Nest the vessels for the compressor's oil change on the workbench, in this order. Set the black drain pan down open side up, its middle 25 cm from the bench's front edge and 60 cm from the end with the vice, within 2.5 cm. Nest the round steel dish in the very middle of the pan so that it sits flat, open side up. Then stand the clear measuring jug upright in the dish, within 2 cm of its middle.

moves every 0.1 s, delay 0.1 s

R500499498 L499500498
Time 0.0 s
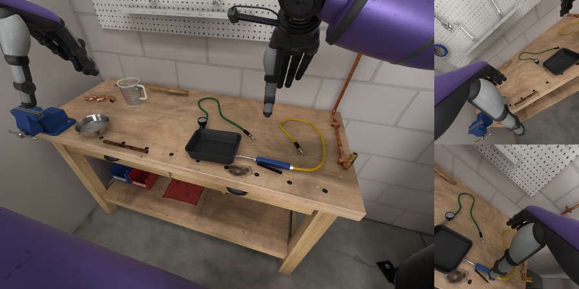C543 R547582401500600500531500595168t526481716i537682718m507683719r478684713l451681680e639536308 L393561381499600500470500405168t526518716i537318718m507317719r478316713l451319680e300563301

hold
Li502500500m501500500r500518502l500504502
Li503500500m502500500r501572489l503539511
L499499498i504500500m503500500r503602448l510593492
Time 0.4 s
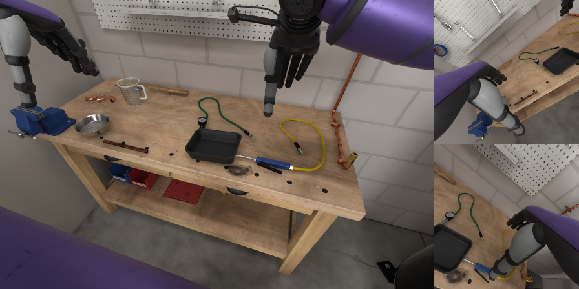C543 R547582401500600500531500595168t526482716i537682718m507683719r478684713l451681680e639536308 L394561381499600500470500405168t526518716i539318718m508317719r478349714l452333686e300563302

Lm503500500r504583408l513603443
Lr504536428l508562421
Ll502514441
Ll500499479
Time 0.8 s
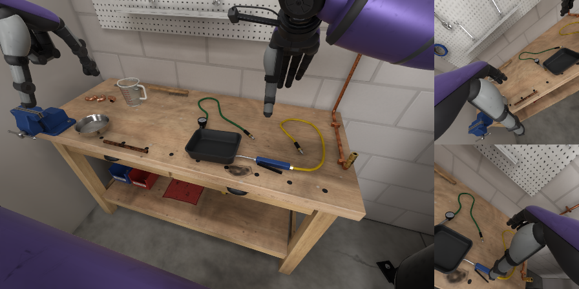C543 R547582401500600500531500595168t526482716i537682718m507683719r478684713l451681680e639536308 L393561381499600500470500405168t526519716i541318718m511317719r483431625l463435619e300563302

Lr500500496l501500496
L501505498l501500497
L503513499r500500496
L506525500r500500497
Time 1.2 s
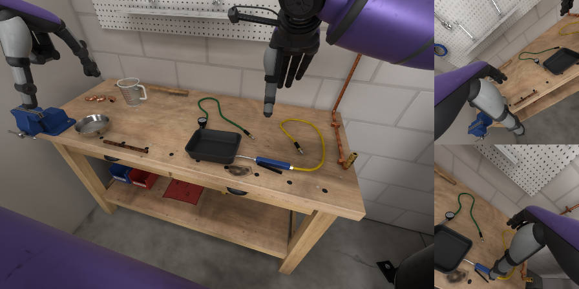C543 R547582401500600500531500595168t526482716i537682718m507683719r478684713l451681680e639536308 L394562381500600500470500405168t526519716i541318718m511317719r483431620l463433607e300564302

L509537501r500499497l500499498
L511545502500500499500
L513548503r500499498l500499499
L516548504r500499499
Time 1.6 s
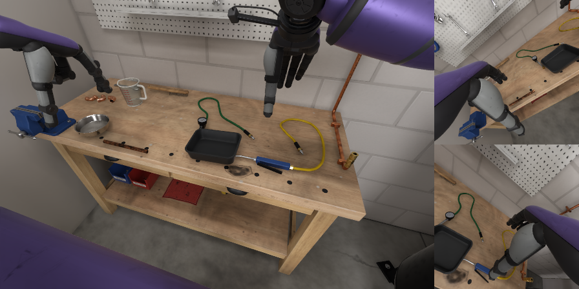C543 R547582401500600500531500595168t526482716i537682718m507683719r478684713l451681680e639536308 L398579383501600500470500404168t526519716i541318718m511317719r483431617l463432605e303579303

L518546506500501500500
L521544508500501499500
L524541511
L524533511
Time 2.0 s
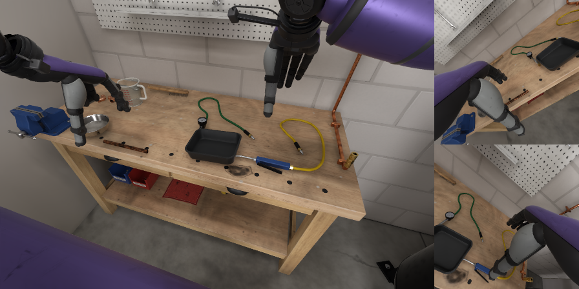C543 R547582401500600500531500595168t526482716i537682718m507683719r478684713l451681680e639536308 L409602387501600498469498405168t526519716i541318718m511317719r483430616l463432604e305589302

L521519510502500498500
L517510509
L516509510e504493513
L518508511502500496500e510505518
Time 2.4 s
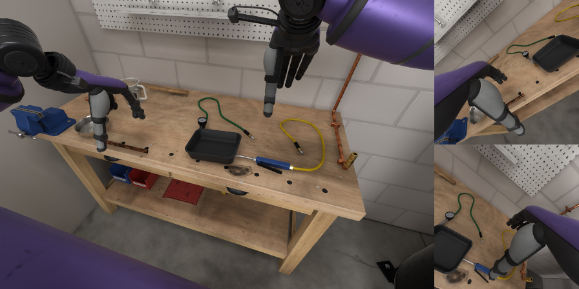C543 R547582401500600500531500595168t526482716i537682718m507683719r478684713l451681680e639536308 L416609392500600497469497405168t526519716i541318718m511317719r483430616l463432604e305582305

L521505512502500496500e521525526
L524503512
L524503511
L530503512502500498500
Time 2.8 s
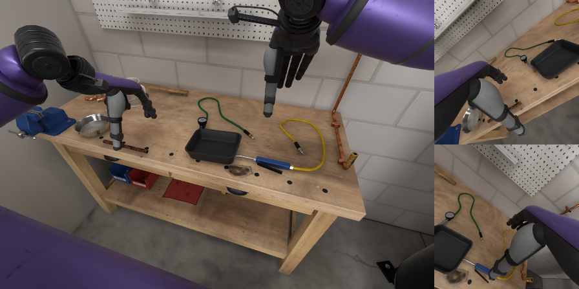C543 R547582401500600500531500595168t526482716i537682718m507683719r478684713l451681680e639536308 L426612397502600497469498405168t526519716i541318718m511317719r483430616l463432604e311587314

L540504513501500497500
L549505512
L552503510
L552501505502501498500
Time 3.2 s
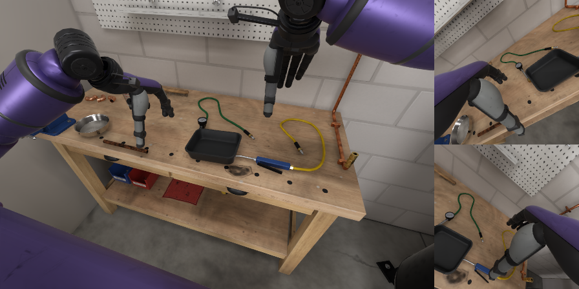C543 R547582400500600500531500595168t526482716i537682718m507683719r478684713l451681680e639536308 L447615403504600497470498405168t526519716i541318718m511317719r483430616l463432604e333601334

L552500501
L552501498
L553500496501501498500
L552500494
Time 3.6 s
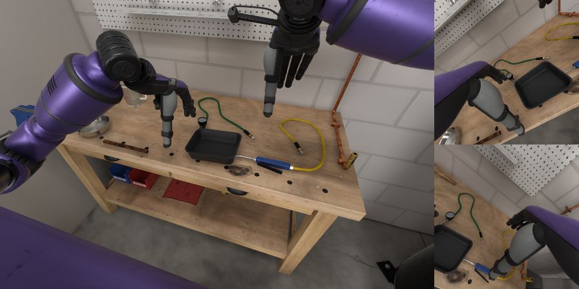C543 R547582400500600500531500595168t526482716i537682718m507683719r478684713l451681680e639536308 L467616403505600497469499405168t526519716i541318718m511317719r483430616l463432604e350606345

L551500492501500498500e541500523
L549503492e533494520
L544508493501501497500e531502512
L532513494e523511503
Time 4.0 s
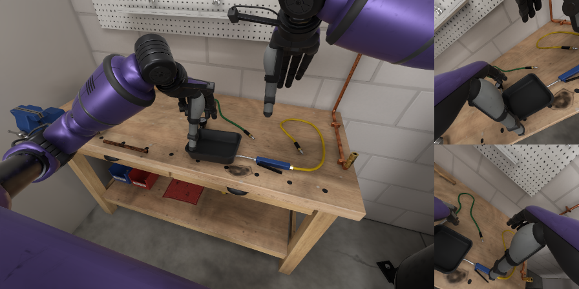C543 R547582401500600500531500595168t526482716i537682718m507683719r478684713l451681680e639536308 L488618401505600497470499405168t526519716i541318718m511317719r483430616l463432604e368606356

L517514496
L506510497
hold
L499500499
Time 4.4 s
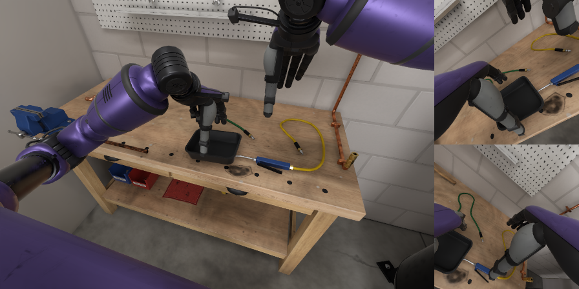C543 R547582400500600500531500595168t526482716i537682718m507683719r478684713l451681680e639536308 L496623400507600497469499405168t526519716i541318718m511317719r483430616l463432604e375609357

hold
hold
hold
hold
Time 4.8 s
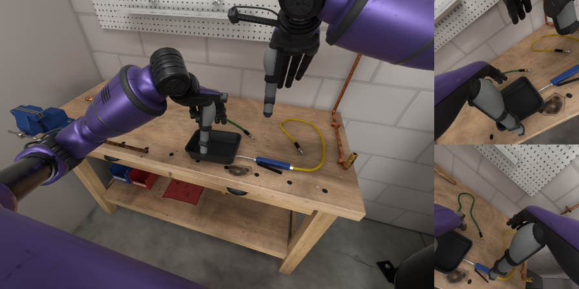C543 R547582401500600500531500595168t526482716i537682718m507683719r478684713l451681680e639536308 L496623400508600497469500405168t526519716i541318718m511317719r483430616l463432604e374610356

L499497498
hold
hold
hold
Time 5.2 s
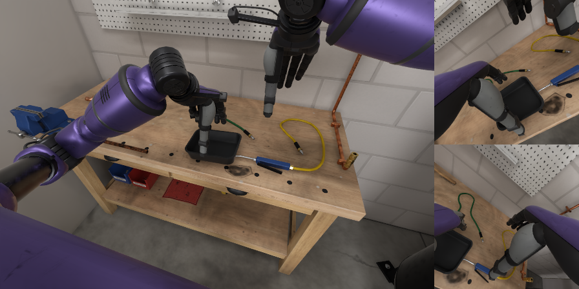C543 R547582401500600500531500595168t526482716i537682718m507683719r478684713l451681680e639536308 L496623400508600497469500405168t526519716i541318718m511317719r483430616l463432604e374610356

L500501499
L501509499
L501519500
L502525500501499500500
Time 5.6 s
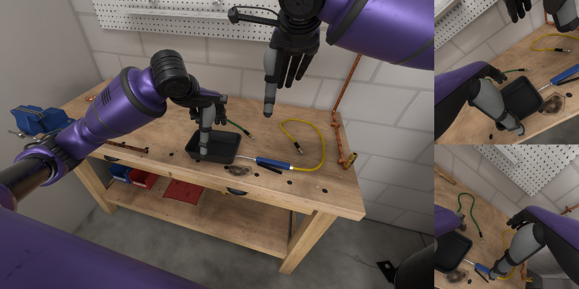C543 R547582401500600500531500595168t526482716i537682718m507683719r478684713l451681680e639536308 L496626400508600497469500405168t526519716i541318718m511317719r483430616l463432604e373611356

L502525500
L501521498
L501514498
L500507498
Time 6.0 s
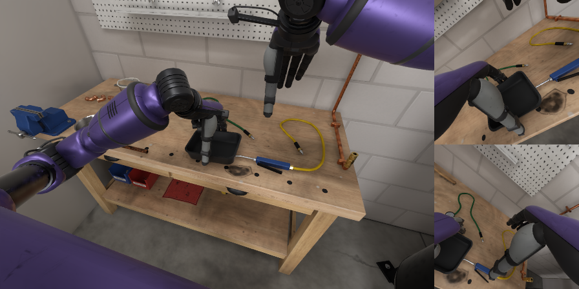C543 R547582401500600500531500595168t526482716i537682718m507683719r478684713l451681680e639536308 L496636400507600498469500405168t526519716i541318718m511317719r483430616l463432604e372616352

hold
hold
hold
hold
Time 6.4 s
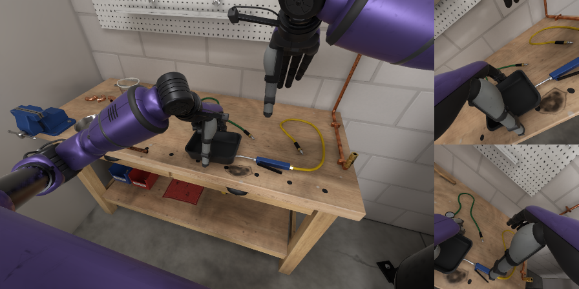C543 R547582401500600500531500595168t526482716i537682718m507683719r478684713l451681680e639536308 L497637400508600498469501405168t526519716i541318718m511317719r483430616l463432604e371617351

Lt500492502i500511501m500508500
Lt500489502i500515501m500512500
Lt500489501i500513500m500512500
Lt500489500i500511500m500512500
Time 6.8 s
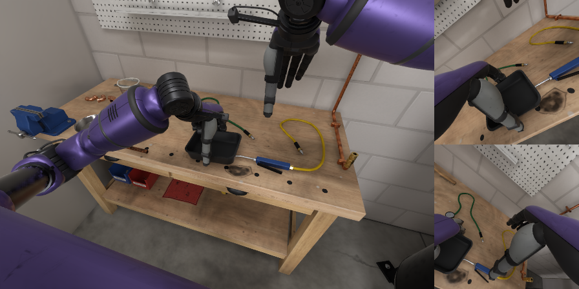C543 R547582401500600500531500595168t526482716i537682718m507683719r478684713l451681680e639536308 L497637400508600498469501405153t527509718i541331720m511327719r483430616l463432604e371617351

Lt499490499i501500500m500512500
Lt500500501i500501500m500499500r500500499
Lt500496502i500504501m500499500r500499496l501499497
Lt501491502i499508501m500502500r500500495l501499495
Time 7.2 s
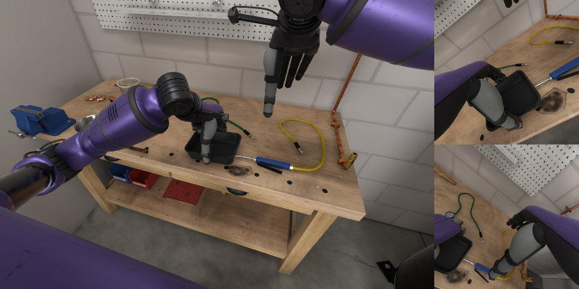C543 R547582401500600500531500595168t526482716i537682718m507683719r478684713l451681680e639536308 L497637400508600498469501405146t526506718i542334719m511333719r483430615l463431604e371617351

Lt501488502m500505500r500500495
Lt501488501i499508501m500505500r500500495l501499496
Li499509501m500505500r500499495l501499496
Lr500499495l501499496
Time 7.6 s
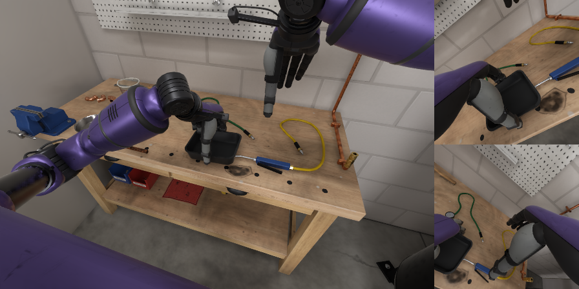C543 R547582401500600500531500595168t526482716i537682718m507683719r478684713l451681680e639536308 L497637400508600498469501405142t527503718i541335719m511334719r483430608l463430597e371617351

Lm500505500r499499495l500499496
L500493499r499499495l500499496
L500484499r499499495l500499496
L493474504r500499496l500499496
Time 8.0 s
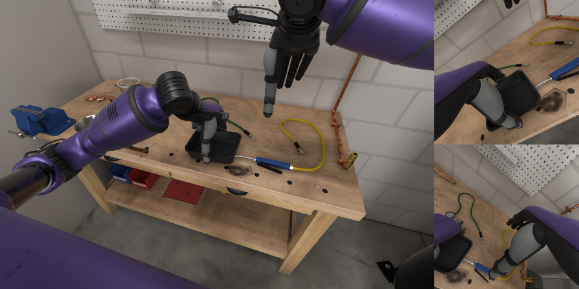C543 R547582400500600500531500595168t526482716i537682718m507683719r478684713l451681680e639536308 L497636400508600498469501405142t527503718i541335719m511335719r483429602l462428593e371617351

L482468513500500501500r500498497l500499497
L471471523e486479506
L462479530500500501500r499497499l500499499
L457488533500500501500
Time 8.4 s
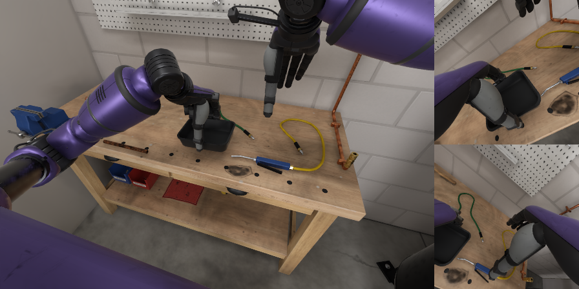C543 R547582400500600500531500595168t526482716i537682718m507683719r478684713l451681680e639536308 L486623409506600498469500405142t527503718i541335719m511335719r483427599l461427589e365607353

L456492533500500501500
L456496533
L456498534502498501500
L456499534502498501500
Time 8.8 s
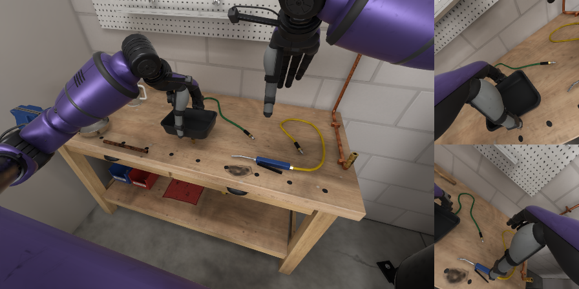C543 R547582400500600500531500595168t526482716i537682718m507683719r478684713l451681680e639536308 L469621422505600497468499405142t527503718i541335719m511335719r482425598l461427589e355603350

L456499533502499501500
L456499533502499501500e485491493
L456500533502498501500e487491495
L456500533503498501500
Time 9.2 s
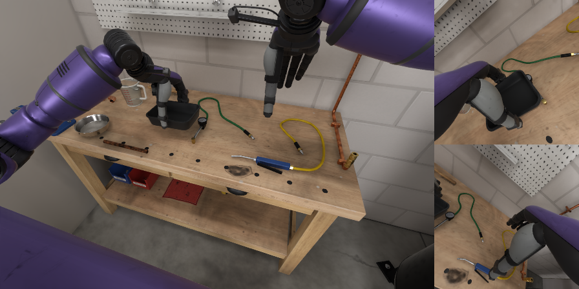C543 R547582400500600500531500595168t526482716i537682718m507683719r478684713l451681680e639536308 L451622437503600497468498405142t527503718i541335719m511335719r482425598l461427589e344599345

L456502533
L458505532502499501500
L460509530502499502500
L469511524
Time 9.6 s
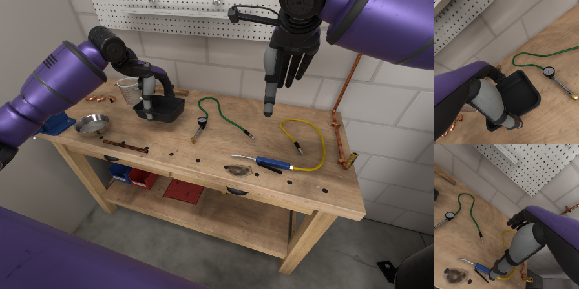C543 R547582400500600500531500595168t526482716i537682718m507683719r478684713l451681680e639536308 L432623452502600497468498405142t527503718i541335719m511335719r482425598l461427589e338594342

L481514514503498502500
L490511505
L497506500
hold
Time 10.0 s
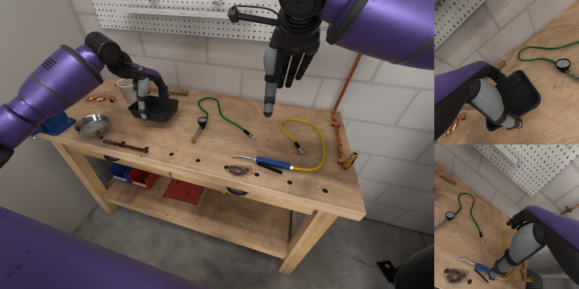C543 R547582400500600500531500595168t526482716i537682718m507683719r478684713l451681680e639536308 L424628458501600498469499405140t527502718i541336720m511335719r482425598l461427589e335595340

Lt500488501i500509500m500506500r500499499
hold
L501503499501500500500
L502511499502500500500
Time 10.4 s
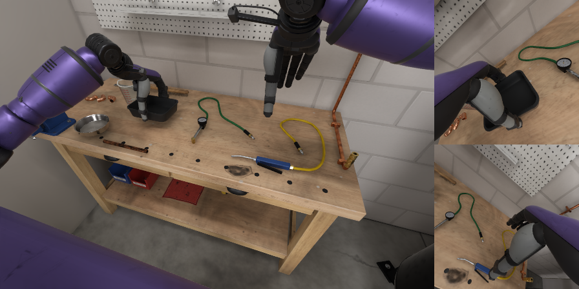C543 R547582400500600500531500595168t526482716i537682718m507683719r478684713l451681680e639536308 L425629458500600500469500405140t527502718i541337719m511336719r482425598l461426589e335595340

L502517499
L500519499
L499516499
L499511498
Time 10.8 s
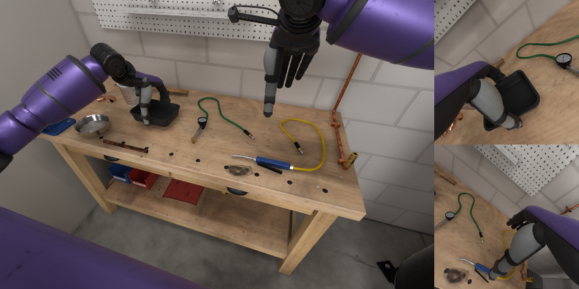C543 R547582400500600500531500595168t526482716i537682718m507683719r478684713l451681680e639536308 L425636458500600501469501405139t527502718i541337719m511336719r482425598l461426589e335597338

L500506498
hold
L500499499
hold
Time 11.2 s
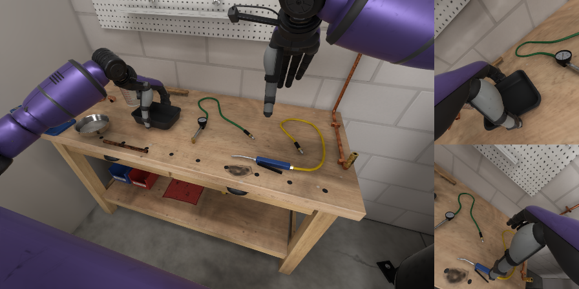C543 R547582400500600500531500595168t526482716i537682718m507683719r478684713l451681680e639536308 L425639458500600501469501405139t527502718i541337719m511336719r482425598l461426589e334599337

hold
Lt500494501i500504501m500502500
Lt500499500i500500501m500501500
Lt500502500i500499500m500498500
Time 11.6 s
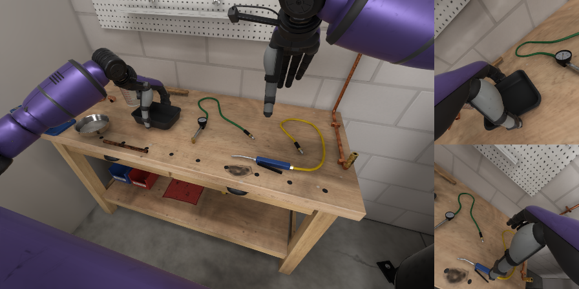C543 R547582400500600500531500595168t526482716i537682718m507683719r478684713l451681680e639536308 L425639458500600501469501405141t527503718i542336719m511335719r482425598l461426589e334599337

Lt500503500i500498500m500497500
Lt500503500i500497499m500496500
Lt500507500i500489500m500492500r500501503l500501503
Lt500513499i500484500m500485500r501506506l502505505
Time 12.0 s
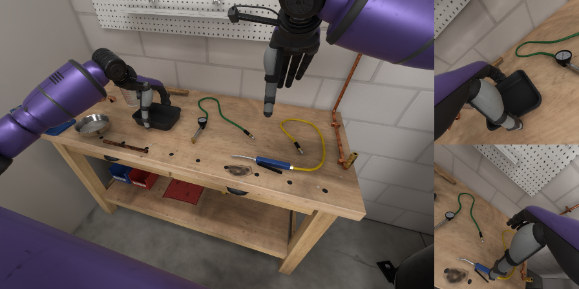C543 R547582400500600500531500595168t526482716i537682718m507683719r478684713l451681680e639536308 L425639458500600501469501405148t526507718i542333719m511332719r482425598l461427589e334599337

Lt500510499m500487500r500503510l501502507
Lt500506499i500496500r500501506l502502510
Li500499500r500501504l501501508
Lr500500504l501502507
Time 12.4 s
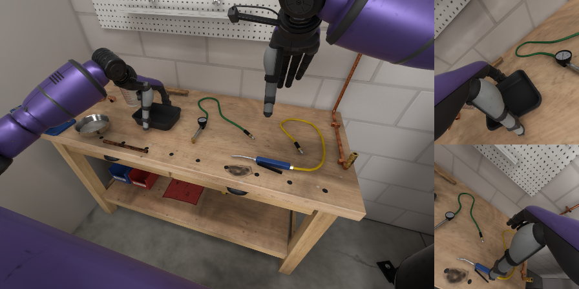C543 R547582400500600500531500595168t526482716i537682718m507683719r478684713l451681680e639536308 L425639458500600501469501405168t526519716i542318719m511317720r483429608l462431601e334599337

Lr500500504l500500503
Lr500500504l501500502
Lr500500504
hold
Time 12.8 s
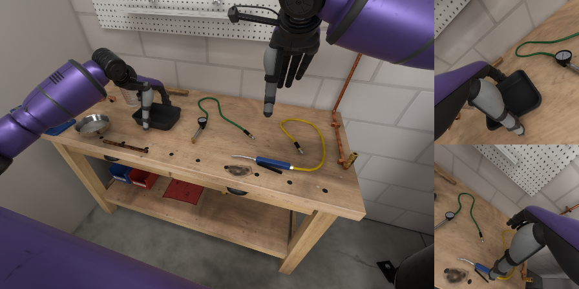C543 R547582400500600500531500595168t526482716i537682718m507683719r478684713l451681680e639536308 L425639458500600501469501405168t526519716i542317718m511317720r483430613l463431604e334599337

hold
L499490498
L497479497
L491467496500502500500
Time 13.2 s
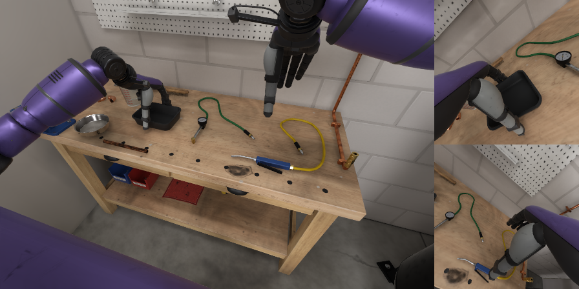C543 R547582400500600500531500595168t526482716i537682718m507683719r478684713l451681680e639536308 L425635458500600501469501405168t526519716i542317718m511317720r483429615l463432604e334598337

L484462494499504500500
L469467491499505500500
L456476489499505500500e481482489
L448486487499504499500
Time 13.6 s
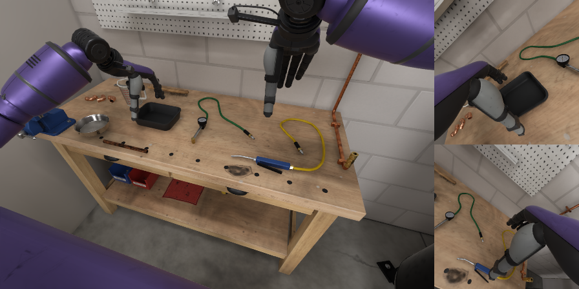C543 R547582400500600500531500595168t526482716i537682718m507683719r478684713l451681680e638536308 L416622455499600501464501407168t526519716i542317718m511317719r483429615l463432604e330592336

L445491487499504499500
L444496486499503499500
L444499486499503500500
L443501486498503500500
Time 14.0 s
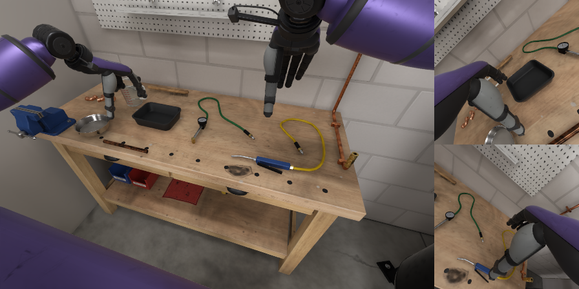C543 R547582400500600500531500595168t526482716i537682718m507683719r478684713l451681680e639536308 L393619450500600502457502410168t526519716i542317718m511317719r483429615l463432604e314581322

L443502486498502500500
L443503486498502500500
L443505485498502501500
L444508484498503501500
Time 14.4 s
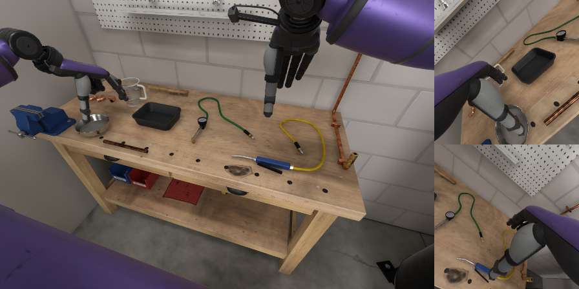C543 R547582400500600500531500595168t526482716i537682718m507683719r478684713l451681680e639536308 L371620445501600501452501412168t526519716i542317718m511317719r483429615l463432604e302566307

L450512485499503501500
L465515488499502501500
L480514490499502501500
L492509493
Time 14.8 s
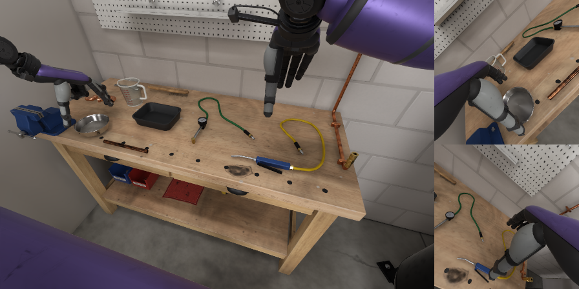C543 R547582400500600500531500595168t526482716i537682718m507683719r478684713l451681680e639536308 L353625441501600500447501415168t526519716i542317718m511317719r483429615l463432604e298544296

L498503494
hold
hold
hold
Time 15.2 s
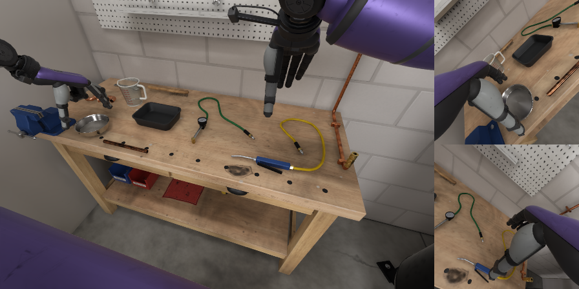C543 R547582400500600500531500595168t526482716i537682718m507683719r478684713l451681680e639536308 L352626441500600500447500415168t526519716i542317718m511317719r483429615l463432604e298544296

hold
L499500496
L500500496
hold
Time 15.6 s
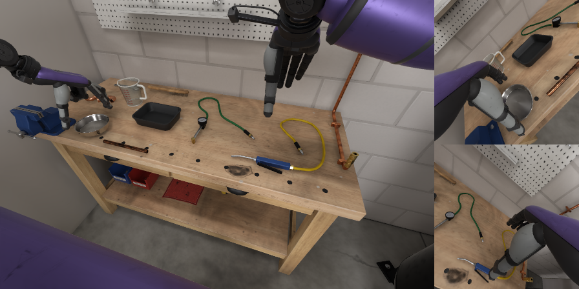C543 R547582401500600500531500595168t526482716i537682718m507683719r478684713l451681680e639536308 L353626441500600500447499415168t526519716i542317718m511317719r483429615l463432604e298545297

hold
hold
L499507494
L499515492501501499500
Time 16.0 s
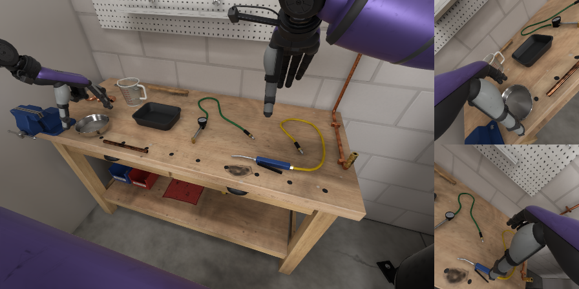C543 R547582400500600500531500595168t526482716i537682718m507683719r478684713l451681680e639536308 L353627441500600500447499415168t526519716i542317718m511317719r483429615l463432604e298545297

L499520493
L499518496
L500515497
L499511496
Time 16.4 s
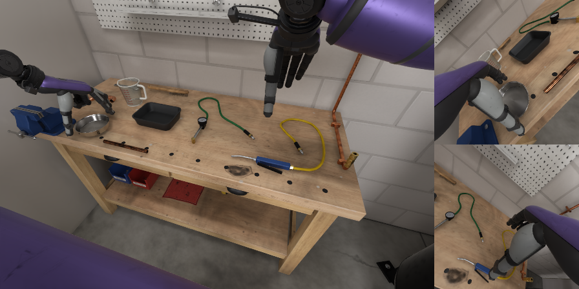C543 R547582400500600500531500595168t526482716i537682718m507683719r478684713l451681680e639536308 L353635440500600500447500415168t526519716i542317718m511317719r483429615l463432604e298544296

L499505496
hold
L499499496
hold
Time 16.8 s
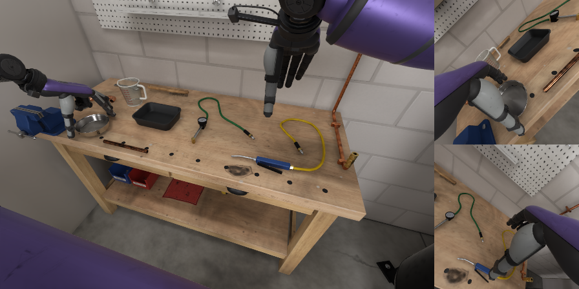C543 R547582400500600500531500595168t526482716i537682718m507683719r478684713l451681680e639536308 L353637440500600500447500415168t526519716i542317718m511317719r483429615l463432604e298545296

hold
hold
hold
hold
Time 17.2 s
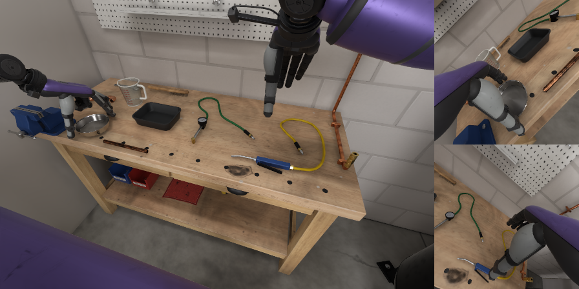C543 R547582400500600500531500595168t526482716i537682718m507683719r478684713l451681680e639536308 L353637440500600500447500415168t526519716i542317718m511317719r483429615l463432604e298544296

hold
Lt500492502i500511501m500508500
L499498496t500488502i500515501m500512500
Lt500489501i500512500m500511500
Lt500489500i500511500m500512500
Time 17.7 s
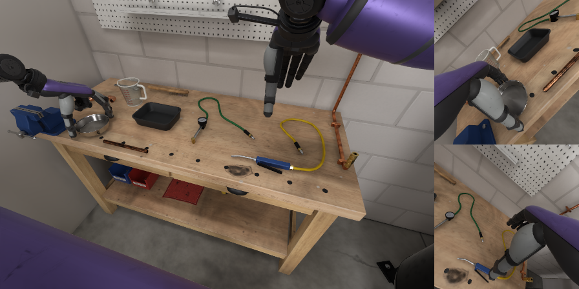C543 R547582400500600500531500595168t526482716i537682718m507683719r478684713l451681680e639536308 L353637440500600500447500415153t527509718i542331720m511327719r483429615l463432604e298544296

Lt500490500i500512500m500512500
Lt500490500i499500500m500512500
L499499497t500497501i499501501m500499500
Lt500489502i499504501m500501500r499500497l500499497
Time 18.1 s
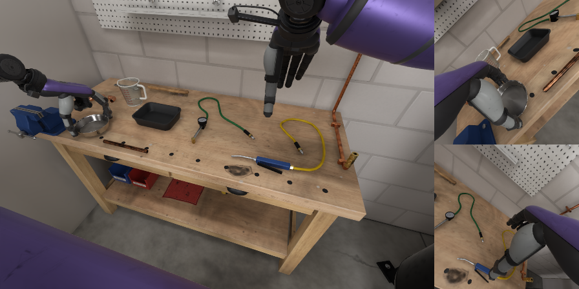C543 R547582400500600500531500595168t526482716i537682718m507683719r478684713l451681680e639536308 L353637440500600500447500415140t527503718i541335719m511337719r483429615l463432604e298544296

Lt500483502i500510501m500505500r500500495l501500495
Lt500482502i500510501m500507500r500500495l501499495
Li500511501m500508500r500499495l501499496
Lr500499495l501499496
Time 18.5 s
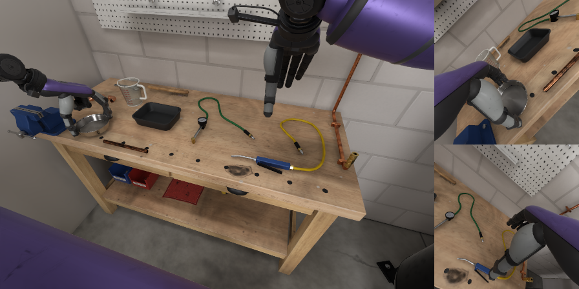C543 R547582400500600500531500595168t526482716i537682718m507683719r478684713l451681680e639536308 L353637440500600500447500415138t526501718i542336720m511336720r483429609l463430598e298545296

Lr500499495l501499496
Lt501482502i499510501r499499495l500499496
Lr499499495l500499496
L499494496r499499495l500499496
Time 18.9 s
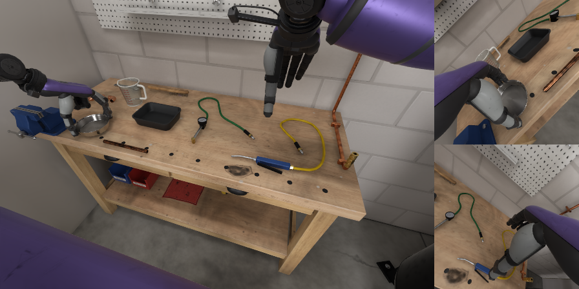C543 R547582400500600500531500595168t526482716i537682718m507683719r478684713l451681680e639536308 L353637440500600500447500415138t526501718i542336720m511337720r483428602l463429593e298545296

L499484496501502500500
L503470498501506500500t502482501r500498498l500499497
L512458499500511500500
L521458502500514500500r499497499l500499499e515578535
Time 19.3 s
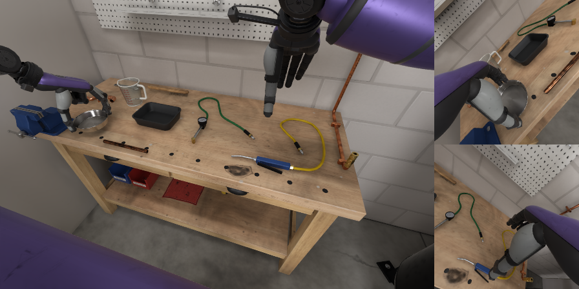C543 R547582401500600500531500595168t526482716i537682718m507683719r478684713l451681680e639536308 L355626441500600501440501420138t527501718i542336720m511337720r483427599l462427589e298547298

L527469504499514500500
L533478506499513500500
L541484508499513500500
L548487510500514500500
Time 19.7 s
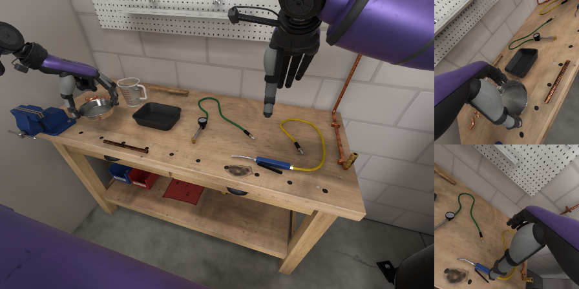C543 R547582400500600500531500595168t526482716i537682718m507683719r478684713l451681680e639536308 L369616444500600500425500434138t527501718i542336720m511337720r482425598l461427589e306571312

L554490511500515500500
L556494512501514500500
L556497513501513500500
L556498512501511500500
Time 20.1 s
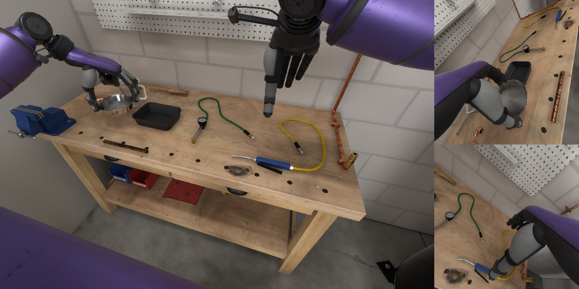C543 R547582400500600500531500595168t526482716i537682718m507683719r478684713l451681680e639536308 L389615449500600500414500449138t527501718i542336720m511337720r482425598l461427589e318581327

L555499512501511499500
L555501512502511499500
L551505511502511499500
L547509510502513499500
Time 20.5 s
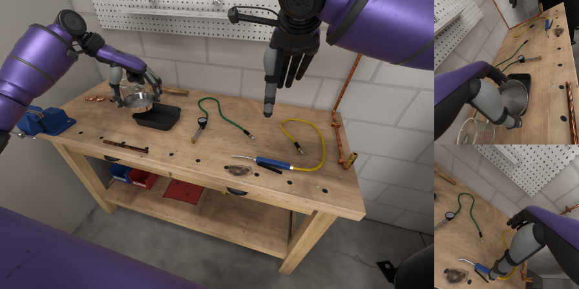C543 R547582400500600500531500595168t526482716i537682718m507683719r478684713l451681680e639536308 L413615455500600499406499465138t527501718i542336720m511337720r482425598l461427589e337587344

L535512506502512499500
L519512503502508499500
L506508500502504499500
hold
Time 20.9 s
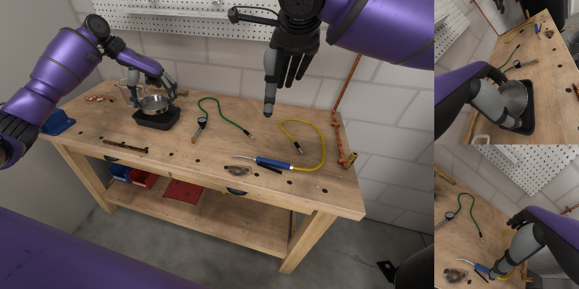C543 R547582400500600500531500595168t526482716i537682718m507683719r478684713l451681680e639536308 L426621458499600499402499482138t527501718i542336720m511337720r482425598l461427589e350589353

hold
hold
L499500499
L497508500t500483502r500499499e510500506
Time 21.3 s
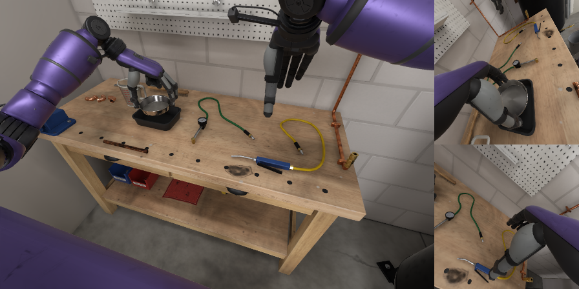C543 R547582400500600500531500595168t526482716i537682718m507683719r478684713l451681680e639536308 L426621458500600500402500482138t527501718i542336720m511337720r482425598l461427589e350590353

L496516501
L497521501
L499522499
L500517498
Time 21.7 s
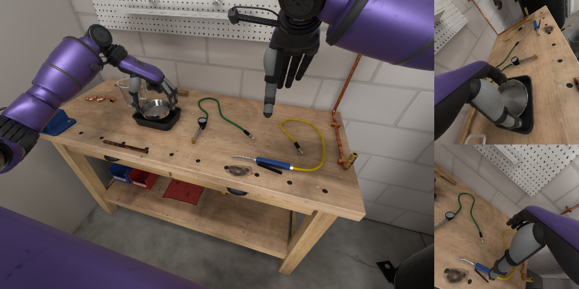C543 R547582400500600500531500595168t526482716i537682718m507683719r478684713l451681680e639536308 L425629459500600500402500482138t527501718i542336720m511337720r482425598l461427589e349592352

L500510498
L499503499
hold
hold
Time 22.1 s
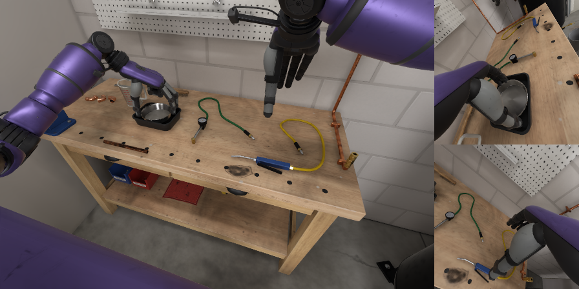C543 R547582401500600500531500595168t526482716i537682718m507683719r478684713l451681680e639536308 L425634459501600500402501482138t527501718i542336720m511337720r482425598l461427589e349594351

hold
L500500498t500487501i499508501m500505500
Lt500496500i500503500m500502500
Lt500501500i500499500m500499500l500500501
L499500499t500502500i500498500m500498500l500500501
Lt500503500i500497500m500496500l501500500
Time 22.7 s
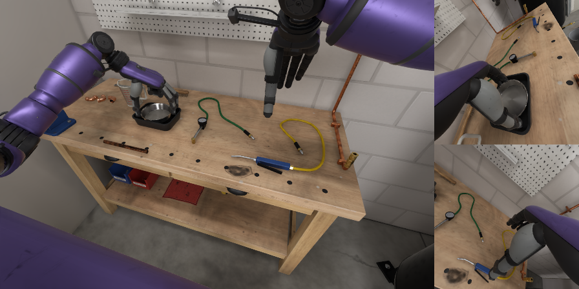C543 R547582400500600500531500595168t526482716i537682718m507683719r478684713l451681680e639536308 L425634459500600500402500481140t526502718i542336719m511336720r482425598l461427589e349594350

Lt500503500i500496500m500496500l501500500
Lt500504500i500494500m500493500r500504505l501503506
Lr500502506l500501506
Lr500503511l501502506
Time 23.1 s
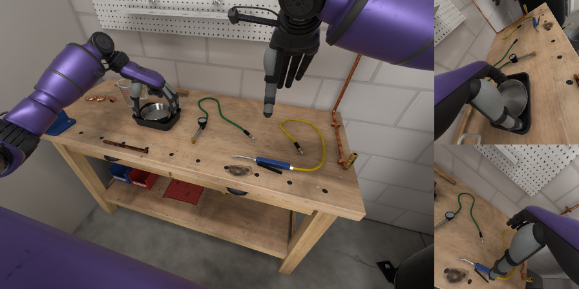C543 R547582400500600500531500595168t526482716i537682718m507683719r478684713l451681680e639536308 L425634459500600500402500482150t526507718i542330719m511331720r482426599l461428591e349594350

Lt500501500m500498500r500502508l503504506
Lt500502499i499500500r500500506l502503506
Lm500498499r500500504l501501506
Lm500498499r500500504l501500503
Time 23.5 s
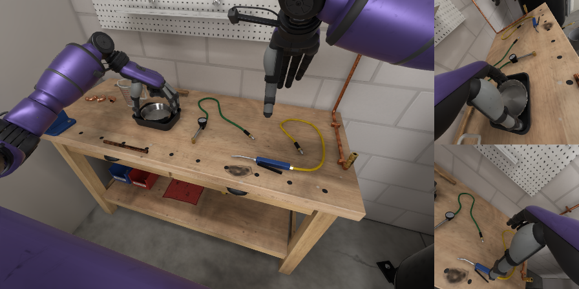C543 R547582401500600500531500595168t526482716i537682718m507683719r478684713l451681680e639536308 L425634459500600500402500482153t526508718i542328719m511328720r483429611l463432600e349594350

Lt500502500l501500503
Lt500503500r500501502
hold
hold
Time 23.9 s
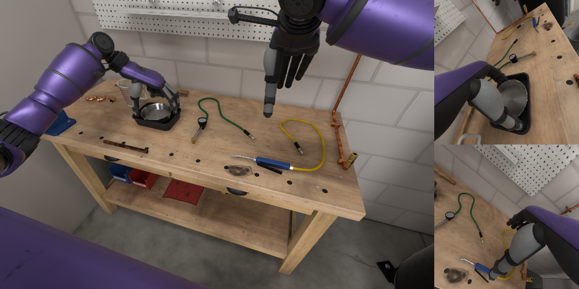C543 R547582400500600500531500595168t526482716i537682718m507683719r478684713l451681680e639536308 L425634459500600500402500482154t526508718i541328719m511327719r483429615l463432604e349594350

hold
L500499500
hold
hold
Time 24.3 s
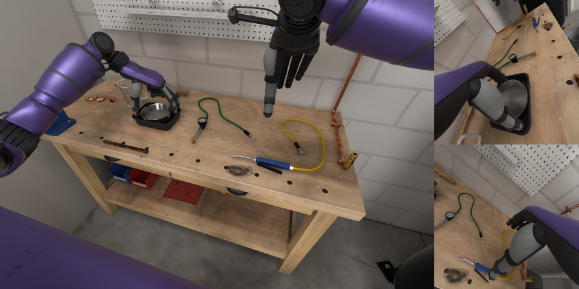C543 R547582401500600500531500595168t526482716i537682718m507683719r478684713l451681680e639536308 L425634459500600500402501482155t527509718i541328719m511327719r483430615l463432605e349594351

hold
Lm500499501
L499494498t499501500
L499486498
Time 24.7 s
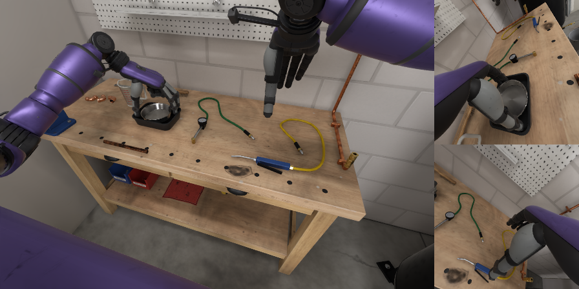C543 R547582400500600500531500595168t526482716i537682718m507683719r478684713l451681680e639536308 L425634459500600500402501482156t527509718i541328719m511327719r483430615l463432605e349594351

L498473500500497500500
L497462501500494500500m500501499
L494455504500490500500t500499500
L490453508500486500500
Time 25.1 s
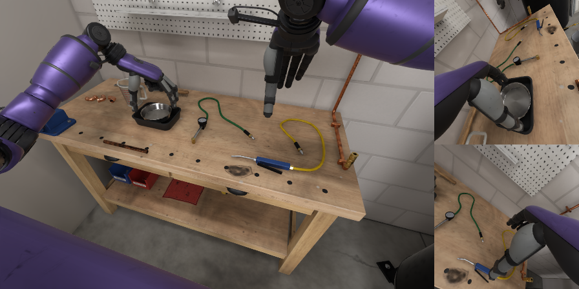C543 R547582400500600500531500595168t526482716i537682718m507683719r478684713l451681680e639536308 L424624459500600500403500477157t526510718i541328719m511327720r483430615l463432605e349590352

L485457514500483500500
L480464519500482499500
L476473523501482499500e507484510
L472480527501483500500e509484510
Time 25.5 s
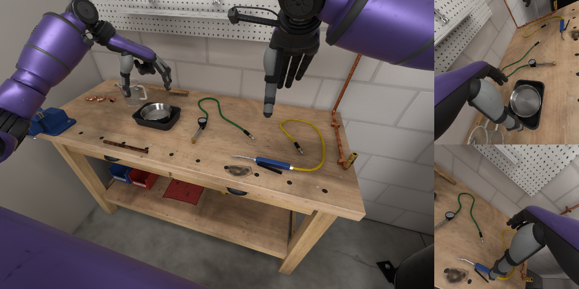C543 R547582401500600500531500595168t526482716i537682718m507683719r478684713l451681680e639536308 L419606466500600499411500454155t526509718i541328719m511327719r483430615l463432605e347583354

L468486531501483500500e513486512
L466491535502483500500e515487513
L464497536502485501500
L463500536503487502500
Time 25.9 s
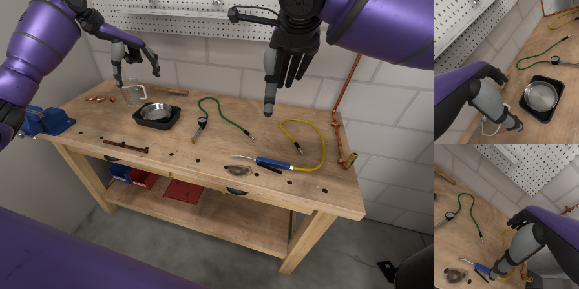C543 R547582400500600500531500595168t526482716i537682718m507683719r478684713l451681680e639536308 L405599479501600498426500432155t526509718i541328719m511327719r483430615l463432605e348575356

L464502537503488502500
L464505536504487502500
L467508533504486502500
L471512528504484503500
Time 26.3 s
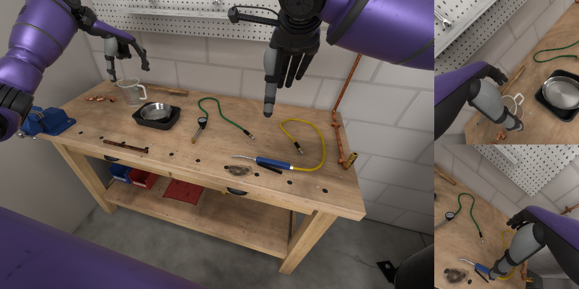C543 R547582400500600500531500595168t526482716i537682718m507683719r478684713l451681680e639536308 L390599496502600496440499420155t526509718i541328719m511327719r483430615l463432605e355567361

L479513519504486503500
L490512509504490503500
L496509502504494503500
L499505499
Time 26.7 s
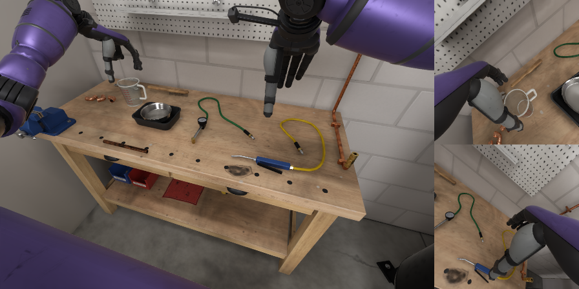C543 R547582400500600500531500595168t526481716i537682718m507683719r478684713l451681680e639536308 L380605505502600498458499409155t526509718i541328719m511327719r483430615l463432605e357567362

L500502498
hold
hold
hold
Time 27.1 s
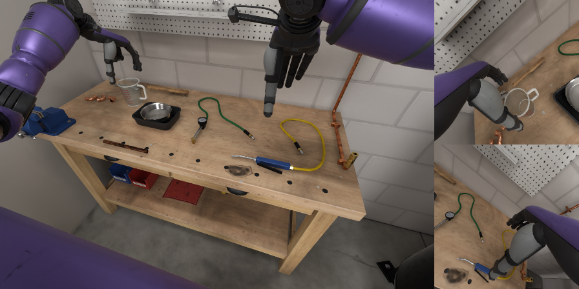C543 R547582400500600500531500595168t526482716i537682718m507683719r478684713l451681680e639536308 L380606506500600500459500409155t526509718i541328719m511327719r483430615l463432605e355569361

L502505494t500496500i500504500m500505500
L503511491t500488500i500512500m500513500
L502520492t500489500i500512500m500513501
L500525495t500491500i500505500m500506501
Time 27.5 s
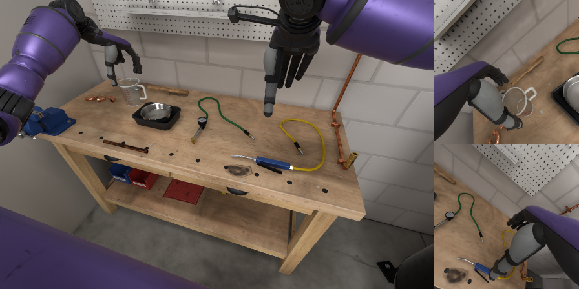C543 R547582400500600500531500595168t526482716i537682718m507683719r478684713l451681680e639536308 L381609504500600501459500409137t526501718i541337719m511337719r483430615l463432605e353572360

L500524497i500503500m500503500e513504507
L499518499t500499500
L499511498500500500500t500495500i500505500m500504499r500499497l500499497
L500509497t500499500i500501500m500501500r500499500l500500499
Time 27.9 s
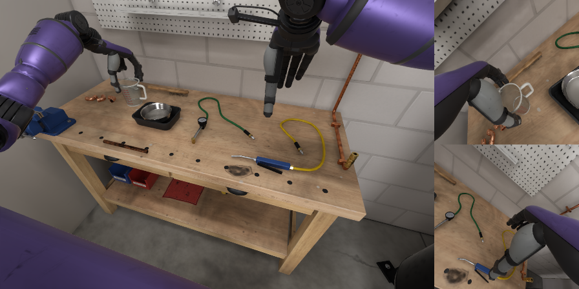C543 R547582400500600500531500595168t526482716i537682718m507683719r478684713l451681680e639536308 L381619504500600500459500409127t526495718i541342719m511342719r483430615l463432604e351576358

Lr500500501l500500501
L499501499
Lm500499500
hold
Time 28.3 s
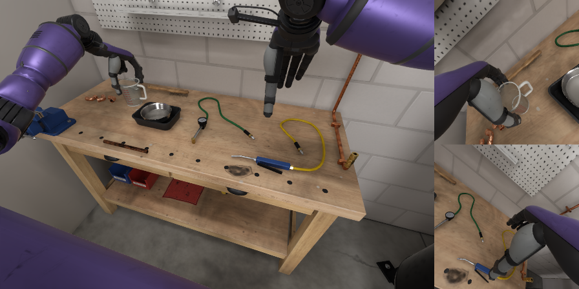C543 R547582400500600500531500595168t526482716i537682718m507683719r478684713l451681680e639536308 L381621503500600500459500409125t526494718i541342719m511342719r483429615l462432605e351577357

hold
L500499498
Lt500493500i500508500m500509500
Lt500490500i500512500m500512500
Lt500490500i500512500m500512500
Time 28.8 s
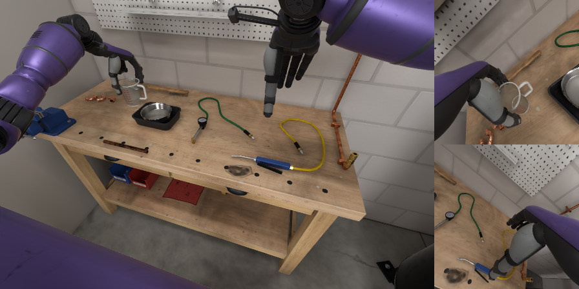C543 R547582400500600500531500595168t526482716i537682718m507683719r478684713l451681680e639536308 L381621503500600500459500409122t526492718i541345719m511344719r483430616l462432605e351577357

Lt500490500i500512500m500512500
Lt500491500i500512500m500512500
Lt500501500i501500500m500499500
Lt500496500i500499500m500499500r500500498l501500498
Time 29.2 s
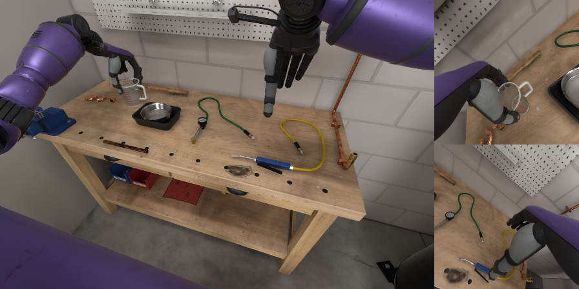C543 R547582400500600500531500595168t526482716i537682718m507683719r478684713l451681680e639536308 L381621503500600500459500409099t526484718i541359720m511359719r483430616l462432605e351577357

Lt500490499i500501499m500500499r500500495l501499495
Lt501489500i499504500m500504499r500500495l502499495
Lt501489500i499507500m500507499r500500495l501499496
Lt501489500i499508500m500508499r500499495l501499496
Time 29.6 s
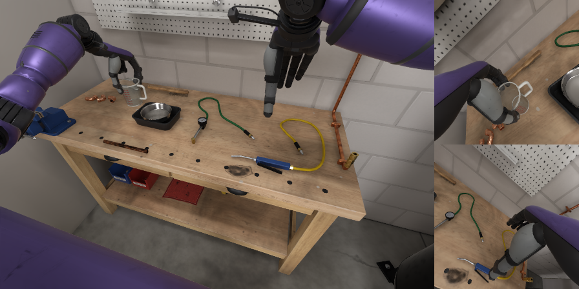C543 R547582400500600500531500595168t526482716i537682718m507683719r478684713l451681680e639536308 L381621503500600500459500409099t526482718i542357719m511357719r483430611l463431600e351577357

Lr500499495l501499496
Lm500506499r500499495l500499496
L500494498r499499495l500499496
L500485498
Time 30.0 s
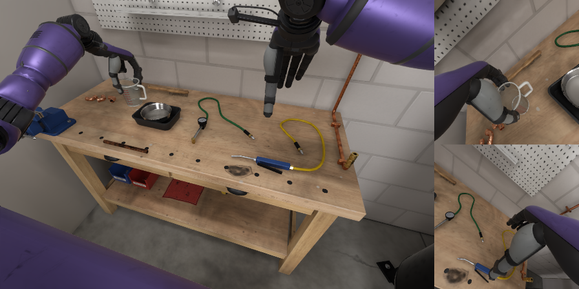C543 R547582400500600500531500595168t526482716i537682718m507683719r478684713l451681680e639536308 L381621503500600500459500409098t527482718i541358720m511358719r483429605l463429595e351577357

L502471496r499499496l500499496
L507458491
L515456483r500498497l500499497
L523461474
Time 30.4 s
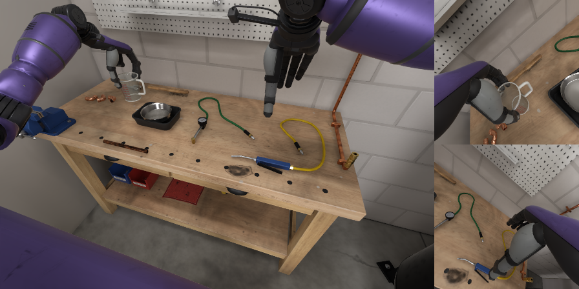C543 R547582400500600500531500595168t526482716i537682718m507683719r478684713l451681680e639536308 L383610502500600500459500409098t527482718i541358720m511358719r482428600l462428590e351574358

L530472467r500497498l500499499
L533482463
L536490461e501504500
L536495460
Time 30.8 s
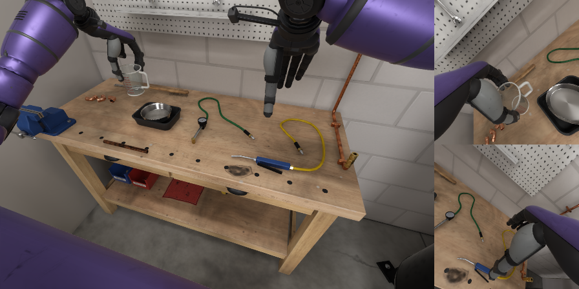C543 R547582400500600499531500595168t526481716i537682718m507683719r478684713l451681680e639536308 L395597489498600503460502408098t527482718i541358720m511358719r483425598l461427589e344575353

L536499460
L537502460
L536506461
L534509464
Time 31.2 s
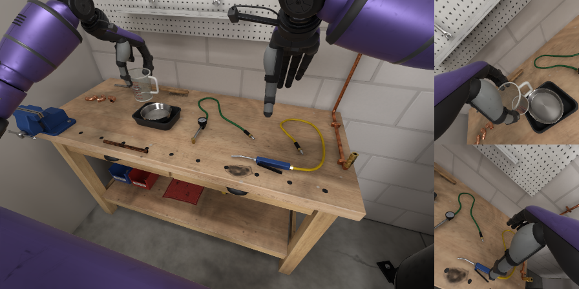C543 R547582400500600499531500595168t526482716i537682718m507683719r478684713l451681680e639536308 L413597470499600504460503408098t527482718i541358720m511358719r483425598l461427589e337580347

L526512471
L516514482
L507512491
hold
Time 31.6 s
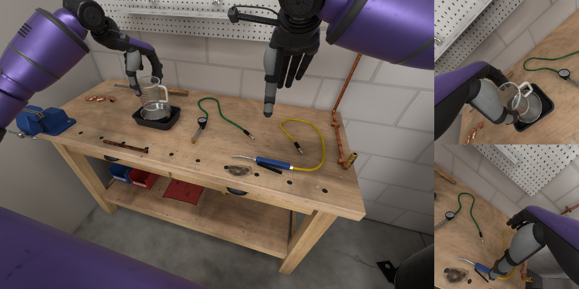C543 R547582400500600500531500595168t526482716i537682718m507683719r478684713l451681680e639536308 L423602460499600503459502409098t527482718i541358720m511358719r483425598l461427589e336583345

hold
hold
L500499498499500499500
hold
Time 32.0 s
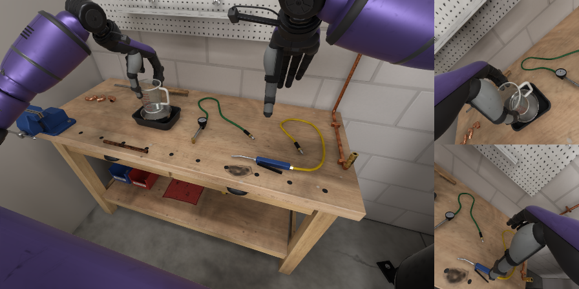C543 R547582400500600500531500595168t526482716i537682718m507683719r478684713l451681680e639536308 L423603459500600500459500409098t527482718i541358720m511358719r483425598l461427589e336583345

hold
hold
L498506500
L497515501501500500500
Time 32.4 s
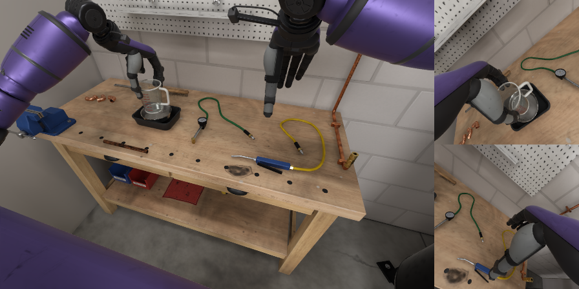C543 R547582400500600500531500595168t526482716i537682718m507683719r478684713l451681680e639536308 L423603459500600500459500409098t527482718i541358720m511358719r483425598l461427589e336583345

L498520500
L499519499
L499513498
L499509498
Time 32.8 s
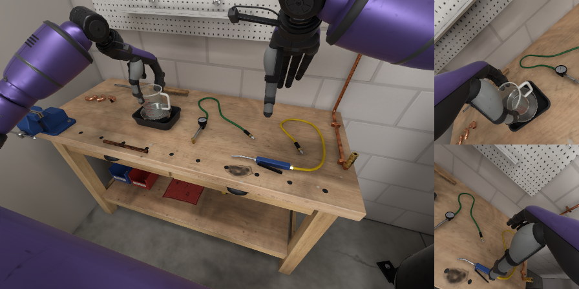C543 R547582400500600500531500595168t526482716i537682718m507683719r478684713l451681680e639536308 L423611460500600500459500409098t527482718i541358720m511358719r483425598l461427589e335586343

L499503499
hold
hold
hold
Lt500491500i500505500m500504500
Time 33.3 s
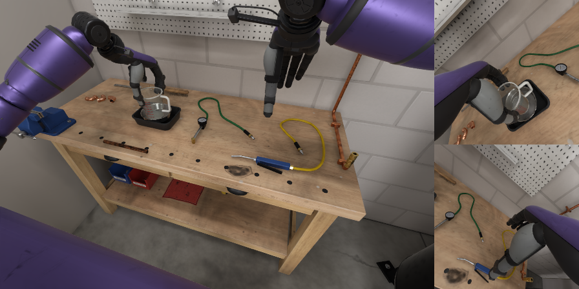C543 R547582400500600500531500595168t526482716i537682718m507683719r478684713l451681680e639536308 L423613460500600500459500409098t527482718i541358720m511358719r483425598l461427589e334586342

Lt500497500i500502500m500501500
Lt500501500i500499500m500499500
Lt500502500i500498500m500498500
Lt500503500i500497500m500497500
Lt500504500i500496500m500496500
Lt500511500i500487500m500487500r500503507l501503506
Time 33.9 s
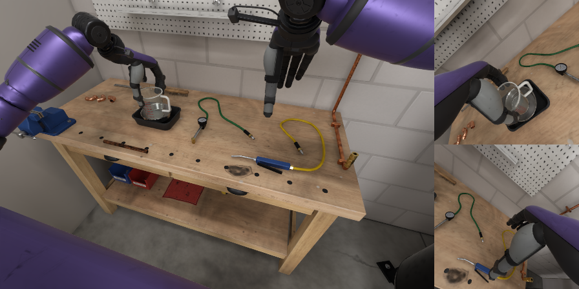C543 R547582400500600500531500595168t526482716i537682718m507683719r478684713l451681680e639536308 L423614460500600500459500409104t527485718i542355720m511355719r483425598l461427589e334587342

Lt500507500r500502506l501502505
Lr500503512l501503510
Ll501501506
Lr499500506l500500505
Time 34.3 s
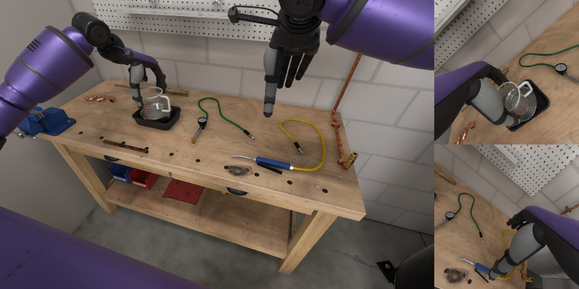C543 R547582400500600500531500595168t526482716i537682718m507683719r478684713l451681680e639536308 L423614460500600500459500409124t526493718i542343720m511343719r483429608l462430598e334587342

Lr500500504l501500503
Lr500500504l501500503
hold
Lr500501502l501501502
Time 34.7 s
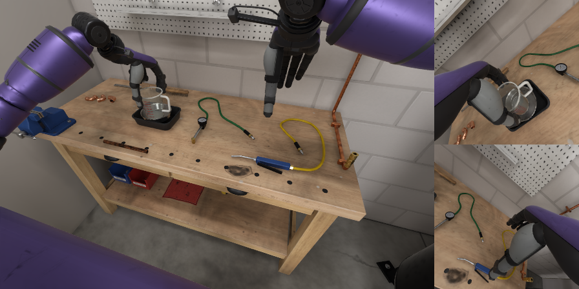C543 R547582400500600500531500595168t526482716i537682718m507683719r478684713l451681680e639536308 L423614460500600500459500409124t526493718i542343720m511343719r483429615l462430603e334587342

L499498499
L499490499e511498510
L499480498l500500501
L499467498
L498460496
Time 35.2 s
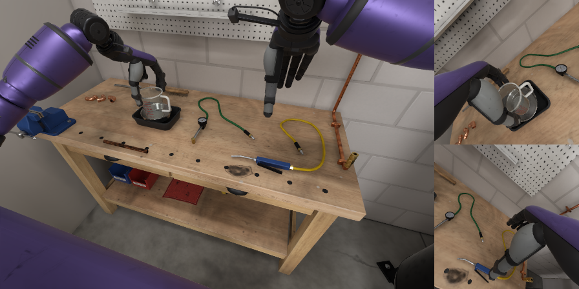C543 R547582400500600500531500595168t526482716i537682718m507683719r478684713l451681680e639536308 L423610460500600500459500409124t526493718i542343720m511343719r483430616l463431604e334585343

L491456490
L484457481
L475465472
L470475466
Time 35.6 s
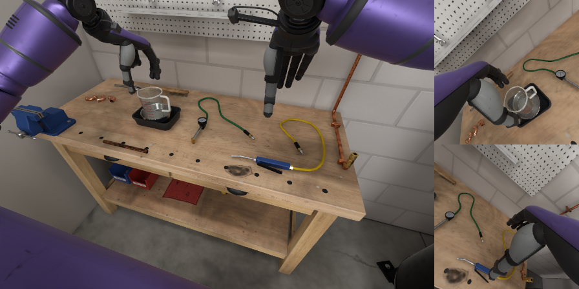C543 R547582400500600500531500595168t526481716i537682718m507683719r478684713l451681680e639536308 L418590454500600501459501409124t527493718i542343720m511343719r483430616l463431604e331577342

L467486465
L469491468
L476495475e488494488
L483497483e497495498
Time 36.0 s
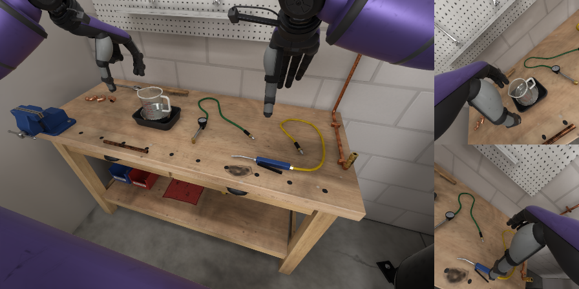C543 R547582401500600500531500595168t526482716i537682718m507683719r478684713l451681680e639536308 L407584442500600503459503409124t527493718i542343720m511343719r483430616l463431604e320573332

L491499491e507503508
Le513507515
hold
hold
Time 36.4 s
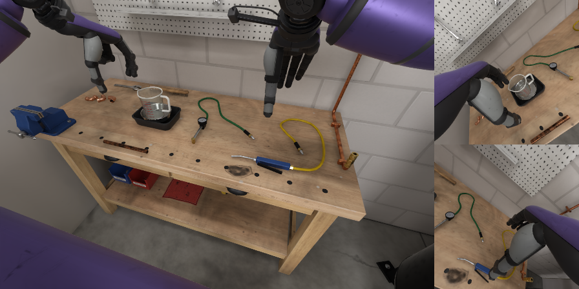C543 R547582400500600500531500595168t526482716i537682718m507683719r478684713l451681680e639536308 L402583437500600501459501409124t527493718i542343720m511343719r483430616l463431604e316570327

hold
hold
hold
hold
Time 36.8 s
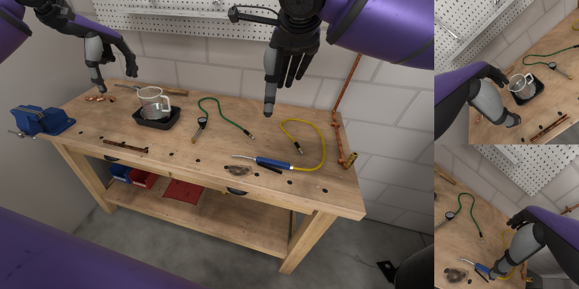C543 R547582400500600500531500595168t526482716i537682718m507683719r478684713l451681680e639536308 L403583437500600500459500409124t527493718i542343720m511343719r483430616l463431604e316570328

hold
hold
hold
hold
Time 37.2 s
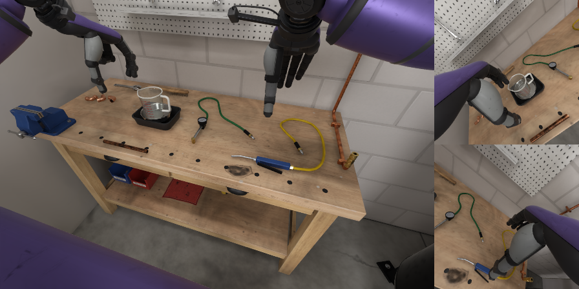C543 R547582400500600500531500595168t526482716i537682718m507683719r478684713l451681680e639536308 L402584437500600500459500409124t527493718i542343720m511343719r483430616l463431604e316570328

hold
hold
hold
hold
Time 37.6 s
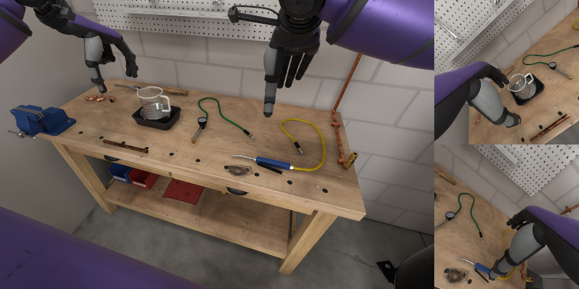C543 R547582400500600500531500595168t526482716i537682718m507683719r478684713l451681680e639536308 L402584437500600500459500409124t527493718i542343720m511343719r483430616l463431604e316570328

done
